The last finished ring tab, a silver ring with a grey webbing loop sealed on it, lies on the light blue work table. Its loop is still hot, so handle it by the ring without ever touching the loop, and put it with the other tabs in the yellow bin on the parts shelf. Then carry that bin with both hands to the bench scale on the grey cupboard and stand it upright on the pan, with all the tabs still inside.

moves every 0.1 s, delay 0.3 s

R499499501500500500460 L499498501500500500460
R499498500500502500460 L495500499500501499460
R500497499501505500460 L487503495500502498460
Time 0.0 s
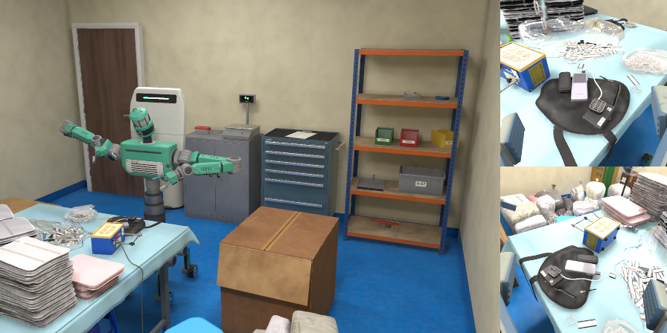C515 R264687973545538419411508455116e173652999 L352719941416536460452481585116e472702999

R500495497503508500460 L477507489499502497500
R499493494504512500460 L468510483499503495500
R499492492504515500477 L461512480499505494460
R500492491504516500500 L456513478499505494472
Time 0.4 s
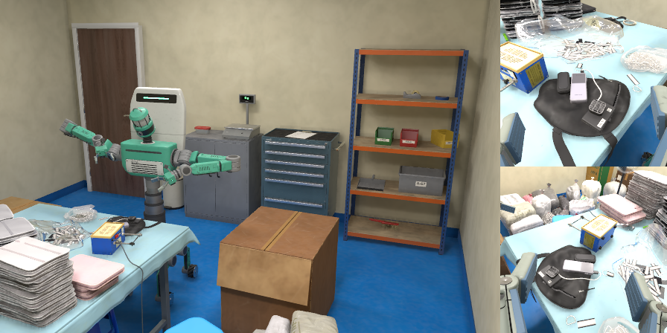C515 R264686972539540417408509461071e175649999 L347720938416538462453483587099e469694995

R500492491505517500500 L454514477499505494500
R500492492505517500500 L454514477499506493500
R500491493505517501500 L454514476499506493500
R500491493505518501500 L454514476499505493500
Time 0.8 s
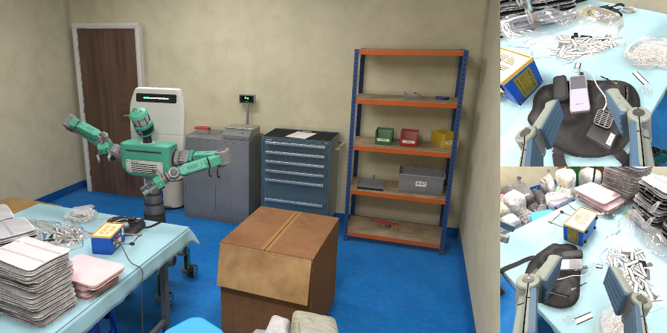C515 R264684968522545413402511481048e182641999 L331726929417544467458487590048e456682978

R500492493504517500500 L456514478499505494500
R500493494504515500500 L459512479499504494500
R499493494504515500500 L460511478499504494500e412458493
R499492494504516500500e523493481 L458511476498504494500e407470498
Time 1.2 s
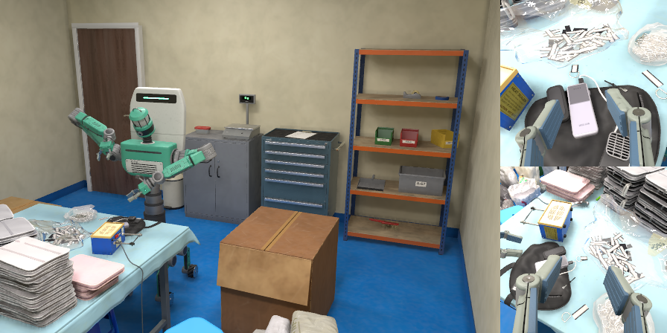C515 R265681963497552415401511511048e199628999 L309734918419553475466492594048e423665959

R500492493505517500500e521498476 L456513476498505493500e408485502
R499493492505517500500e524497478 L455514475499505493500
R500492492505517501500 L456517476499505494500
R501491493505517501500 L458523479499504495500
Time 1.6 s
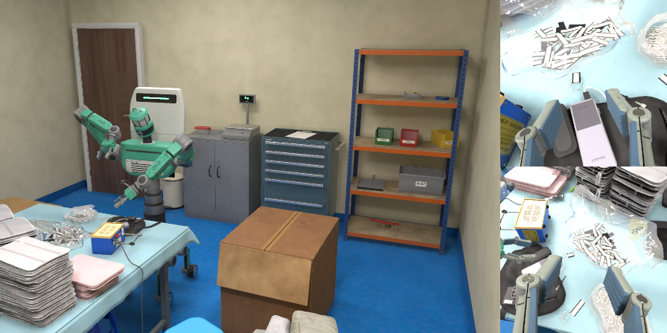C515 R264678960477558422407509534048e210624999 L291741908423560480472496596048e384652958

R502491493505517501500 L463529482499503495500
R502492492504516500500 L470534486499502496500
R502493493504515500500 L477535490499501498500
R502493495503512501500 L485532493
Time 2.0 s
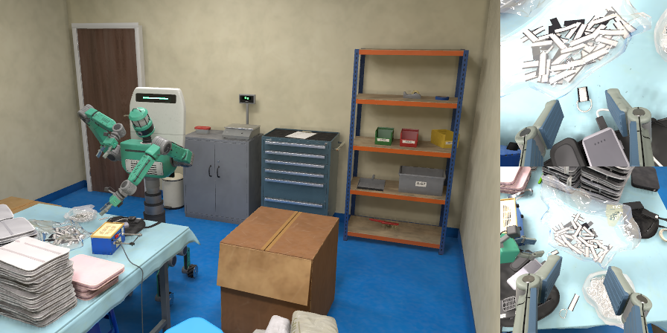C515 R264675956458563435418505557048e222621999 L273751899427567486479498598048e355662959

R502494496503510501500 L491527496
R501495498502507500500 L496519498
R501496499501505500500 L498512499499500500500
L500504500
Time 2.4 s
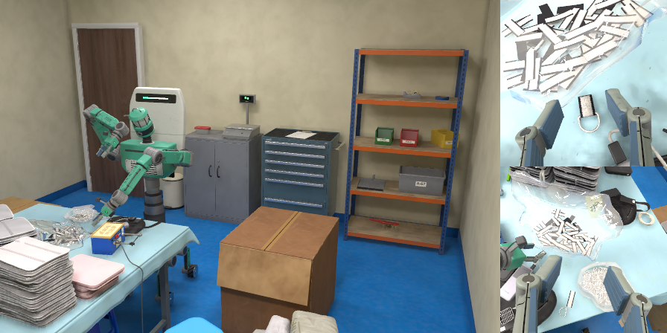C515 R265673953446567448431501572048e232621999 L265766895428568487481499598048e346677957

hold
hold
hold
hold
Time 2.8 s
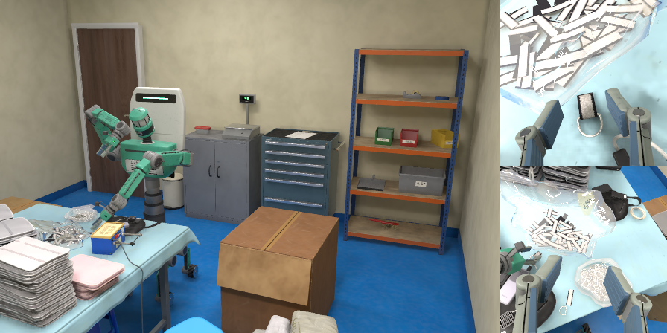C515 R265672953444567451434500575048e234621999 L264769895428568486481500598048e345681956

hold
R500498502 L501497502
R500497502
hold
L501498501
hold
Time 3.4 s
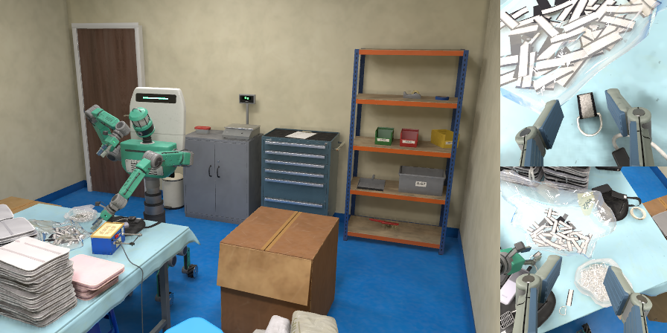C515 R265672953444567451434500575048e233621999 L264769895428568486481500598048e346680956

hold
L501501501
L502505501
L503508501
L503508502
L502507502
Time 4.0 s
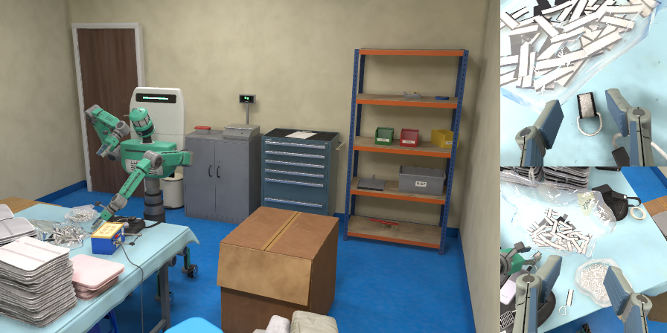C515 R265672953444567451434500575048e233621999 L265769895428568486481500598048e346681956

L501506501
L501506501
L501506501
L500504501
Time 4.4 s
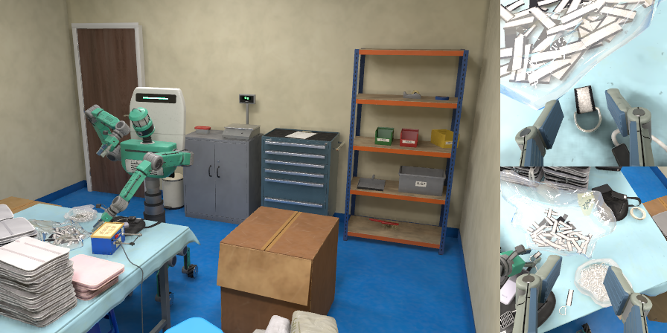C515 R265672953444567451434500575048e233621999 L265773895428568486481500598048e346683955

L500503501
hold
hold
hold
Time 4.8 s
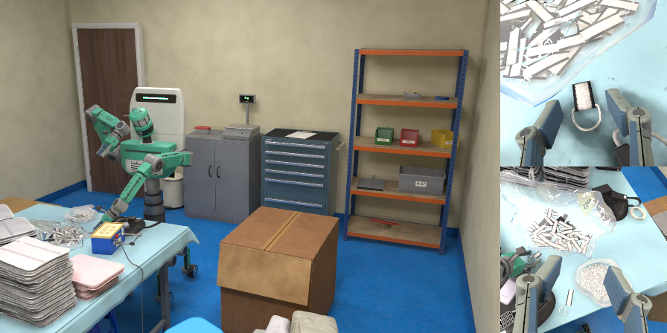C515 R265672953444567451434500575048e233621999 L265776895428568486481500598048e346686955

L501501502500500500490
L501501502500500500490
L501501501500500500490
hold
hold
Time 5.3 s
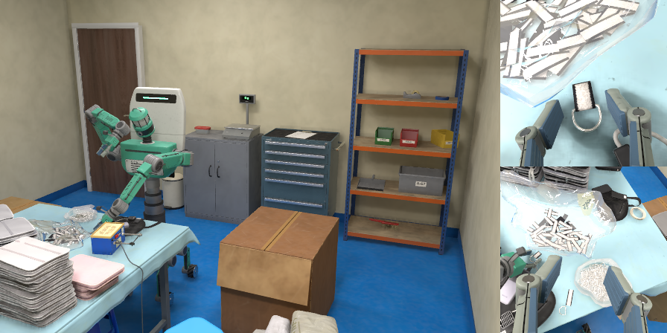C515 R265672953444567451434500575048e233621999 L265776895428568486481500598048e347686955

L500502502500500500491
hold
L501502502500500500496
L501500502
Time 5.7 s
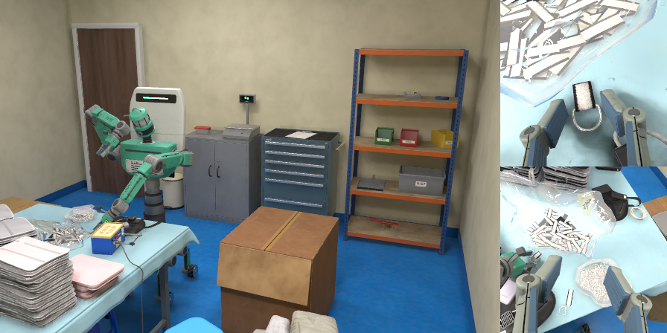C515 R265672953444567451434500575048e233621999 L265776895428568486481500598035e347686955

L501494502
L501485502500500499500
L501473502
L502464503500499500500
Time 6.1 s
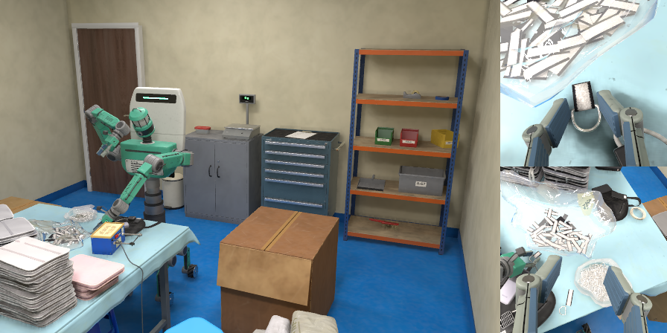C515 R265672953444567451434500575048e233621999 L265776895428568486481500598032e347686955

L503456504500498500500
L506450506500497500500
L510447510500495500500
L514447513500494501500e511453518
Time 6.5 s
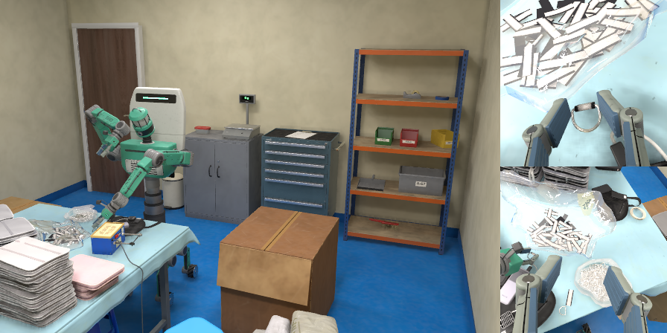C515 R265672953444567451434500575048e233621999 L266764895428568485480500598032e348678956

L518449515499492501500
L521451518499490501500
L524453521500488501500
L526455523500487501500
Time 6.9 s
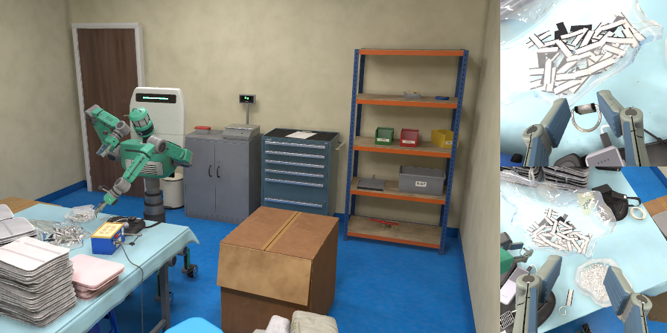C515 R265672953444567451434500575048e233621999 L271742900429567479472501596032e352657962

L527456523499486501500
L528457523499485501500
L528457524500485501500
L527458525500485501500
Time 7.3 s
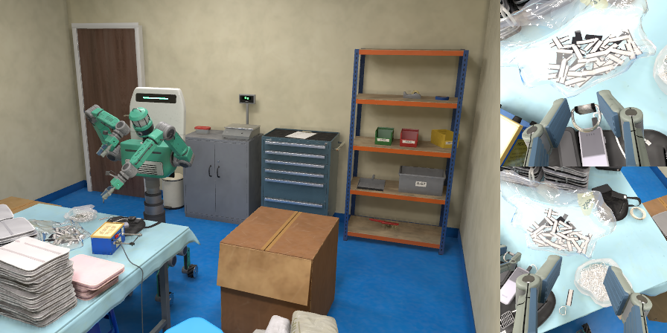C515 R265672953444567451434500575048e233621999 L282720909434565463452501588032e369634975

L527458525499485501500
L527458524499485501500e509472551
L527458523499485501500e525481537
L526459524499486500500e543493518
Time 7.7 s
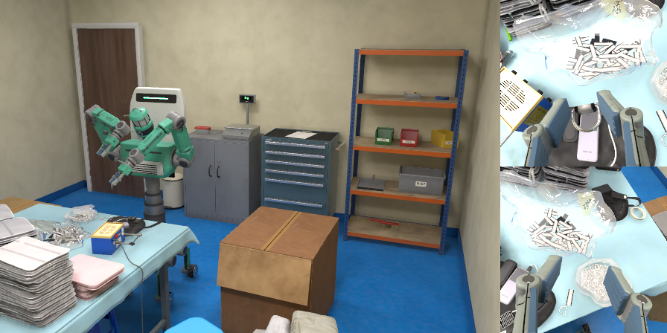C515 R265672953444567451434500575048e233621999 L294702920442564449434501575032e382620991

L526461523500486501500e551501506
L525463520500487501500e545506501
L521467517500489501500e536507497
L516473514500492500500e527508495
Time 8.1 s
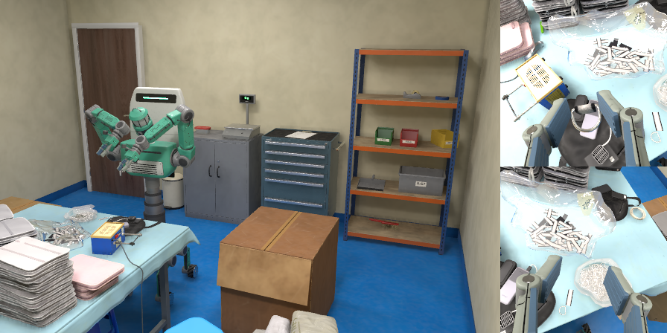C515 R265672953444567451434500575048e233621999 L304687929452562438421501562032e392615999

L510480510499494500500e519508493
L506487506500495500500e512507491
L503493503e505504494
Le501501497
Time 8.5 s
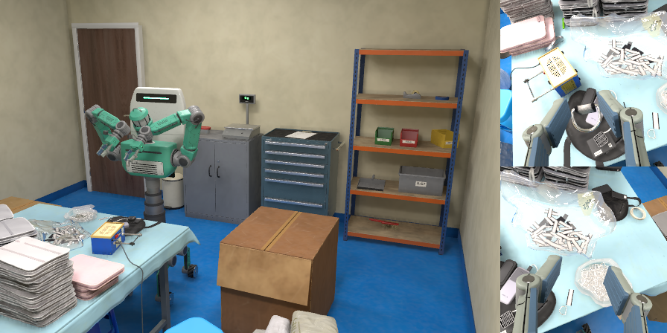C515 R265672953444567451434500575048e233621999 L313674935461562432413500550032e409617999

L499498501499500500500
hold
hold
hold
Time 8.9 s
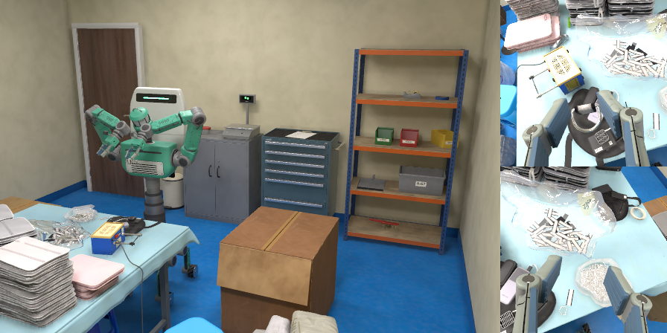C515 R265672953444567451434500575048e233621999 L315672936463561430412500547032e412619999

hold
L498498502
L497498502
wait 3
R500500501 L500500502
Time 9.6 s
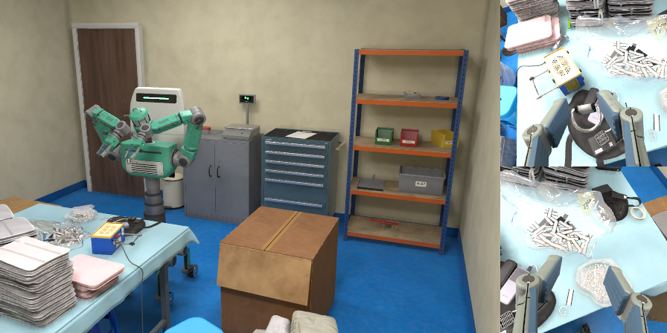C515 R265672953444567451434500575048e233621999 L314672936463561430412500547032e412619999

R500505501e500508498 L500505502e500508498
R499513502e500517498 L499513501e500517498
R499521502e500523498 L499520501e499522498
R499524501e500523498 L499523501e499522498
R499524501e500522497 L499523502e499522498
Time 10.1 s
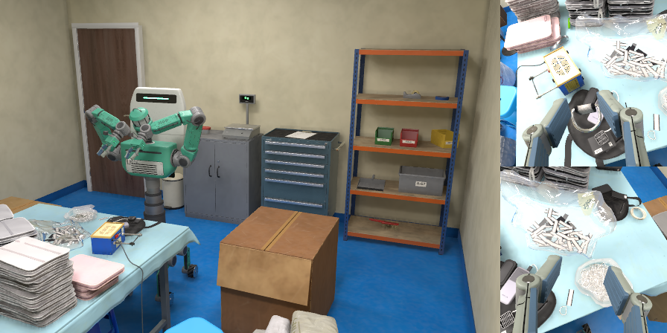C515 R265674953444567451434500575048e233624999 L314674936463561430412500547032e412622999

R499519502e500522498 L499520502e499521498
R500512502e500519500 L499513501e500520499
hold
hold
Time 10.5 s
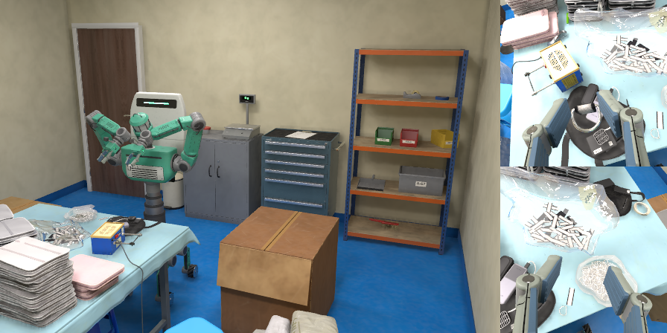C515 R265684953444567451434500575048e233634999 L314684936463561430412500547032e411631999

hold
hold
hold
Re503499501
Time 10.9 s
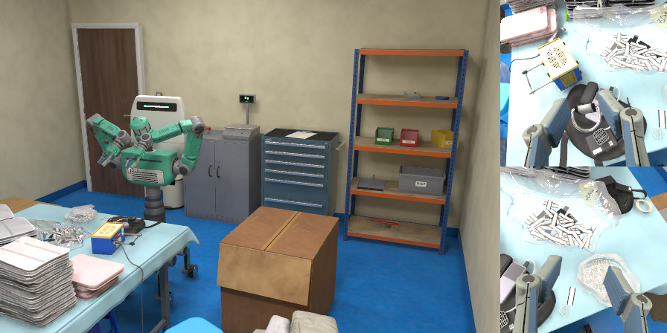C515 R265686953444567451434500575048e234636999 L314687936463561430412500547032e412634999

Re512493509
Re522488517
Re527488519
Re528489519
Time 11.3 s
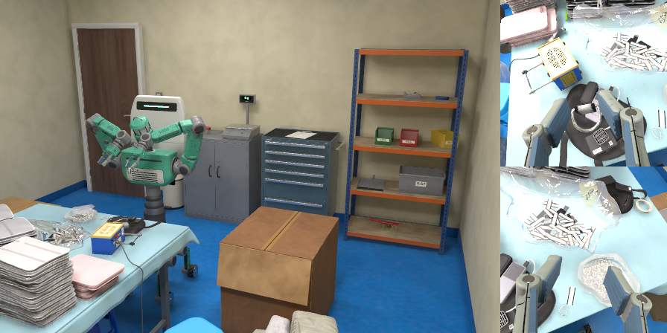C515 R265687953444567451434500575048e236635999 L314687936463561430412500547032e412634999

R499499501e523492514
Re511497506
L499499502
hold
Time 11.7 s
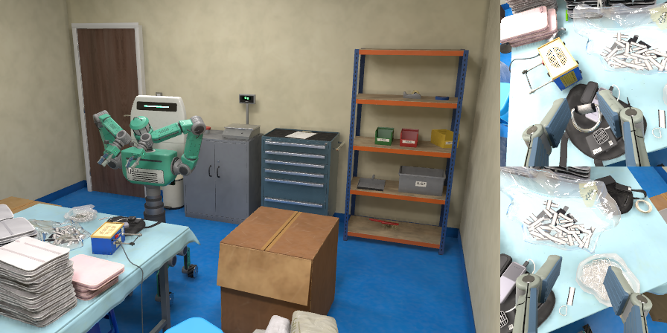C515 R265687953444567451434500575048e244630999 L314687936463561430412500547032e412634999

hold
hold
B499501501
B498505505
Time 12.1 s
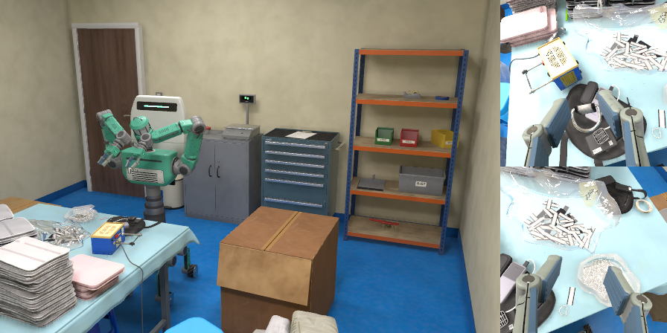C515 R265687953444567451434500575048e247630999 L314687936463561430412500547032e412634999

B495510512
B493516518
B490521524
B487526529
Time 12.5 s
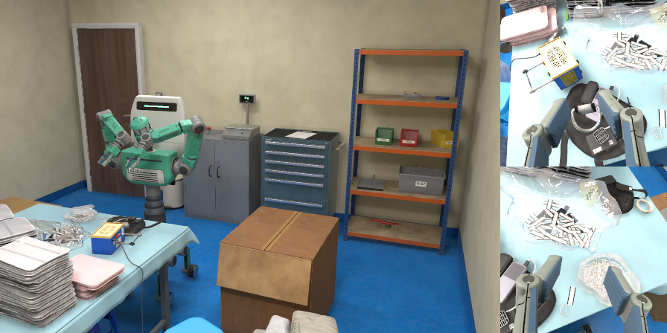C515 R267687953445567450433500574048e250630999 L316687937464561430411500546032e415634999

B484530535
B482535541
B479539546
B477543550
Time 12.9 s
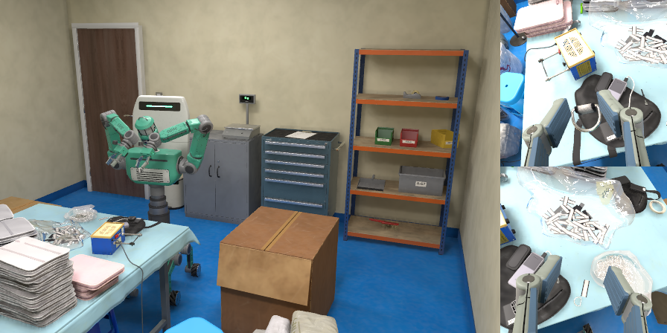C515 R286687951449567446428500569048e264630999 L336687938470561427408500539032e432634999

B475546555
B473550560
B470553563
B469556567
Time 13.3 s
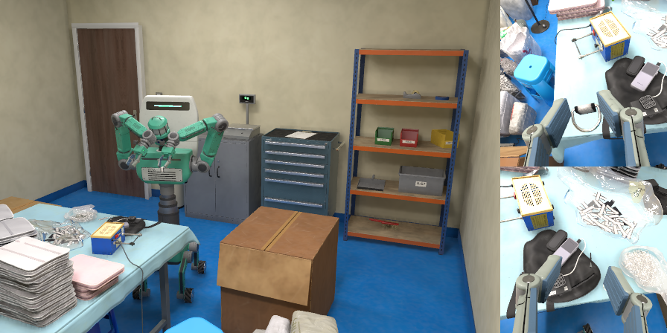C515 R322687951457567440419500558048e287630999 L373687946480561424403500525032e458634999

B467558570
B466561572
B465563574
B465563576
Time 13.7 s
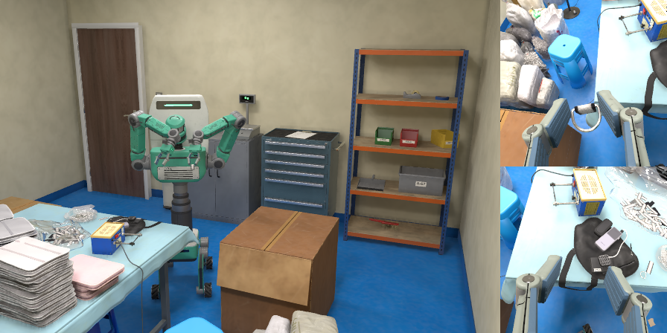C515 R363687958468567433410500544048e311630999 L414687962493561421400500509032e480634999

B463564577
B463564577
B463565578
B464565578
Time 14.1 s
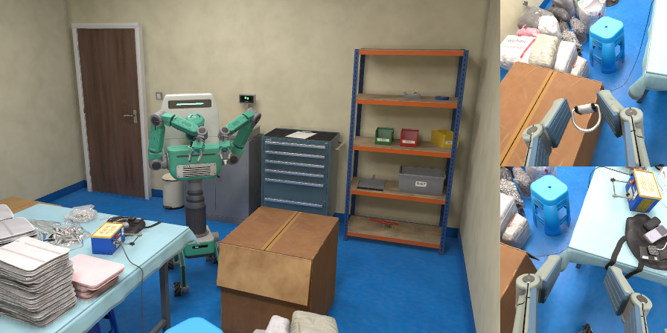C515 R415687978483567428403500523048e346630999 L465687992511561422401500486032e506634999

B464564577
B464563575
B465561574
B466560571
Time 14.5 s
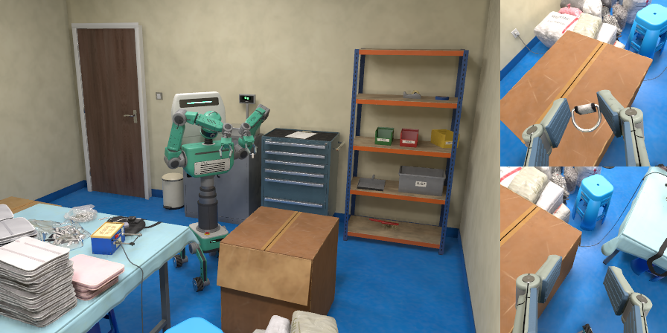C515 R464687999500567426400500500048e381630999 L508687999529561426407500464032e523634999

B468557568
B470555565
B472551561
B474548558
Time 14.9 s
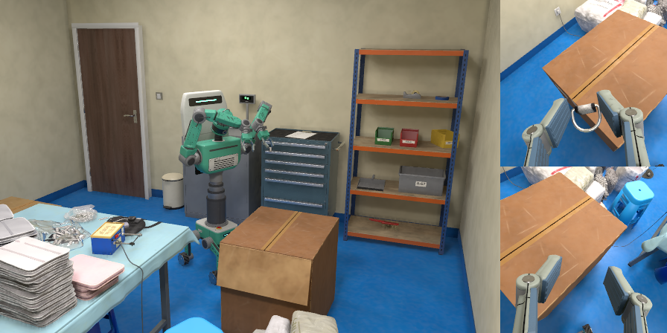C515 R501687999517567428403500477048e409629999 L539687999544561434417500444032e527634999

B476545554
B478541549
B480537543
B483532538
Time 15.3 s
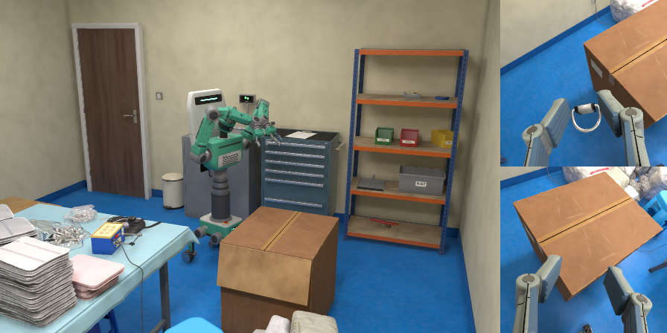C515 R527687999531567433409500458048e434629999 L557687999557561445430500428032e521634999

B486528532
B488523527
B491518521
B494512515
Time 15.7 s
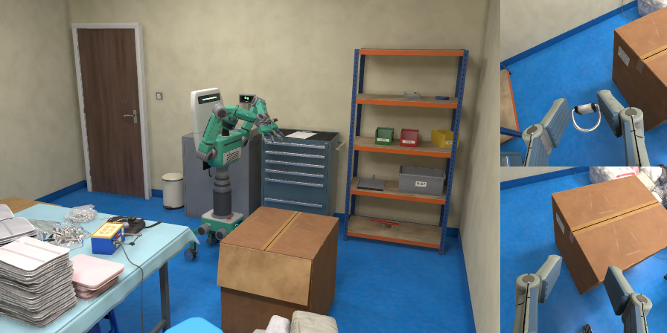C515 R537687999539567436415500448048e442629999 L562687999563561452439500421032e515634999

B496507509
hold
hold
hold
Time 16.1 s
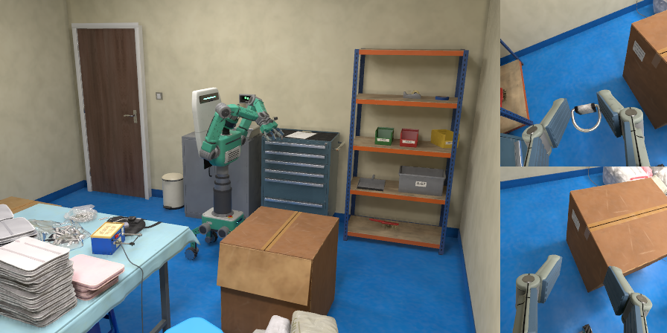C515 R542687999543567439419500442048e447629999 L564687999566561456445500417032e508633999

hold
hold
hold
B501500500
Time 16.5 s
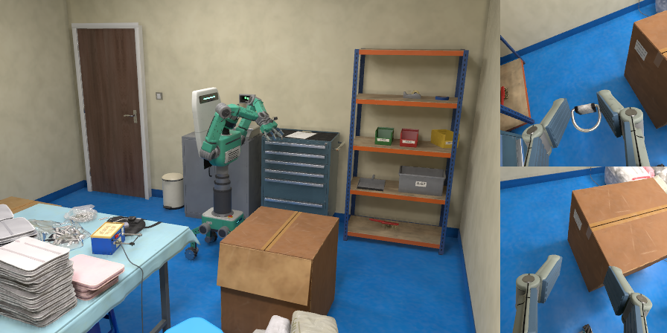C515 R542687999543567440419500442048e447629999 L563687999566561457445500416032e508633999

B505500500
B509500500
B514501500
B518501500
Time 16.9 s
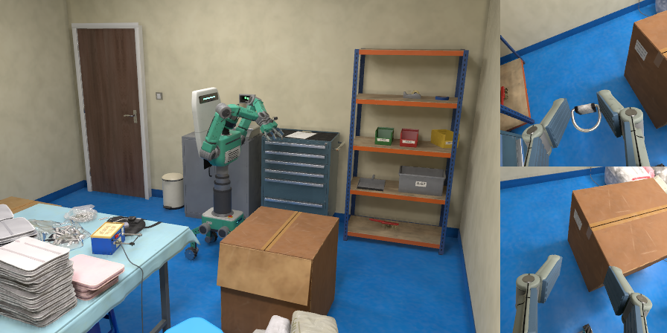C515 R542687999543567440419500442048e448630999 L564687999566561456445500416032e509634999

B522502501
R499499499 B526502501
B531502501
B535503500
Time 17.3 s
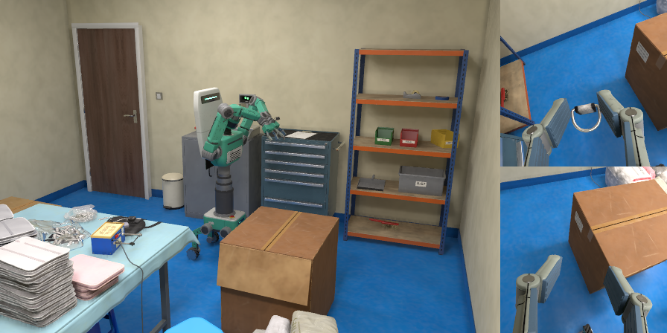C515 R547687999543567440419500442048e453630999 L569687999566561457445500416032e514634999

B538503500
B541503501
B545503501
B549504501
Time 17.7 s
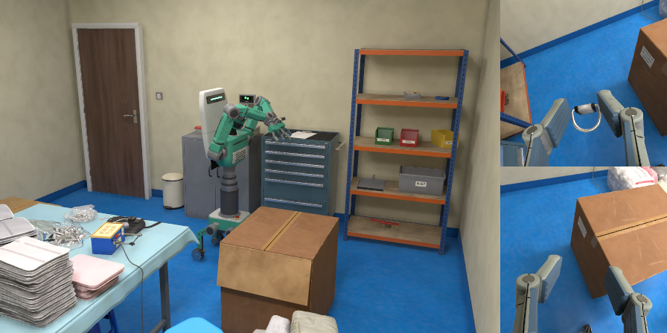C515 R562687999543567440419500441048e469630999 L583687999566561457445500416032e530634999

B553504501
B556504501
B558505501
B561505501
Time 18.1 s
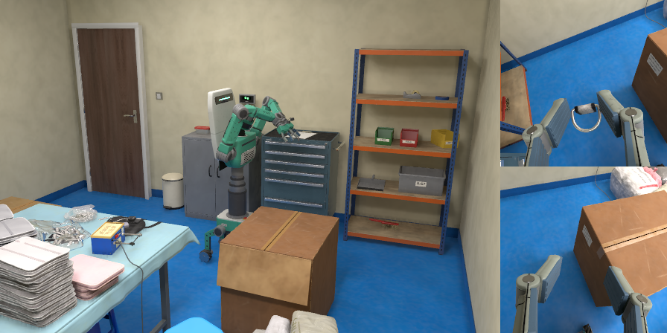C515 R581687999544567440419500441048e489630999 L602687999566561457445500416032e549634999

B563505501
B566505501
B568505501
B570505501
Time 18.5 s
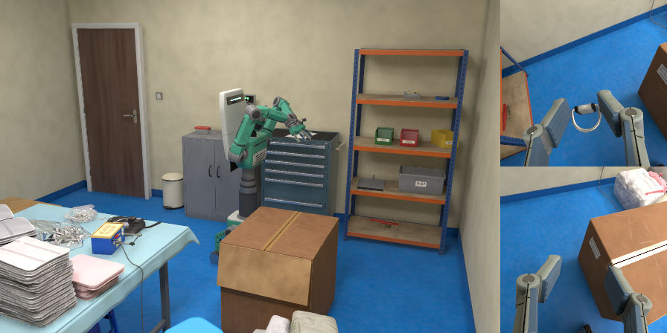C515 R602687999544567440419500441048e507630999 L623687999566561457446500416032e567634999

B571506501
B573506501
B574506502
B575506502
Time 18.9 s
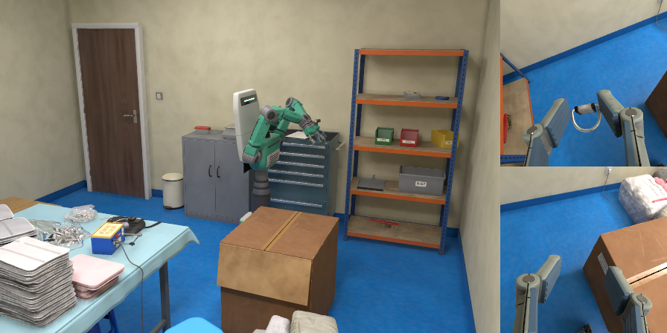C515 R634687999544567440419500441048e543630999 L655687999566561457446500416032e602634999

B575506501
B576506501
B576506501
B576506501
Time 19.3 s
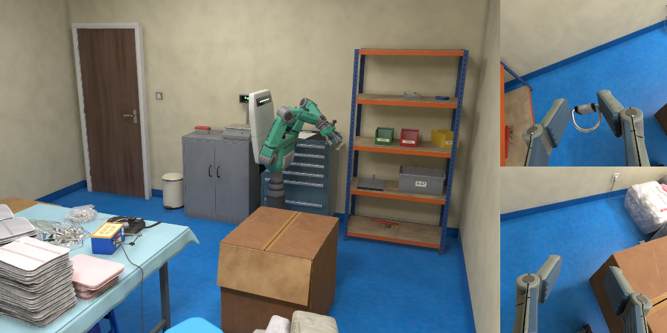C515 R665687999544567440420500440048e574630999 L685687999567561458446500416032e633634999

B575506502
B575506502
B574505501
B573505501
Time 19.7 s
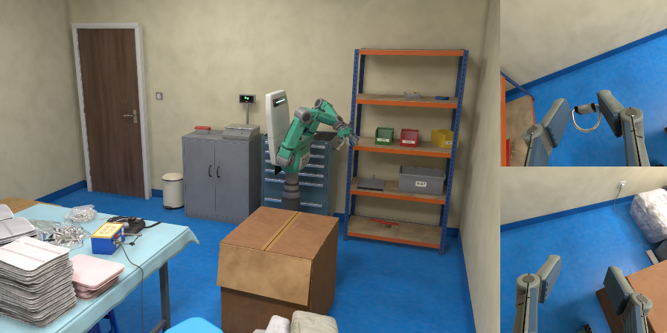C515 R693687999544567441420500440048e598630999 L713687999567561458447500415032e656634999

B572506501
B570506501
B568505501
B566505501
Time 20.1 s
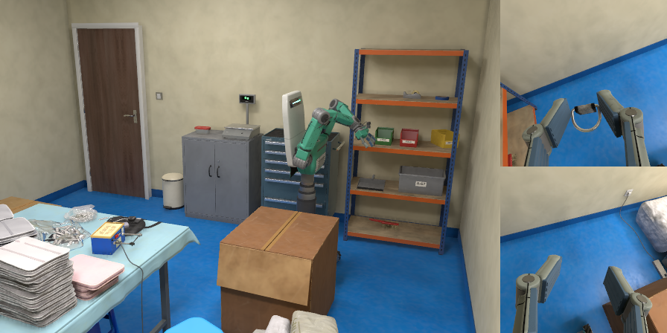C515 R727687999545567441420500440048e636630999 L747687999567561458447500415032e694634999

B564505501
B562505501
B559505501
B556504501
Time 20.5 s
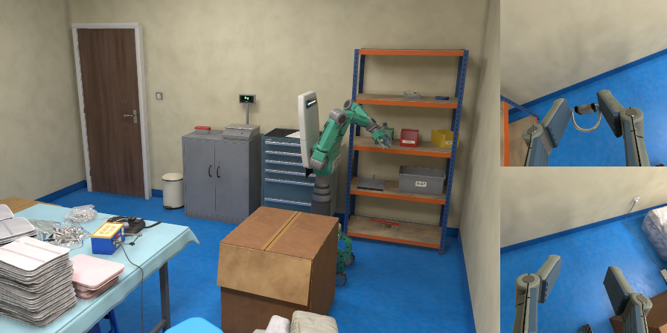C515 R755687999545567441420500439048e664630999 L776687999567561458447500415032e721634999

B553504501
B550504501
B546504501
B542503501
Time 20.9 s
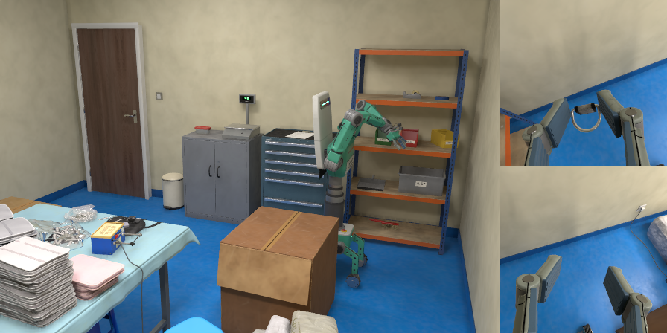C515 R780687999545567441421500439048e688629999 L800687999567561458447500415032e744634999

B539503501
B535503501
B531503500
B527502500
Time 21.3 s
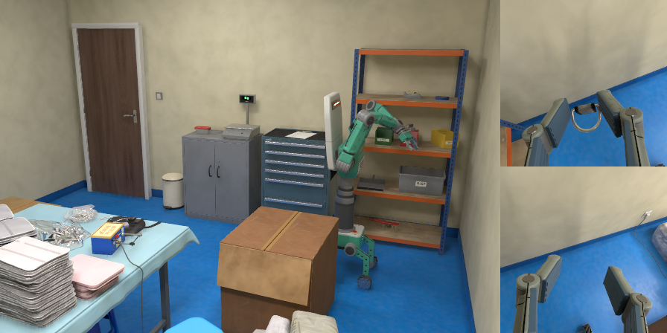C515 R799687999545567441421500439048e706629999 L818687999567561459448500415032e762634999

B523501501
B519501501
B515501500
B510501500
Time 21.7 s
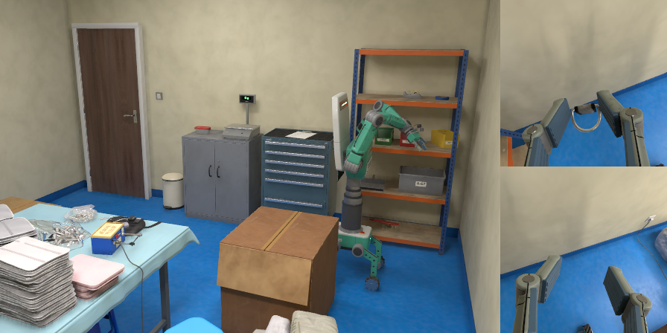C515 R811687999545567441421500439048e717629999 L831687999567561459448500415032e773634999

B505501500
hold
hold
hold
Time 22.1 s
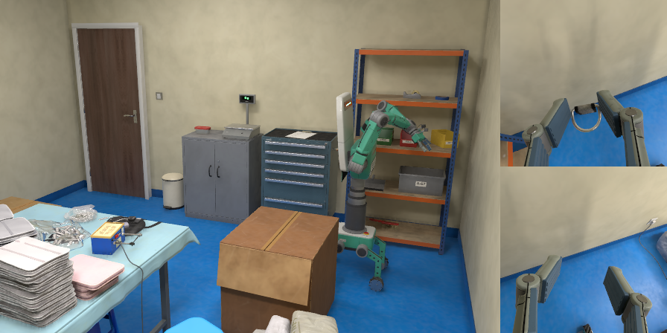C515 R817687999545567441421500439048e722629999 L836687999567561459448500415032e777634999

hold
hold
B503499503
B508498511
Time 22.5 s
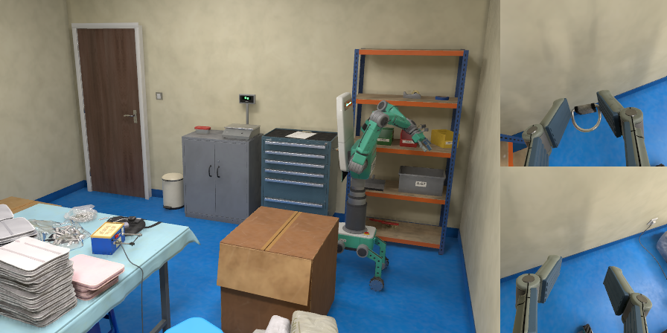C515 R817687999545567441421500439048e722629999 L836687999568561459448500415032e778634999

B516496520
B523495530
B530493538
B536492546
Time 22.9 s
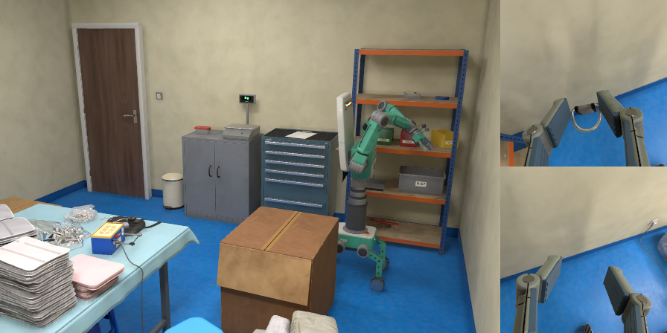C515 R820687999547567442422500437048e727630999 L838687999569561460450500414032e778634999

B542491554
B547491561
B551490566
B555490572
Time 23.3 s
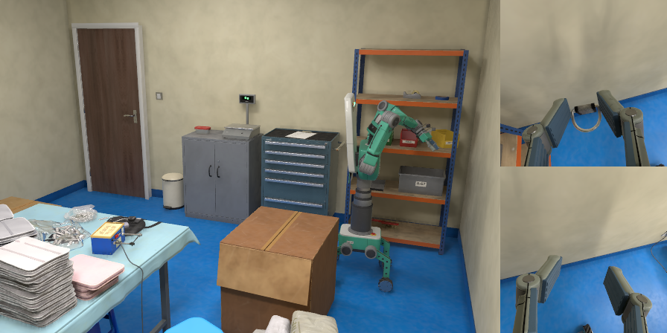C515 R838687999553567448430500428048e750630999 L851687999573561469461500408032e779634999

B559489576
B561489579
B563489581
B564489582
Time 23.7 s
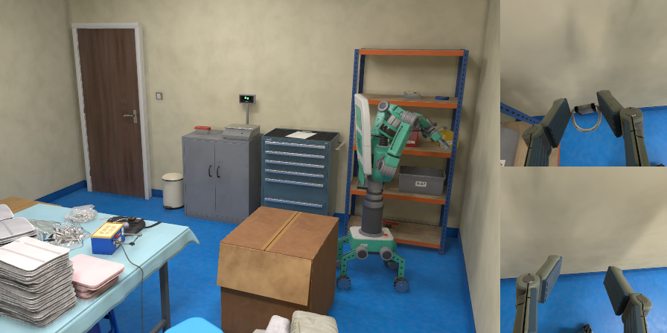C515 R867687999563567460447500415048e787630999 L869687999578561484480500402032e779634999

B564488582
B563489581
B561489579
B558489576
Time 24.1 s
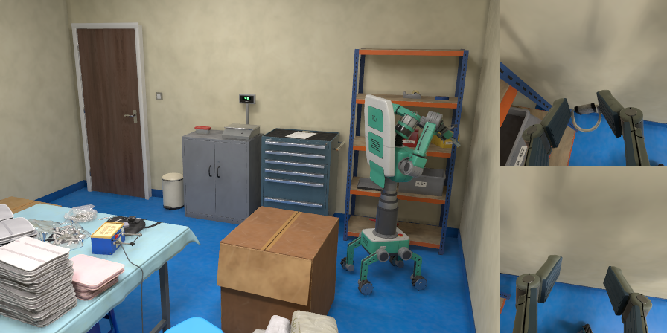C515 R893687999570567475466500406048e819630999 L884687999579561501501500400032e780634999

B555489572
B551490566
B546491560
B541492553
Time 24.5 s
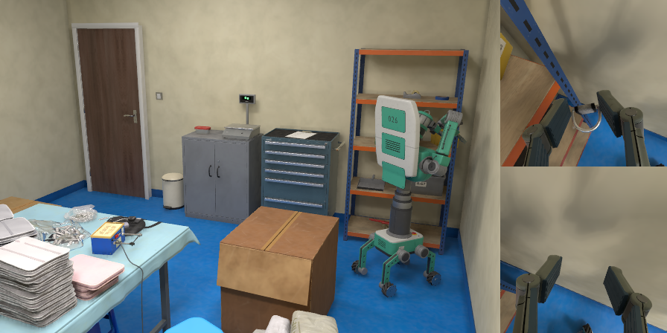C515 R915687999574567492489500401048e858630999 L895687999576561520525500403032e780634999

B535493546
B529494537
B522495529
B515496520
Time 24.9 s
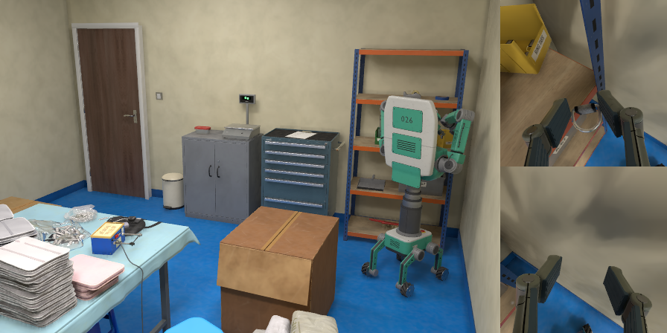C515 R927687999574567505507500400048e885630999 L898687999571561534542500409032e781634999

B508498511
hold
hold
hold
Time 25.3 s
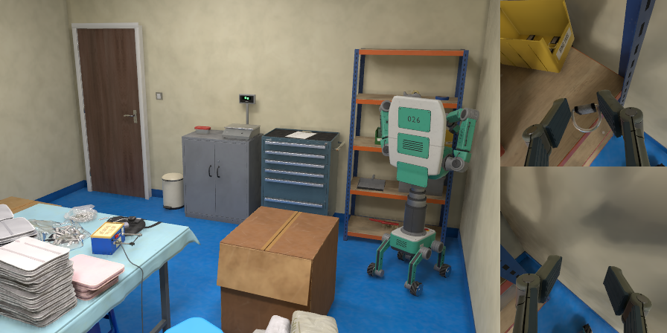C515 R931687999573567512517500401048e897630999 L898687999568561540551500414032e781634999

hold
hold
L506498504501498500500e508504507
L512497511501496499500e516507514
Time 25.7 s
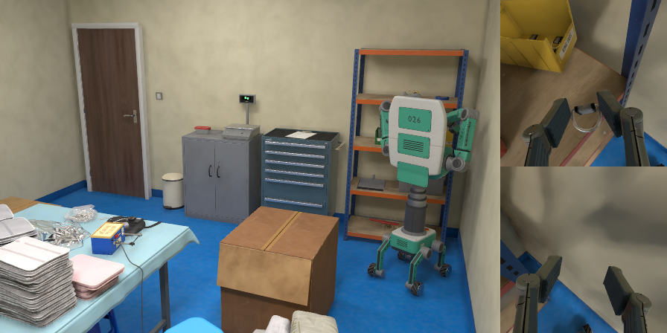C515 R931687999573567513517500401048e897629999 L898687999568561541551500414032e781634999

L521496520502493498500e525510518
L527495527502490497500e532513520
L532495532503488497500e538514515
L535494536503487497500
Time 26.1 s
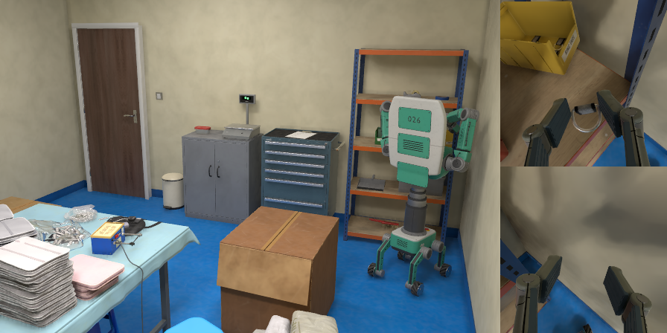C515 R931687999573567513517500401048e897629999 L901686999567560544555500416032e787636999

L536493537504487496500
L535493537504487496500
L535495537503488497500
L534498538501490499500
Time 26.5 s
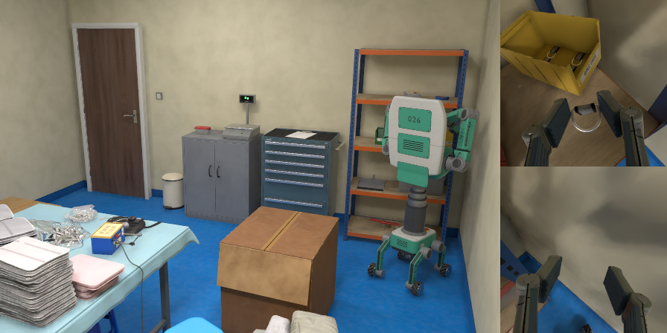C515 R931687999573567513517500401048e897630999 L914685999560557555567501426032e799640999

L533503539499493500500
L531506539497495501500
L528508537496497503500
L525510533495499504500
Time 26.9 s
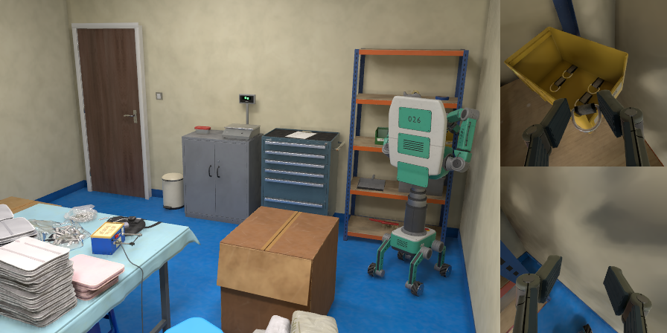C515 R931687999573567513517500401048e897630999 L931684999550554567580500440032e821647999

L520509528495500503500
L516507523496500502500
L511504515497501502500
L507503509
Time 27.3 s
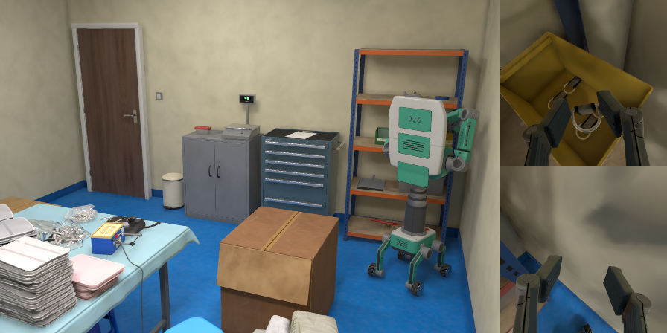C515 R931687999573567513517500401048e897630999 L943689999544562565583500444032e836660999

L503500504
L500498500500500500500
hold
hold
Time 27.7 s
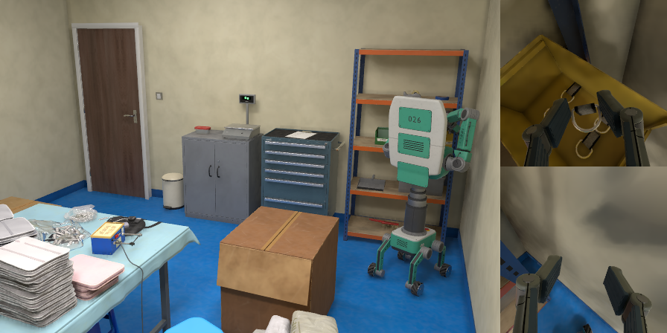C515 R931687999573567513517500401048e897630999 L947692999543566562582500443032e841666999

hold
hold
L498498499
hold
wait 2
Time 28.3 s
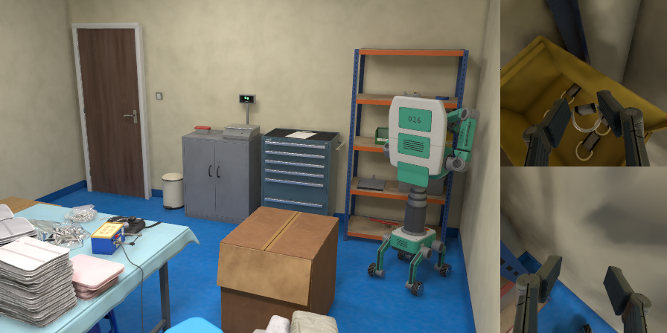C515 R931687999573567513517500401048e897630999 L947692999543566562582500443032e842667999

L500507501499500501500
L500517503497499502500
L501526505495499503500
L502530507494499504500
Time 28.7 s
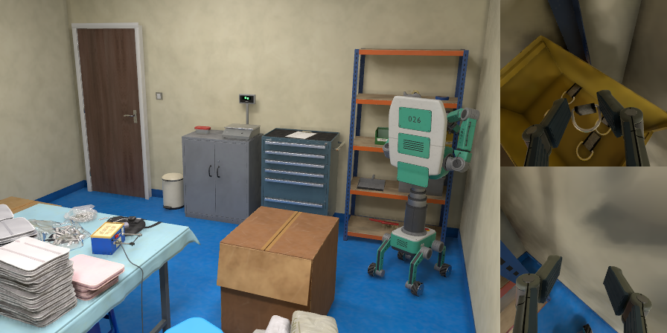C515 R931687999573567513517500401048e897629999 L947693999543566562582500443032e842667999

L502530507494499504500
L501527505495499504500
L500522503496499503500
L500517503497499502500
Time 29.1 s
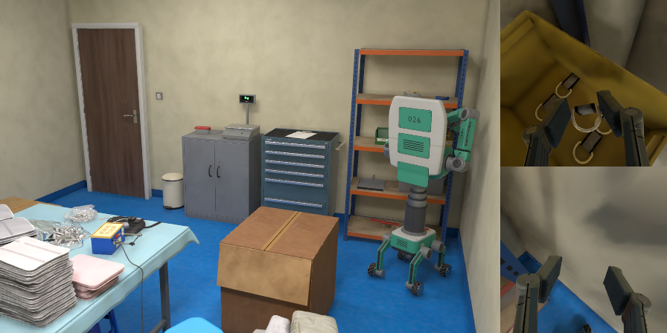C515 R931687999573567513517500401048e897630999 L948704999538573557583500444032e845673999

L500512502497500501500
L499509500498500501500
L499504499
hold
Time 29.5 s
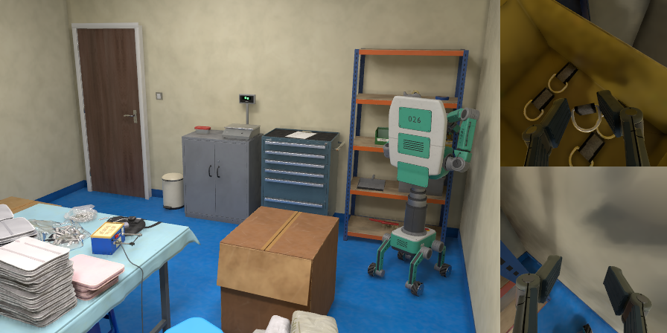C515 R931687999573567513517500401048e897629999 L949714999535578553584500445032e850681999

L498498498500500500500
hold
L498497499
hold
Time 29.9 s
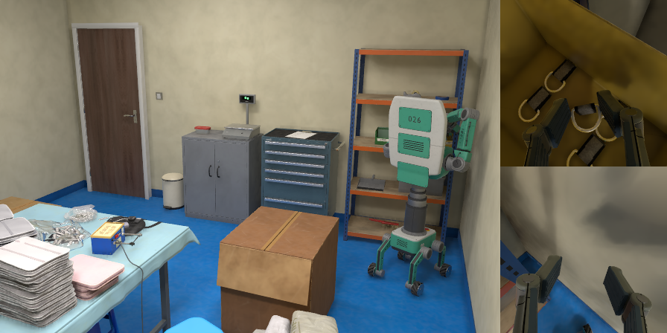C515 R931687999573567513517500401048e897629999 L949716999534579552584500445032e851683999

hold
L499499498500500500510
L499499498500500500508
hold
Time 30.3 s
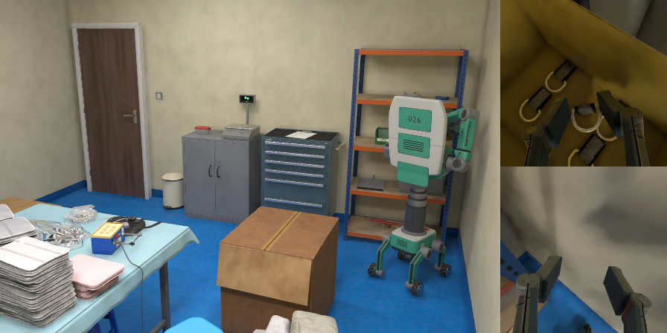C515 R931687999573567513517500401048e897629999 L949716999534579552584500445032e851683999

L498498498
hold
hold
L498497498
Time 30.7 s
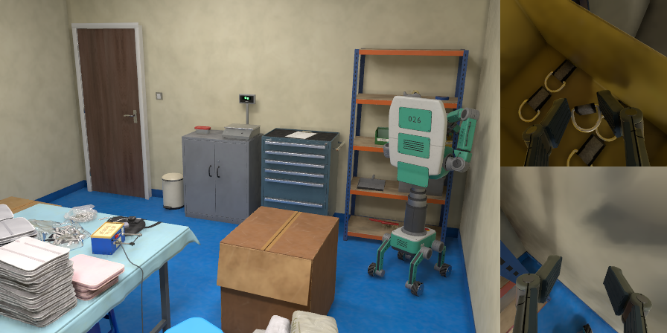C515 R931687999573567513517500401048e897629999 L949716999534579551584500445036e852683999

L497492496501499499500
L495485493502498498500
L492475488504498497500
L490467485506497495500
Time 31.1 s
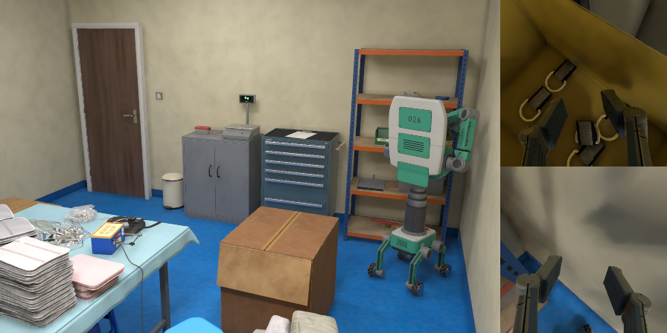C515 R931687999573567513517500401048e897630999 L949715999534578552584500446040e851682999

L486461483507494494500
L483461483507492494500
L480469487506489494500
L477481492505486494500
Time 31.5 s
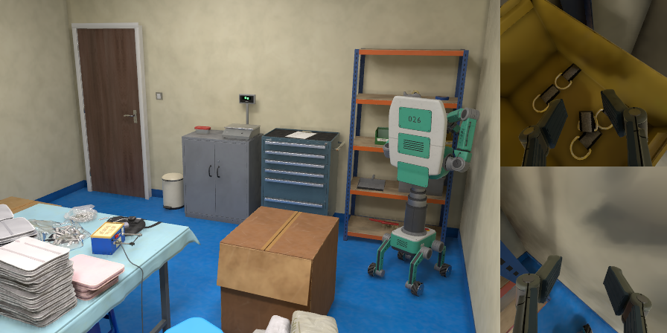C515 R931687999573567513517500401048e897629999 L946704999536573558586498449040e845673999

L476491496504484495500
L476495499504484496500
L478498499503485497500
L480499499503486497500e501493492
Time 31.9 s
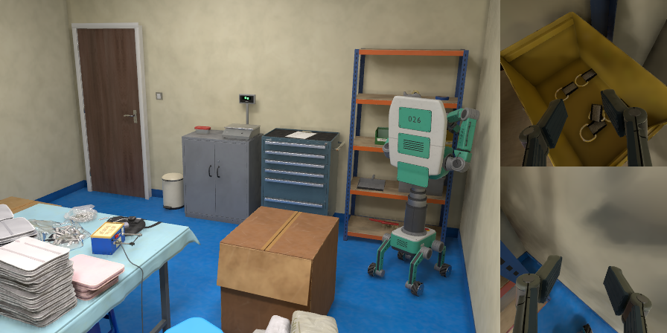C515 R931687999573567513517500401048e897630999 L937694999531564571593494465040e837661999

L484499500502489497500e502495493
L487499499502491498500
L490499499501493499500
L493499499501495499500
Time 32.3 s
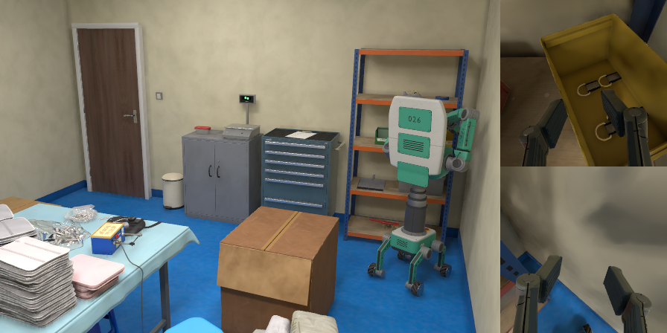C515 R931687999573567513517500401048e897629999 L928693999518559579598490485040e834655999

L496499499
hold
hold
hold
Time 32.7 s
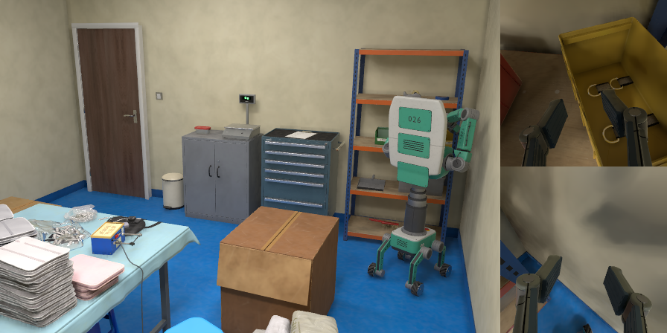C515 R931687999573567513517500401048e897629999 L924694999512557581599487494040e833654999

L498503501497501500488
L497508503494502499500
L498515503
L499519501
L499517499500500500500
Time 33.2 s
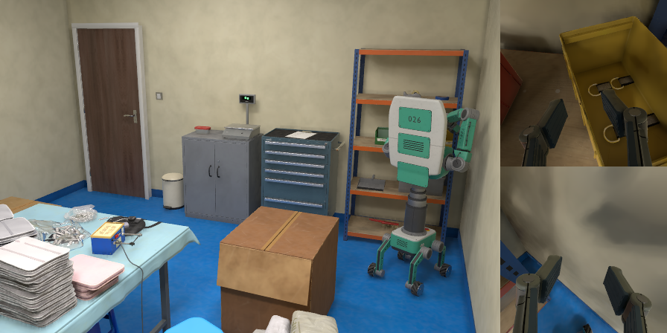C515 R931687999573567513517500401048e897629999 L924695999513560579599487493040e832654999

L500511498
L499505498
hold
hold
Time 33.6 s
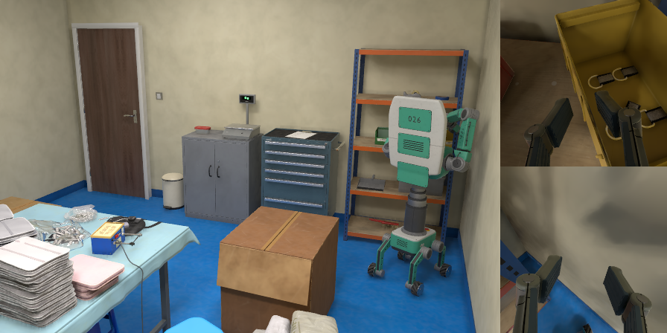C515 R931687999573567513517500401048e897629999 L923703999514562577599486493028e832656999

L500497499
hold
L500498498500500500472
hold
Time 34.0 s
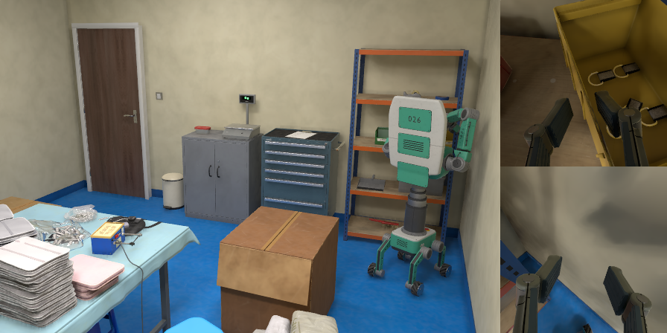C515 R931687999573567513517500401048e897629999 L923704999514562577599486493028e832656999

hold
hold
hold
hold
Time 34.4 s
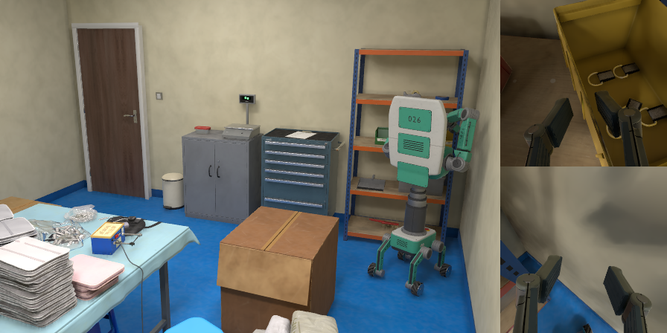C515 R931687999573567513517500401048e897629999 L923704999514562577599486493022e832656999

L499499499500501500500
L495498499500504500500
L489498498500507500500
L483498498500511500500
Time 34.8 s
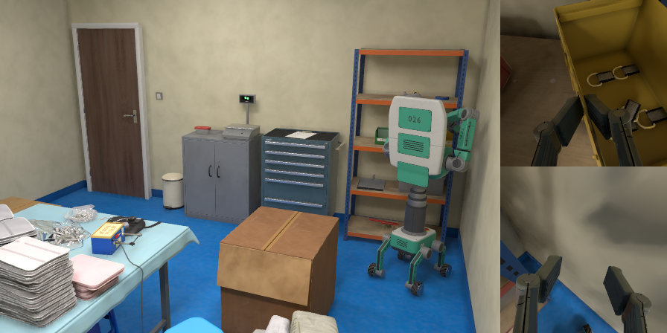C515 R931687999573567513517500401048e897629999 L923704999514562577599486493004e832656999

R498498500 L479498497500514500500
R495499504500497499500e509503505 L476499497499516501500
R492499510500494499500e516506507 L476499498499518501500
R489500519501490498500e521510511 L477499498499518500500
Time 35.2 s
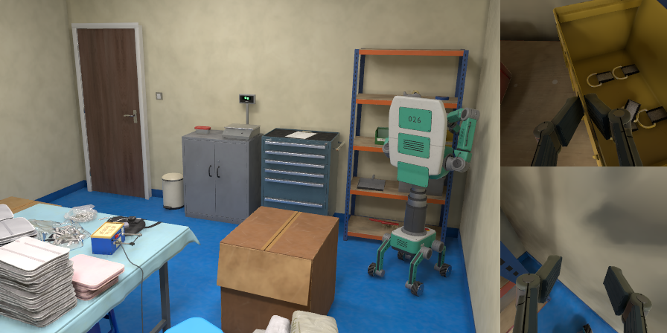C515 R931687999573567513517500401048e897629999 L917703999526561575596486478004e820652999

R485500526501486497500e517510514 L478499498500518500500
R481500531501483496500e508508515 L479499498500518501500
R480500533501482496500e501506516 L480499498500517501500
R480501536501481496500 L483498497500515501500
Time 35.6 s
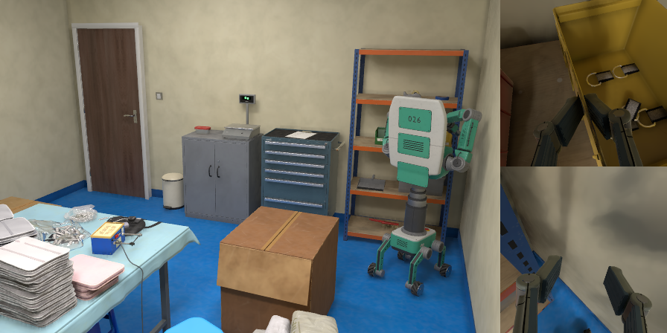C515 R927687999573565521528500404048e902632999 L909704999543561566589485456004e805650999

R483501540501481496500 L487498497500513501500
R487503545501481496500 L492498497500510500500
R491503549501482497500 L494498498500507500500
R496504551500484498500
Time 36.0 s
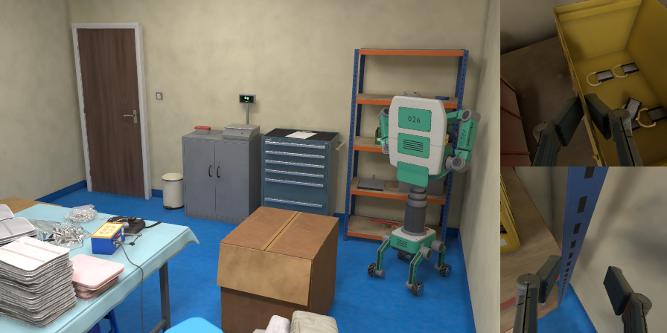C515 R918688999567560543555498417048e904635999 L900704999558562553575486435004e786654999

R503505552500486498500
R510506549501489498500
R514505544501493499500
R515504536500496500500 L500498498501501500500
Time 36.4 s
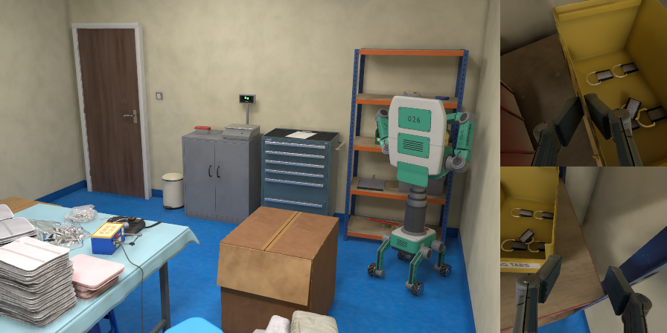C515 R916690999558558557573495432048e906644999 L898704999561562550571485431004e782656999

R515503528
R512502519
R508500511
R504499504
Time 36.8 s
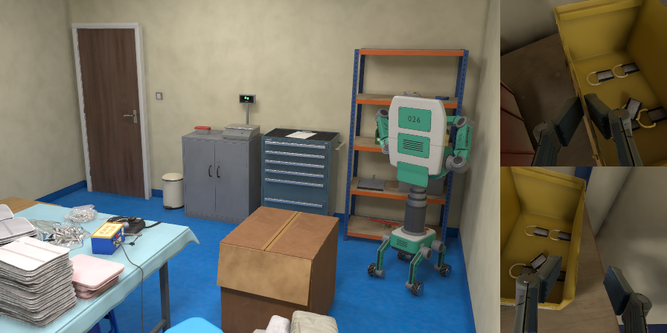C515 R921693999554559561578494437048e908653999 L898704999561562549571486431004e782656999

R501499500500500500500
R500498498
hold
hold
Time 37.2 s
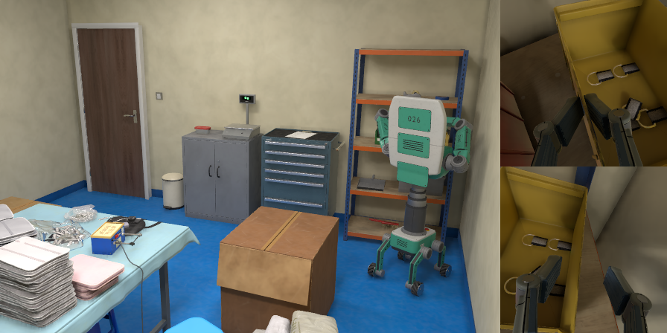C515 R924694999554558561578494437048e908658999 L898704999561562549571486431004e782656999

hold
hold
R501498497
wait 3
R500501500498501501480
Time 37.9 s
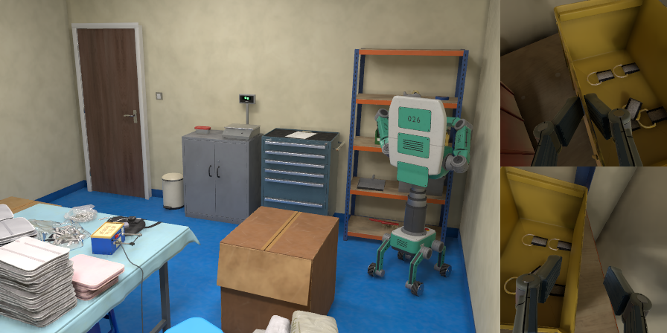C515 R924694999554559561578494437048e908658999 L898704999561562549571486431004e782656999

R500504501496501503500
R499510502496501503500
R499513501497501502500
R499515499 L500498498500500500500
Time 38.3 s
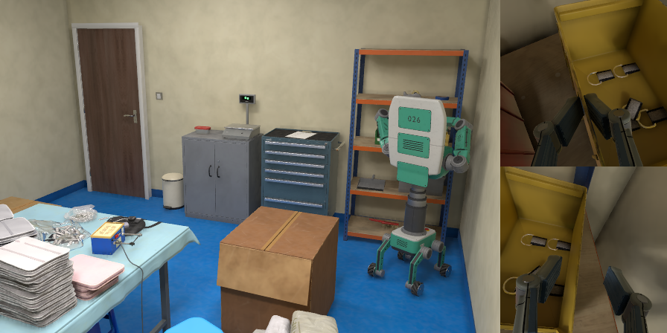C515 R925694999554559560577494437048e908659999 L898704999561562550571486431004e782656999

R500513498
R501511497
R500508497
R500503498
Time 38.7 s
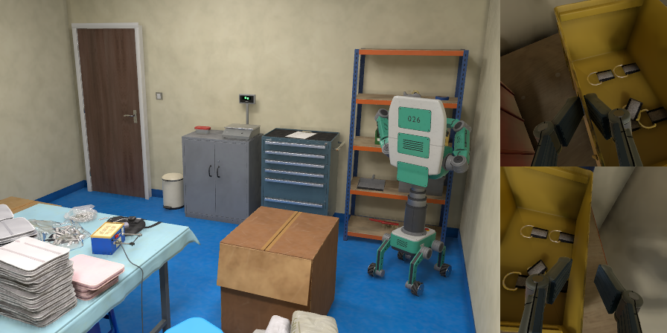C515 R924699999552564556577493436028e907663999 L898704999561562549571486431004e782656999

hold
hold
hold
R500498498500500500472
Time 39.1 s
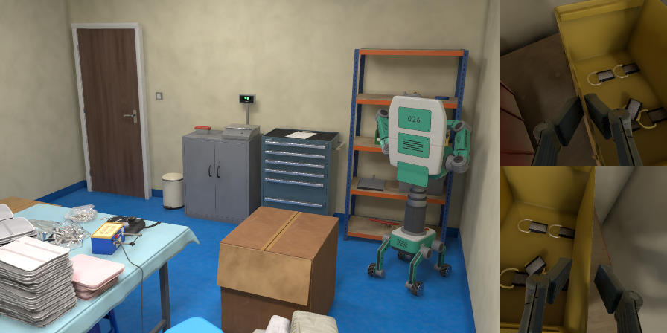C515 R924704999552564556577494436028e908663999 L899704999561562550571486431004e782655999

hold
hold
hold
hold
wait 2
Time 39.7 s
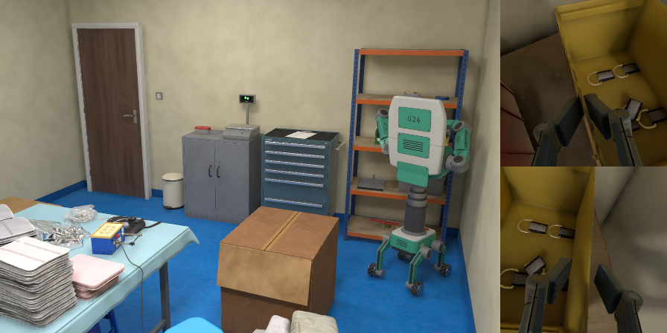C515 R924703999552564556577493436013e908663999 L899704999561562550571486431004e782655999

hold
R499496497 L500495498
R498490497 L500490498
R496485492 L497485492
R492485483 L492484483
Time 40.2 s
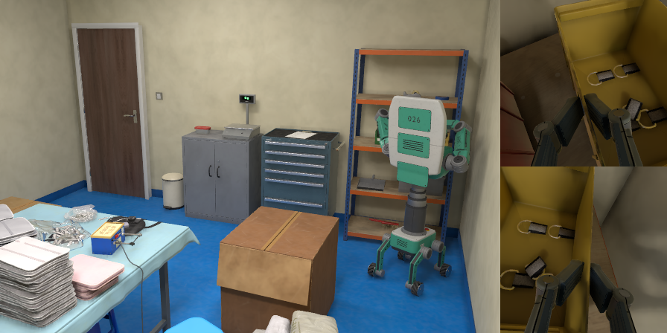C515 R925703999552564556576494435004e908663999 L899704999561562550571486431004e782655999

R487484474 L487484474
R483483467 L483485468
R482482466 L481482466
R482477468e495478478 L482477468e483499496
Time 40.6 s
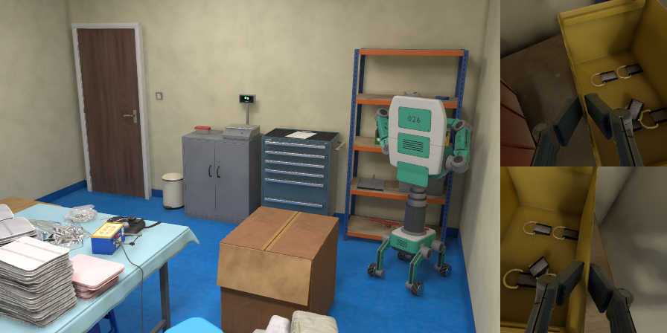C515 R923700999552565556577493436005e908660999 L897699999561562549571486431007e780654999

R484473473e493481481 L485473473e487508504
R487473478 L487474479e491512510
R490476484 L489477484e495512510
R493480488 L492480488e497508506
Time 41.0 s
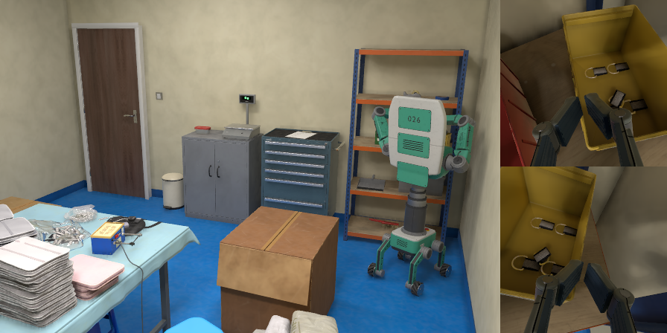C515 R914690999552564557577494436000e907646999 L889690999561561550570486430000e771652999

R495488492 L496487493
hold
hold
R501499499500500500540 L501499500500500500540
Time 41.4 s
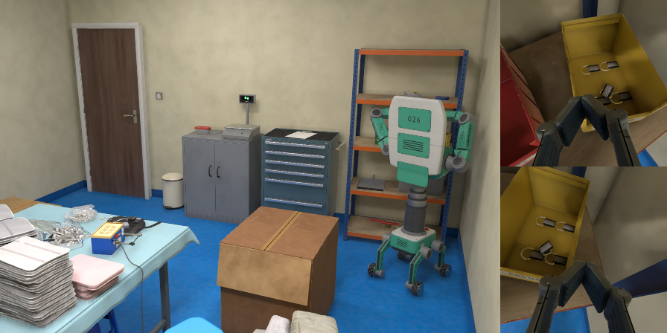C515 R910681999552564556577494436000e906642999 L884681999561562549570486430000e769655999

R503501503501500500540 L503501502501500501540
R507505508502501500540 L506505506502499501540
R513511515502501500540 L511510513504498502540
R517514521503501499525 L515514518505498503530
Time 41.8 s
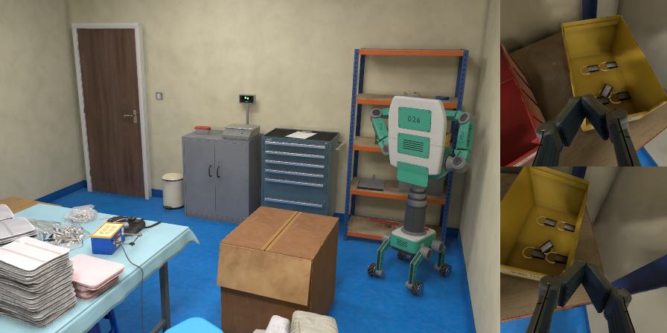C515 R910681999552564556577494436000e906643999 L885681999561562549571486431000e769655999

R519516523503502499500 L516516520505497503500
R518516523503502500500 L516515519505497502500
R516513519503502500500 L513513517505498502500
R512510515503501499500 L511510513504499502500
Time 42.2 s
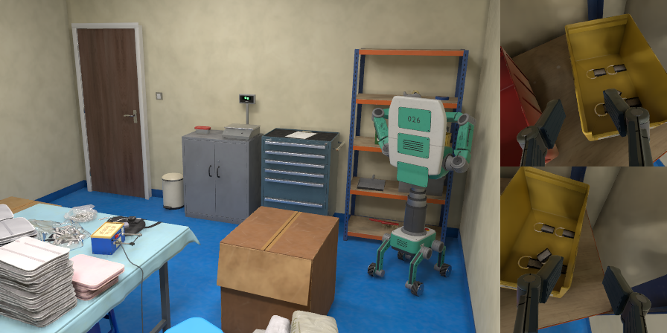C515 R915685999553562557576495435048e907647999 L889686999558561554572491432048e774654999

R509507510503500499500 L508506509503499501500
R506504506 L505503505502499501500
R503500502501500500500 L502501502
R500499499
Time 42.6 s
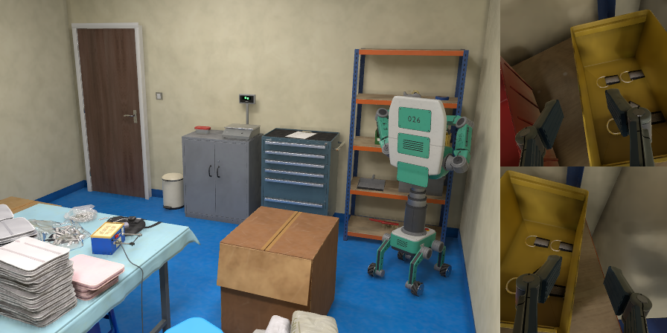C515 R922692999555560558574497433048e907654999 L895692999554560559575498434048e782654999

hold
hold
R500501500498501502480 L501500500498500501480
R500504502496501504500 L501504502496500503500
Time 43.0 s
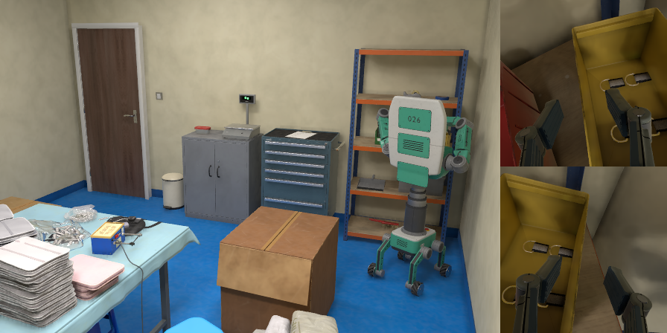C515 R924694999555559559574498433048e908655999 L896694999553559561575500434048e784655999

R500510502496501504500 L500510502497500503500
R500515500497501502500 L500515501498500502500
R499517499 L500516499
R499515498 L500515499
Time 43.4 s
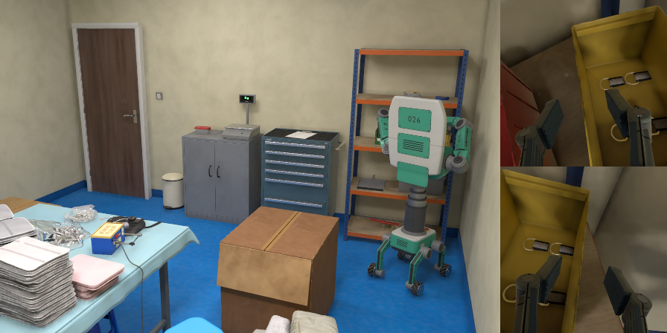C515 R924695999554563556573498432048e908658999 L897695999551563559575500434047e785655999

R500512498 L499512498
R500508498 L499508498
R500503498
R500500498
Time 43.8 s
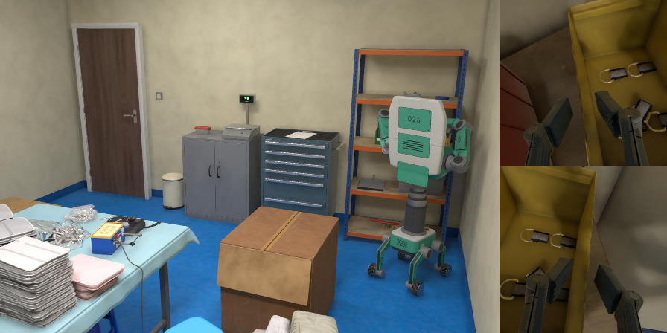C515 R924702999553565554573497432028e908660999 L897702999551564558575500434028e785657999

hold
hold
R500498498500500501472 L500498498500500500472
hold
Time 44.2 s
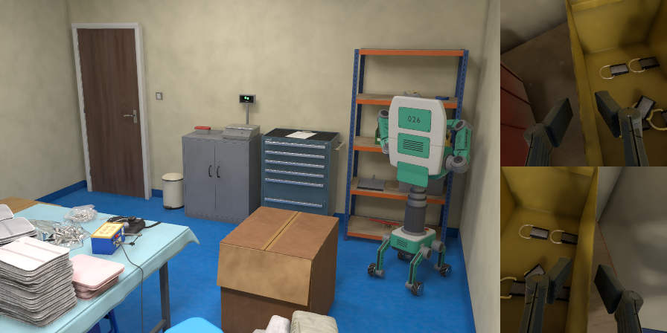C515 R924705999554565554573497431028e909661999 L897705999551564558575500434028e786658999

hold
hold
hold
hold
hold
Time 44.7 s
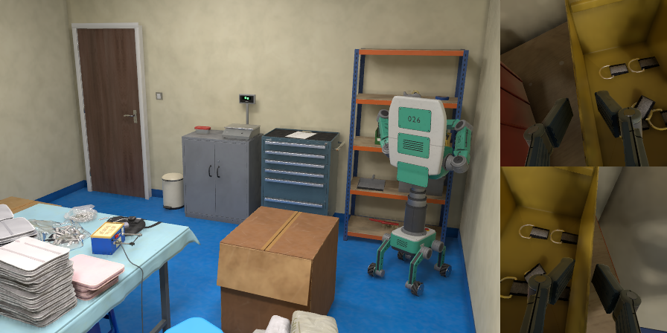C515 R924705999553565554573498432013e909661999 L897704999551564558575500434028e786658999

hold
hold
hold
R500495498 L499495498
R499489497 L499489497
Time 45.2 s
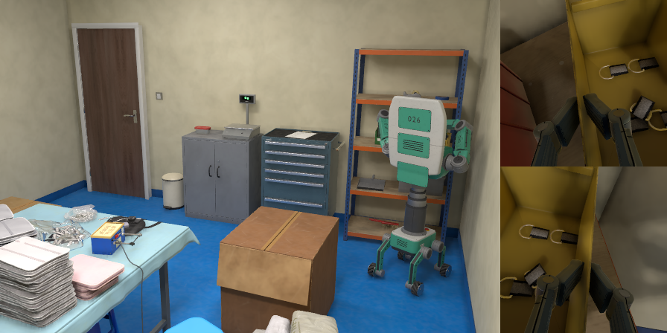C515 R924705999553565554573498431004e909661999 L897704999551564558576499435004e786658999

R495483491 L495483492
R488482482 L488481483
R481479474 L481479475502501500500
R478475469 L477475470
R479471470 L478472471
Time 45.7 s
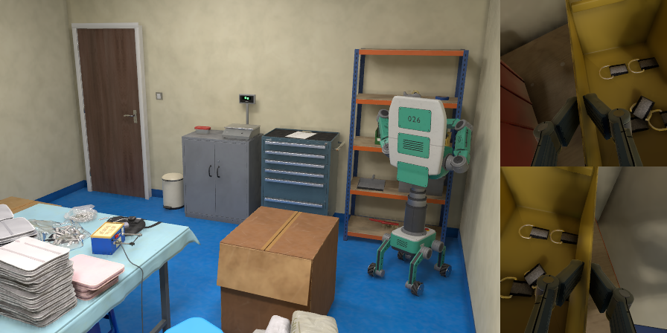C515 R923702999553566554573498431004e909659999 L896701999550565557576499435004e785656999

R482469475 L482470476
R487471481 L486471482
R490474486 L489474486e492499498
R493479489 L492480490e496504503
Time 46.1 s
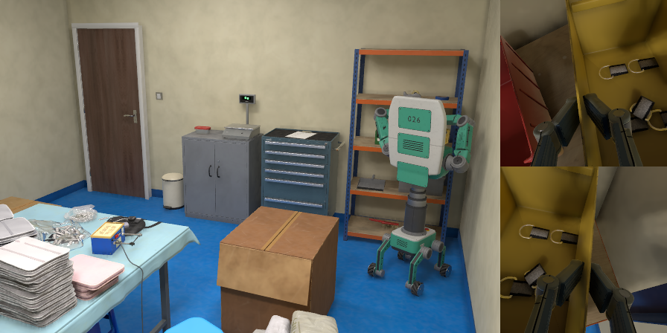C515 R914692999553565555573499431004e907649999 L887692999551564558576499434004e777652999

R495484493 L495485493e498505505
R498490495 L497490496e500504504
R499494497500499499500
hold
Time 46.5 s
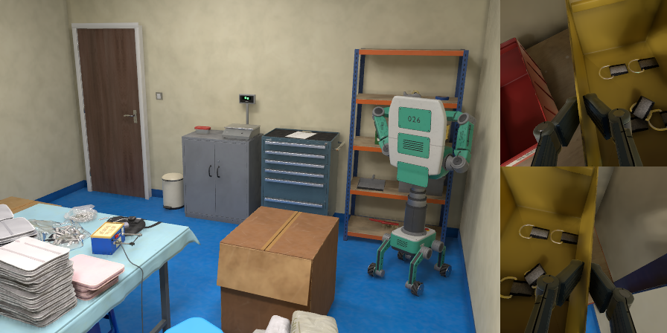C515 R909682999553565554573499431004e905644999 L882682999551564558576499434004e772651999

hold
B499500500
B494497501
B483493503
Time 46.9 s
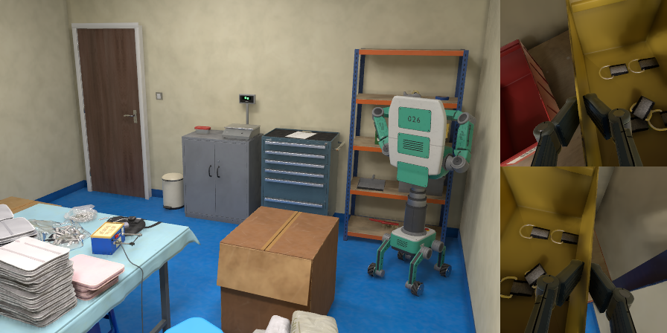C515 R908680999553565555573498431004e905643999 L881680999551564558576499434004e772652999

B471488505
R499495492 B460483507
L499495493 B451480509
B445477510
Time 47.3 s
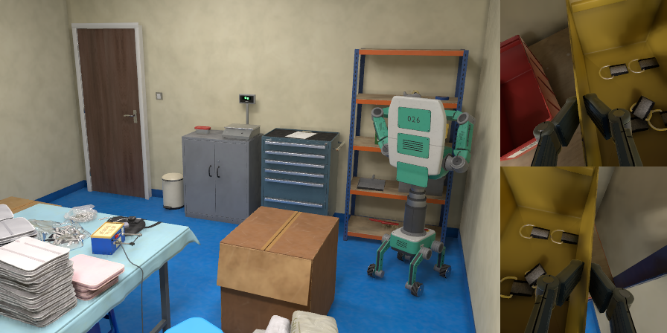C515 R906680999552566554573498432004e903643999 L878680999550564558576499435004e770652999

B441476510
B441476511
B444478510
B450480509
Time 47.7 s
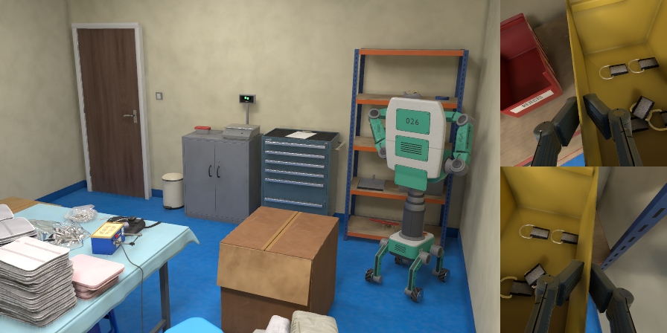C515 R891680999551565557575498434004e891643999 L863679999549564560578499437004e754651999

B457483508
B467487506
B478491504
hold
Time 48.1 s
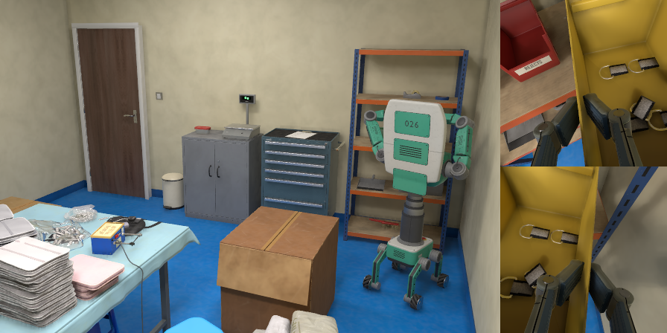C515 R878680999549565558577499436004e883643999 L850679999547564561579499439004e743652999

B500499504
B504501511
B505502520
B507502529
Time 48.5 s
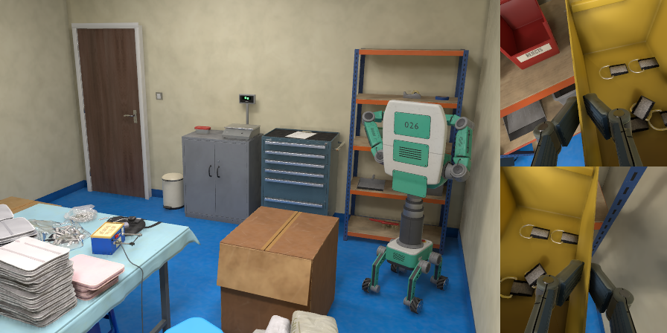C515 R874679999549565558578499437004e878643999 L845679999547564561580499440004e737652999

B509502537
B512502545
B513503552
B515504559
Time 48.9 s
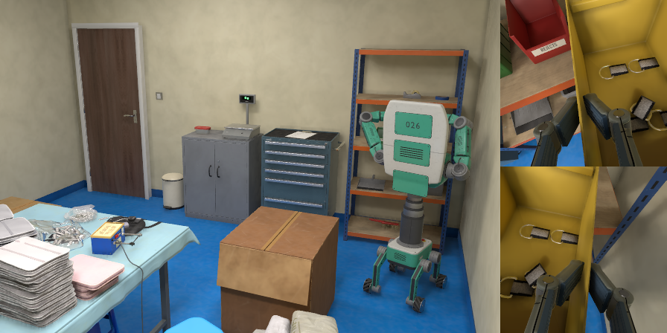C515 R866680999545565561582498443004e879643999 L836680999542564564584499446004e731652999

B516505565
B518506570
B518506574
B519506578
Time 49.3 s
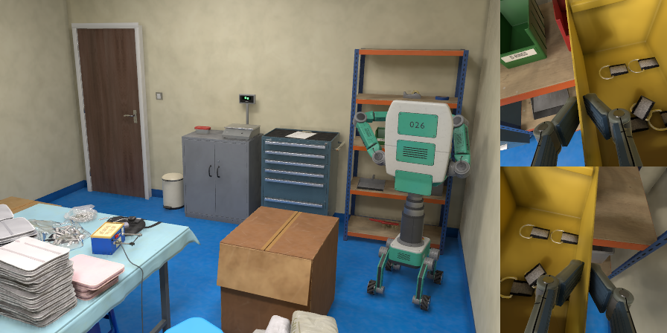C515 R849680999534565568590499457004e879643999 L816680999531564570592499460004e717652999

B520506581
B521506582
B521507583
B520507582
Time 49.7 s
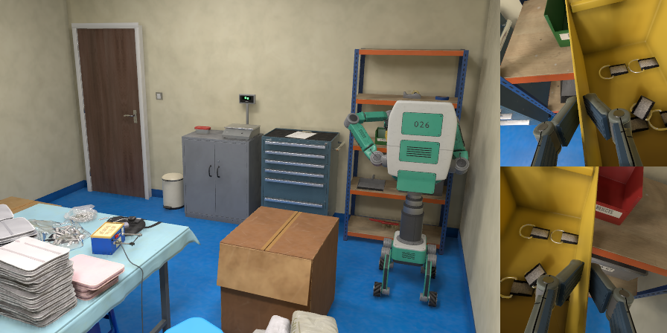C515 R820680999518565574598498478004e874643999 L784680999515564575598499482004e698652999

B520506581
B519506579
B519506576
B518505572
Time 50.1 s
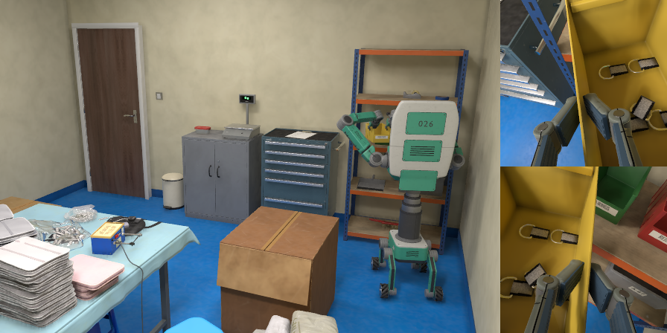C515 R786680999499565576600498503004e863643999 L750680999496564577600499507004e682652999

B517505567
B515505562
B513504555
B512503548
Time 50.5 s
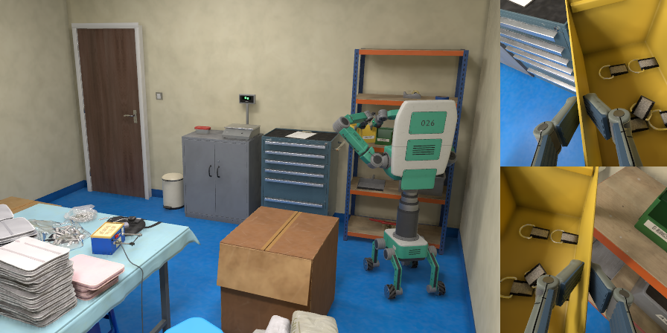C515 R754680999482565574597498525004e848643999 L719680999479564574596499529004e671652999

B510503541
B508502533
B506501524
B504501515
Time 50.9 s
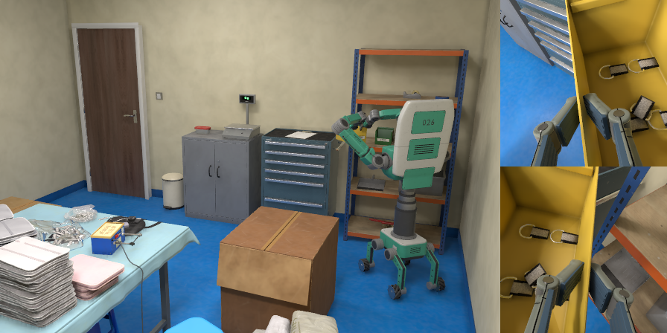C515 R730680999470565570591498541004e832643999 L697680999466564569589499545004e666652999

B502501507
B502502501
B504504499
B507508498
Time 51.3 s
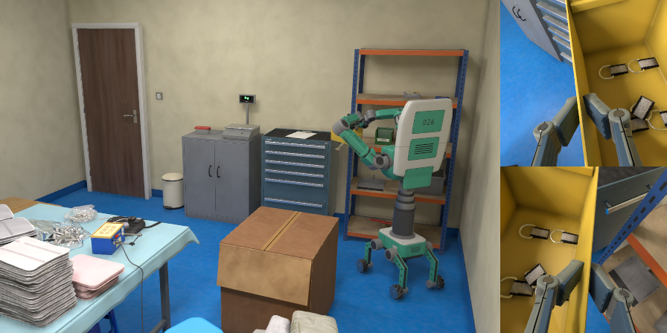C515 R723680999466565568589498546004e827643999 L691680999463564567587499549004e666651999

B510512498
B513516497
B516520497
B520523496
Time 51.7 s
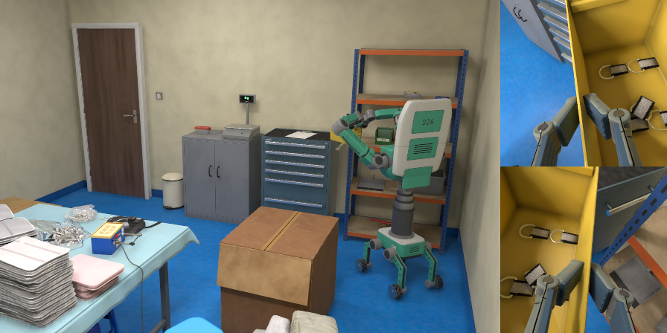C515 R721680999466565568589499546004e825643999 L689679999463564567587499549004e664652999

B523525495
B525528495
B527532495
B530535494
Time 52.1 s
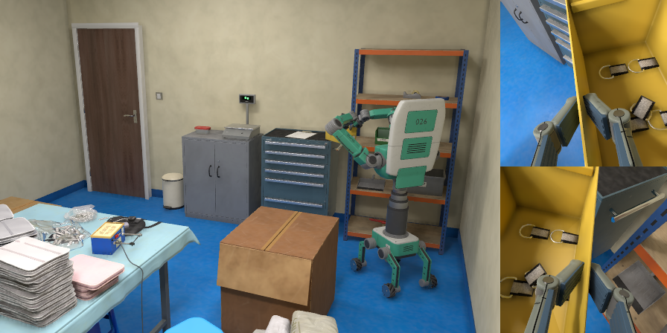C515 R711680999467565568589498545004e815643999 L679679999463564568588499548004e653652999

B533538494
B535540494
B537543493
B539545492
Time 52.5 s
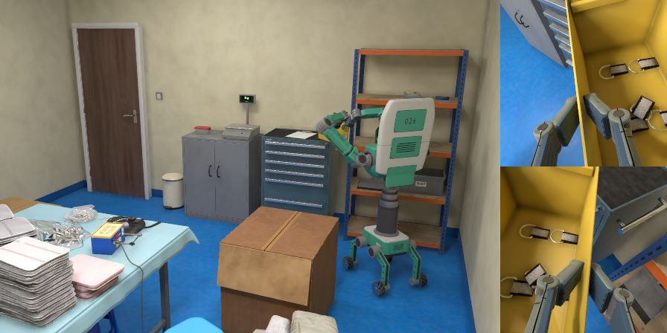C515 R696680999468565569590499543004e800643999 L663679999465564568588499547004e636652999

B541548492
B543549492
B545551492
B545552491
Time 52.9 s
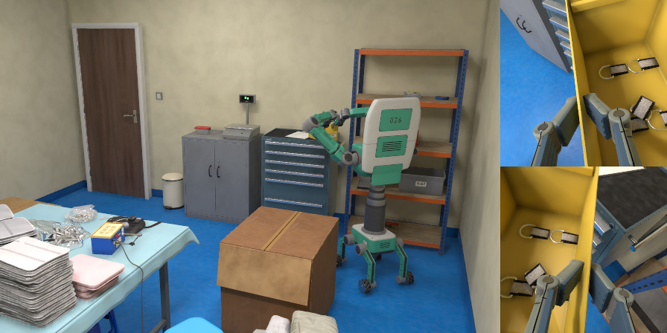C515 R675680999470565570591498541004e779643999 L642680999466564569589499545004e614652999

B546554491
B548555491
B549556491
B549557490
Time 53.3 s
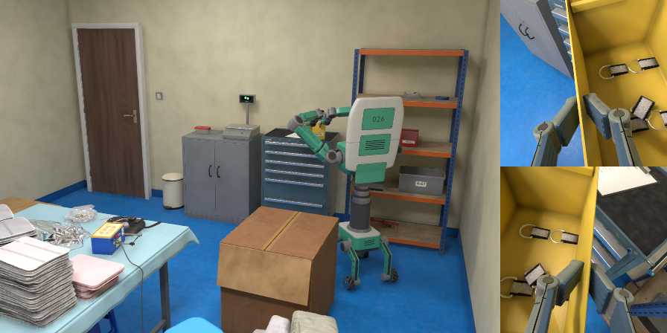C515 R650680999471565570592498539004e754643999 L617680999468564570590499543004e587652999

B550557490
B550557491
B550557491
B549557490
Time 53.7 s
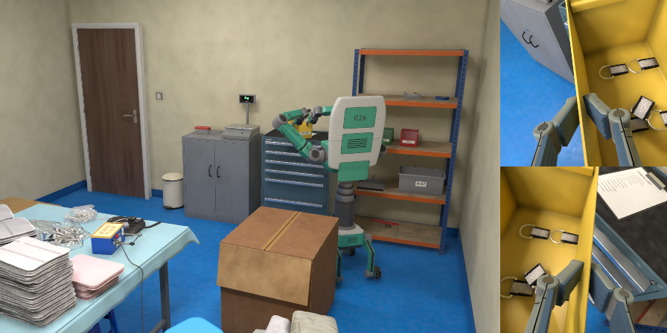C515 R624680999473565571593498536004e727643999 L591680999470564571592499540004e558652999

B549557490
B548556491
B548555491
B547553491
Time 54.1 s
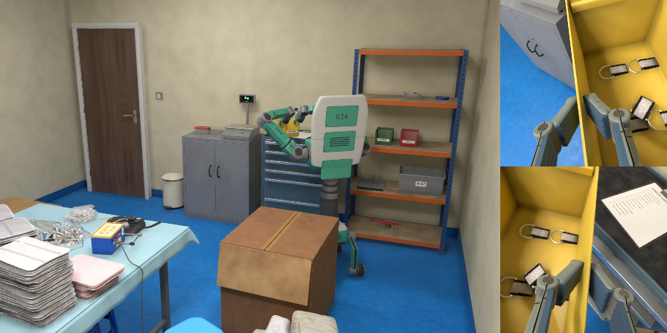C515 R598680999476565572594498534004e699643999 L564680999472564572593499537004e528652999

B546552491
B544551492
B542549492
B541547492
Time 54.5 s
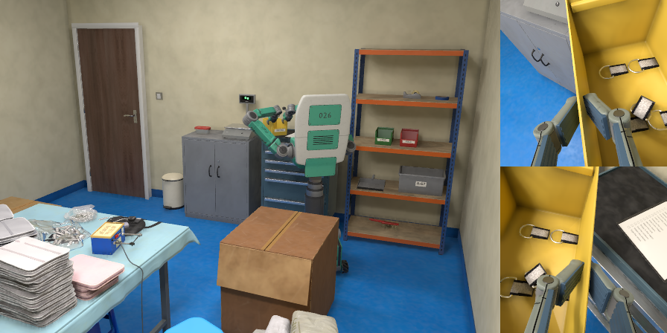C515 R574680999478565572595498531004e673643999 L539680999474564572594499535004e501652999

B539545493
B537543493
B535540493
B532537494
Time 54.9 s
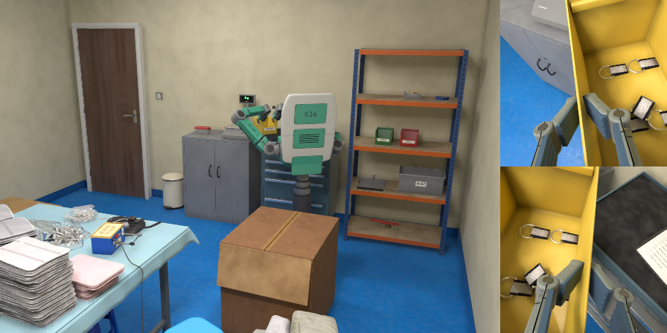C515 R553680999479565573596498529004e650643999 L518680999476564573595499533004e476652999

B529535494
B527532495
B525528495
B522525496
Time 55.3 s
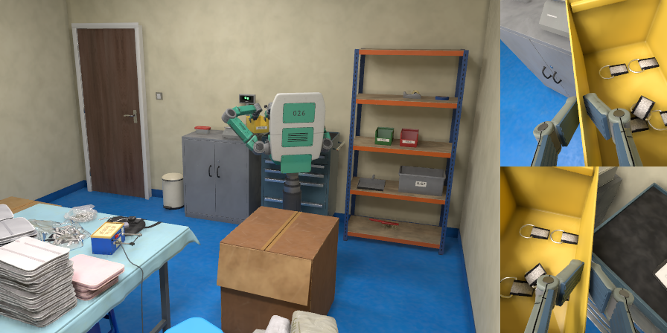C515 R534680999481565573596498527004e628643999 L499680999477564573595499530004e453651999

B519522496
B516519497
B513515498
B510512498
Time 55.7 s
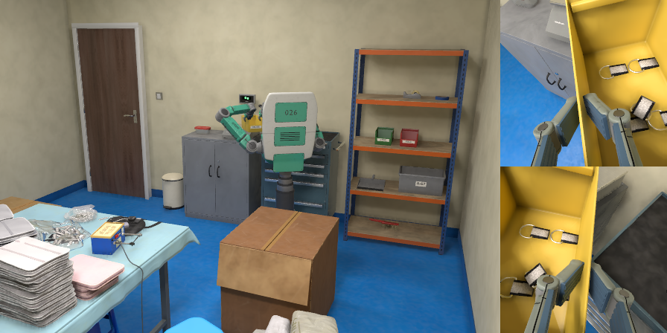C515 R523680999482565574597498525004e616643999 L488680999478564574596499529004e440651999

B507508498
B504504499
hold
hold
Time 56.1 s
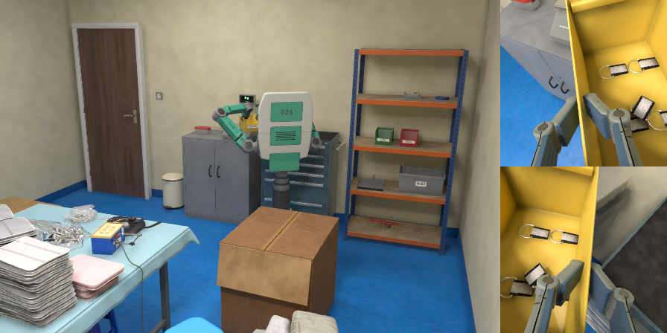C515 R518680999482565574597498525004e611643999 L483680999479564574596499529004e435651999

hold
hold
hold
R500498498500500500500 L500498499500500500500
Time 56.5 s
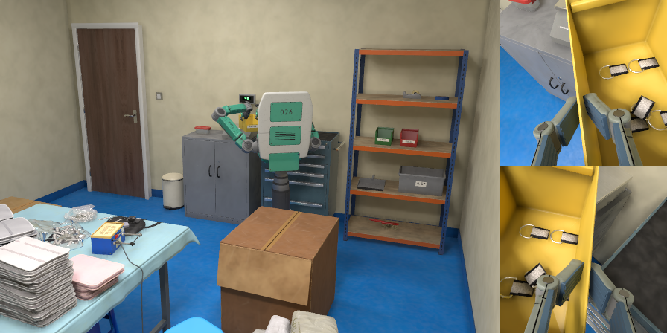C515 R518680999482565574597498525004e610643999 L483679999479564574596499529004e434651999

B501503498
B502509495
B504516491
L498499498 B506523487
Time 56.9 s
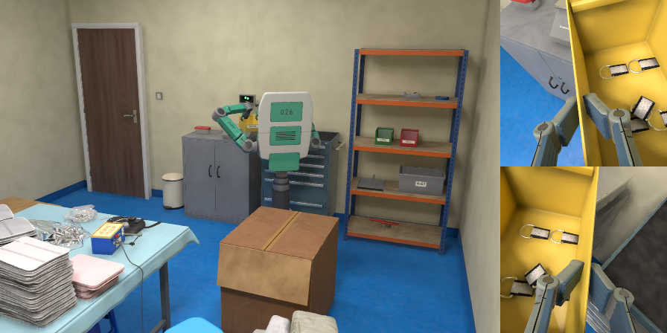C515 R518680999482565574597499524004e610643999 L483680999479564574596499529004e434652999

B508530483
B510536480
B511541477
L498499499501501501500 B513546474
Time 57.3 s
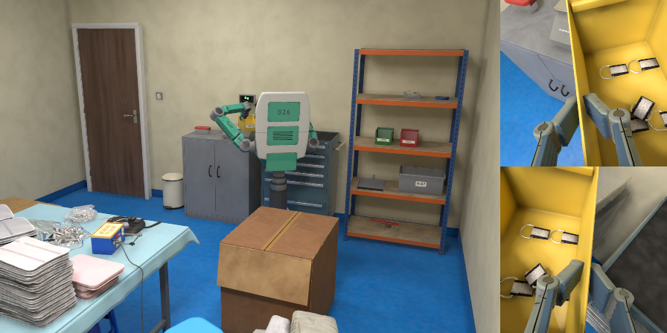C515 R515680999484565574598499521004e605643999 L479679999481564574597499526004e428652999

B515551470
R500498499 B516556468
B517560466
B518564464
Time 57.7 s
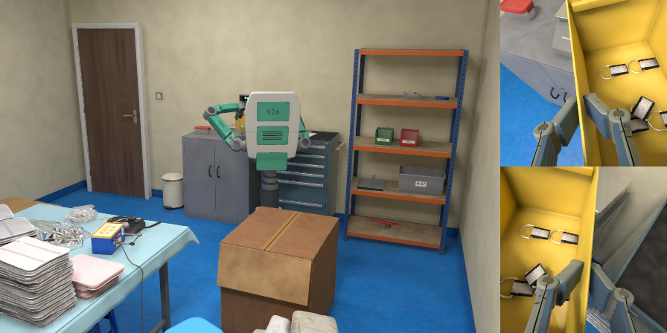C515 R504680999491565575599499513004e587643999 L467679999487564576598499517004e407652999

B519566462
B520568461
B520570460
B520570460
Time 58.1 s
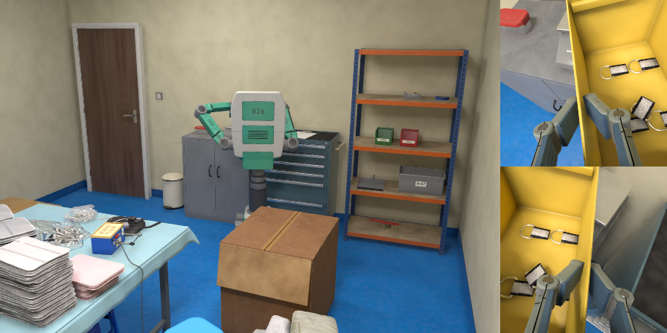C515 R492680999498565576600499504004e571643999 L456680999494564577600499508004e390652999

B521570460
B521569460
B520568461
B519566462
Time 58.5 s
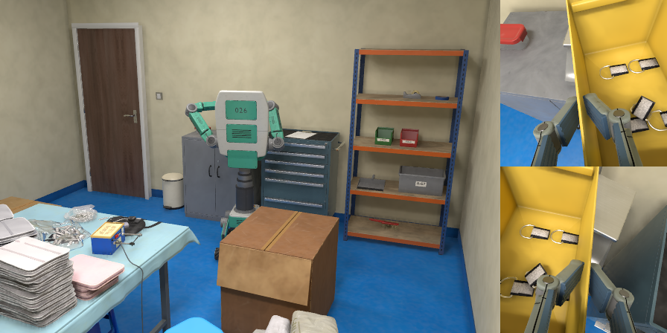C515 R479680999507565576600499492004e548643999 L442680999504564577600499496004e367652999

B518563464
B517560466
B516556468
B514552470
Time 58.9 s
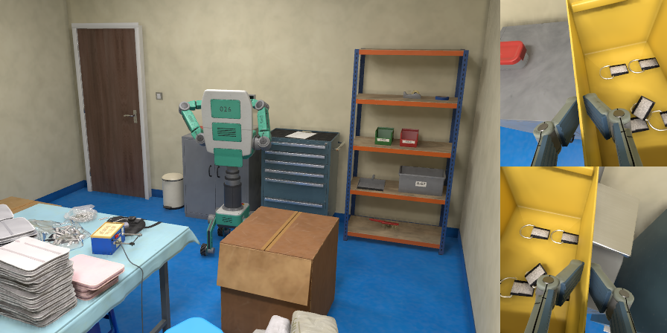C515 R467680999517565574598499479004e522643999 L431680999514564576599499483004e344651999

B513547473
B511542477
B510535480
B508529483
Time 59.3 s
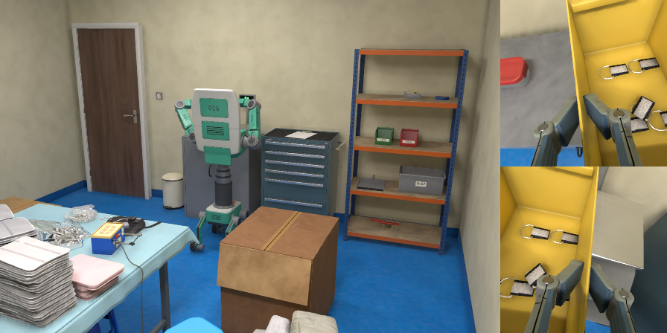C515 R460680999524565572595499470004e506643999 L425680999521564574597499474004e333651999

B506523487
B504516491
B502509495
hold
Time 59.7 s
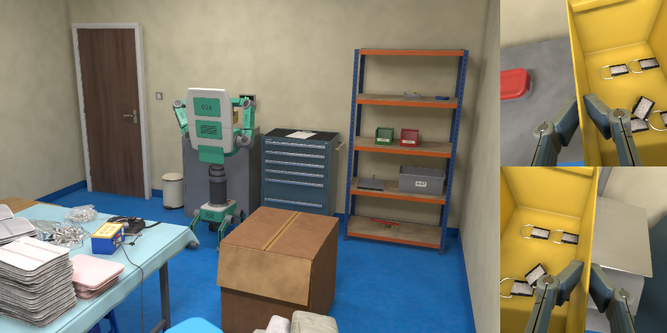C515 R456680999527565571594499466004e499643999 L422680999524564573595499470004e328651999

hold
L501497497
hold
hold
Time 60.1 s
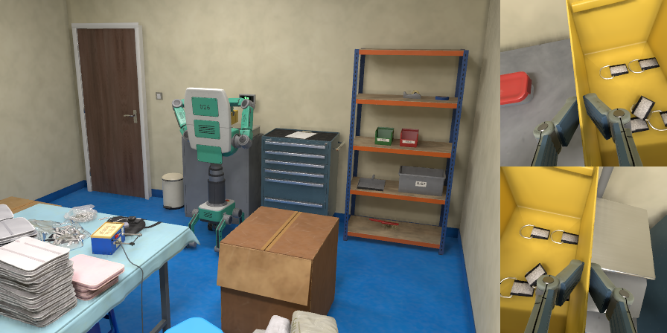C515 R456680999528565571593499464004e496643999 L421680999525564573595499468004e326651999

hold
hold
hold
hold
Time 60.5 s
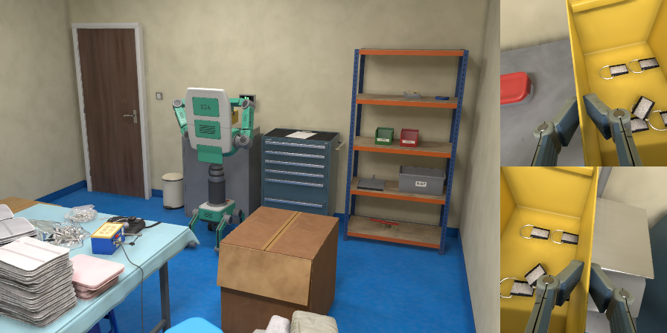C515 R456680999528565571593499464004e496643999 L422680999525564573595499469004e325651999

R506498501 L506498501
R512498505 L512498505
R520499509 L520499510
R526499513500501500500 L527499514501502501500
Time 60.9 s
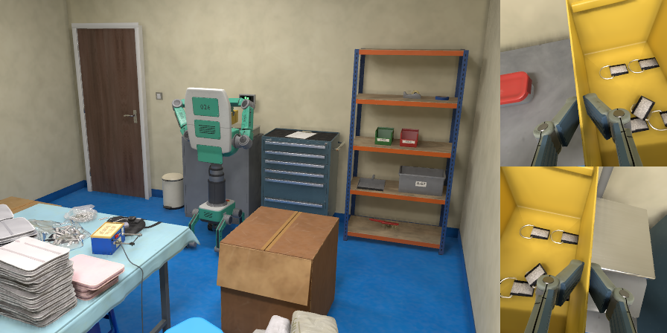C515 R456680999528565571593499464004e495643999 L421680999525564573595499469004e325652999

R533500517 L533500518
R537500520 L537500521
R540502521501501500500 L540502522
R539504521 L540503522502502500500
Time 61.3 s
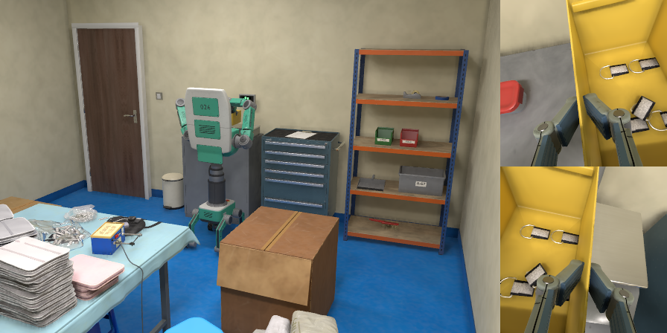C515 R467680999528566570593499464004e501646999 L433680999526564572595499468004e336650999

R535505519501501499500 L535505519
R529506516 L530506516
R523506512500501499500 L524506513
R519505509 L519505510
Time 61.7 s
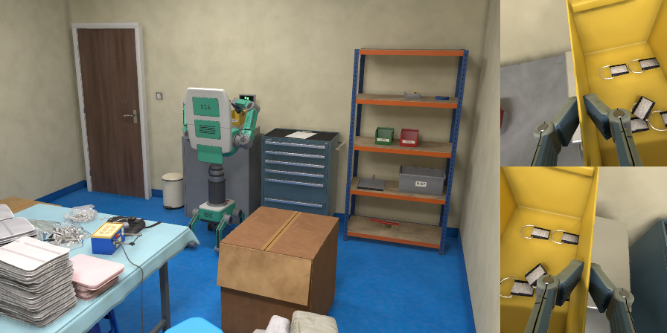C515 R483683999529565570593499463004e507651999 L449683999526564572594499467004e353650999

R513504506 L513504506
R509503503 L509502503
R505501500 L505500500
hold
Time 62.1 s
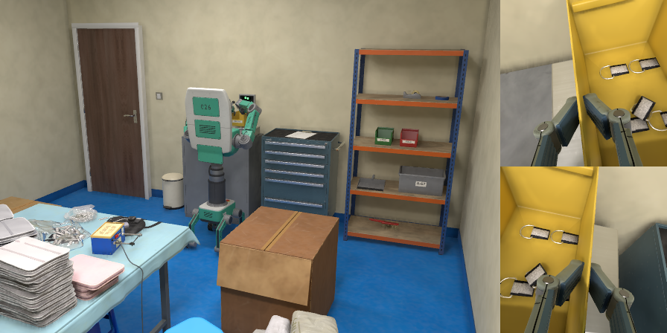C515 R491686999530565570592499462004e510655999 L457686999526564572594499466004e361652999

L500497498501501500500
hold
hold
hold
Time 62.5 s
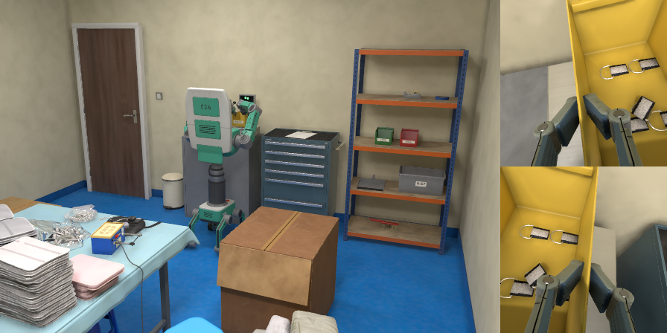C515 R493687999530565570592499462004e511656999 L459687999527564572594499466004e363653999

R500499498 L500499498
R500501498 L500501498
R500503498 L500502498
R501503497 L501502498
R501502497 L501502498
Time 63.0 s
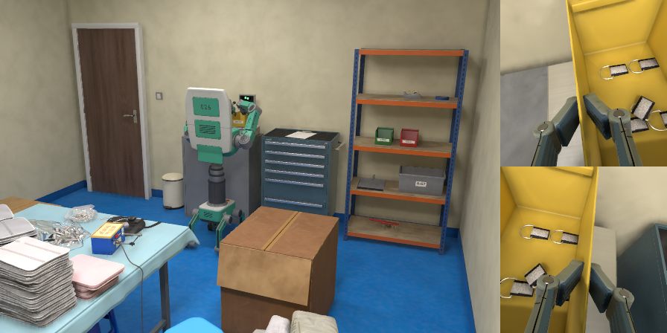C515 R493687999530565570592499462004e511656999 L459687999527564572594499466004e363653999

R500502497 L500502498
R500502498 L500502498
R500502498 L500502498
R500502498 L500502498
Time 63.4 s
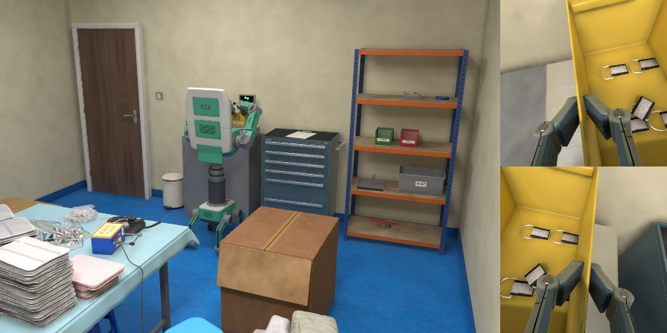C515 R493689999530565570592499462004e511656999 L459689999527564572594499466004e363653999

R500503498 L500503498
R500498498 L500498498
hold
hold
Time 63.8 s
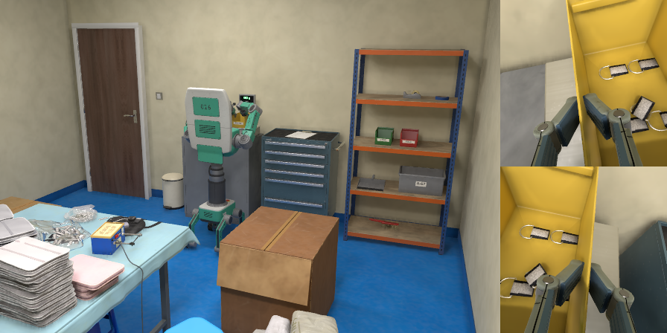C515 R493690999530565570592499462004e511656999 L459690999527564572594498466004e363654999

hold
hold
hold
R501498498500500500540 L501498499500500500540
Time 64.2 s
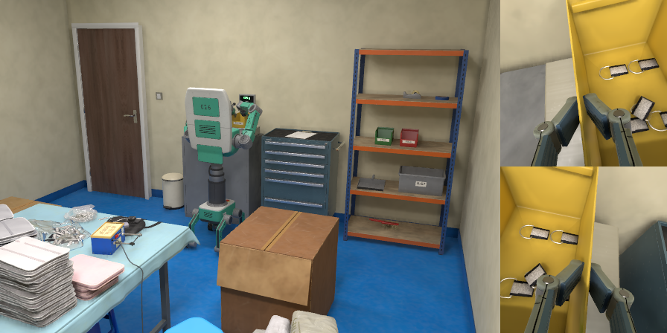C515 R493690999530565570592499462004e511656999 L459690999527564572594499466004e363653999

R501498498500500500540 L501498499500500500540
R500499498500500500540 L500498499500500501540
R500499498500500500540 L500499498500500501539
R500498499500500500520
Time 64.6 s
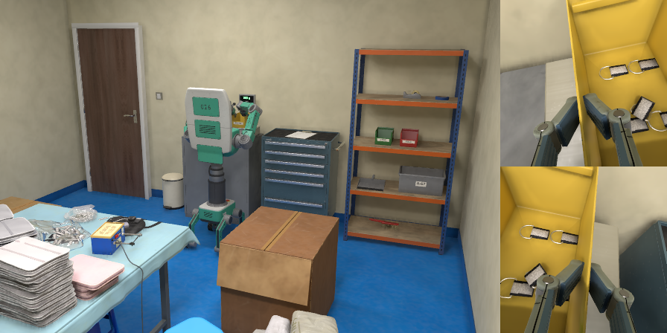C515 R493690999530565570592499461007e511656999 L459690999527564572594498466009e363653999

R501498499
L500497499
R500493496 L500492496
R499485492 L499484493
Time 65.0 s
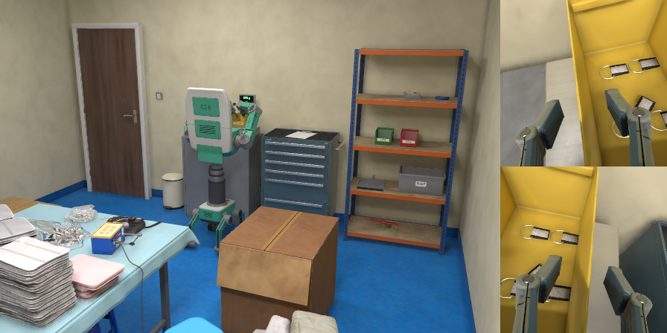C515 R493690999530565570592499461048e511657999 L459690999527564572594499466048e363653999

R496474485 L496475485
R493468477 L492468477
R488471465 L488470466
R484479456 L484478457
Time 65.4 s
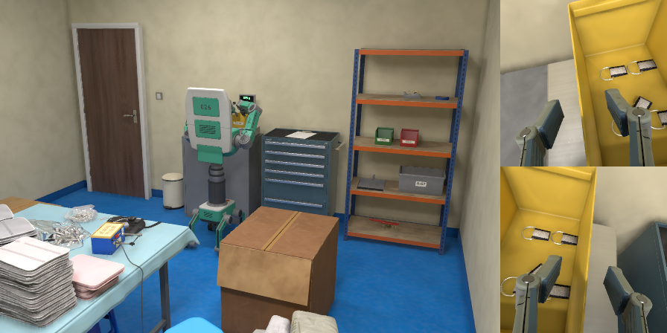C515 R492687999530565570592499461048e511655999 L458686999527564572594499466048e363653999

R484487453 L483487453
R484492454 L484492454
R487495460 L487495461
R489496467 L489496468
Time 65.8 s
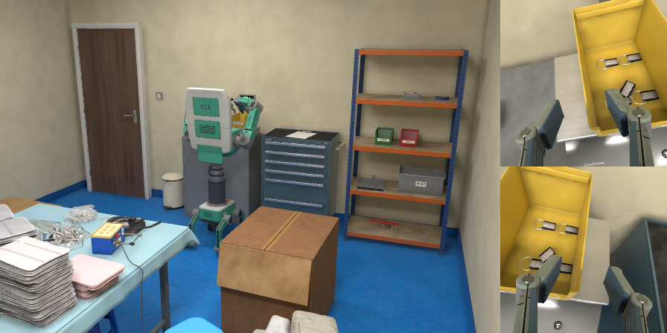C515 R487676999530565570592499462048e513647999 L453676999527564572594499466048e356646999

R492497476 L493497476
R495498484 L495497483
R498499491 L498498491
hold
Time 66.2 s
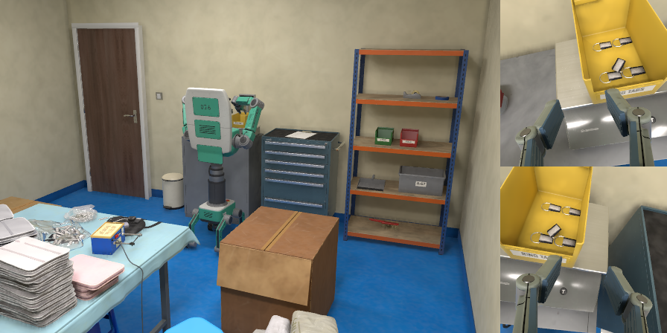C515 R481674999530565570592499462048e515639999 L447674999527563572594499466048e348642999

hold
L500499499
hold
hold
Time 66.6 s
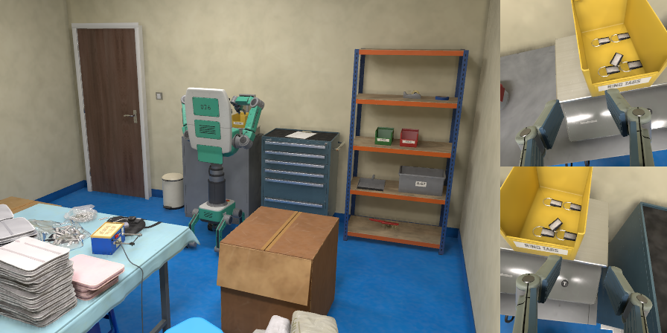C515 R480674999530565570592499461048e515638999 L446674999527564572594499466048e347641999

hold
hold
hold
hold
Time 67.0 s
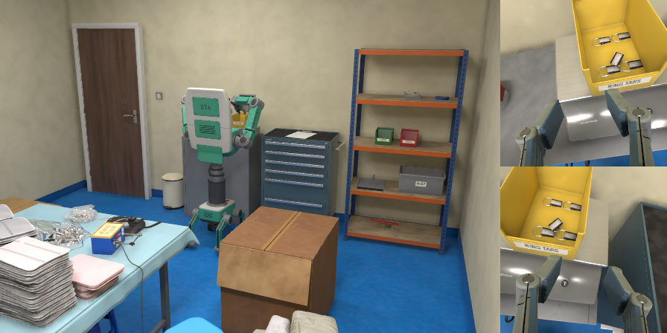C515 R480674999530565570592499461048e515638999 L446674999527564572594499466048e347641999

hold
hold
hold
hold
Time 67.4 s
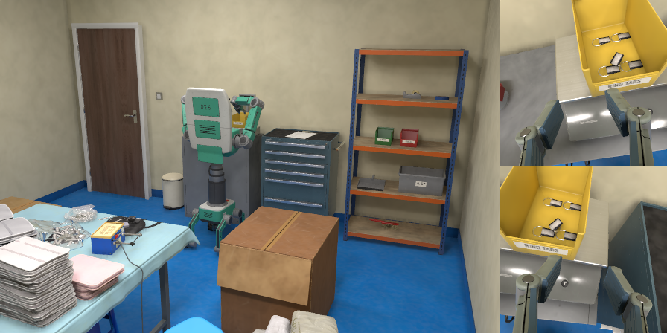C515 R480674999530565570592499461048e515638999 L446674999527564572594499466048e347641999

done
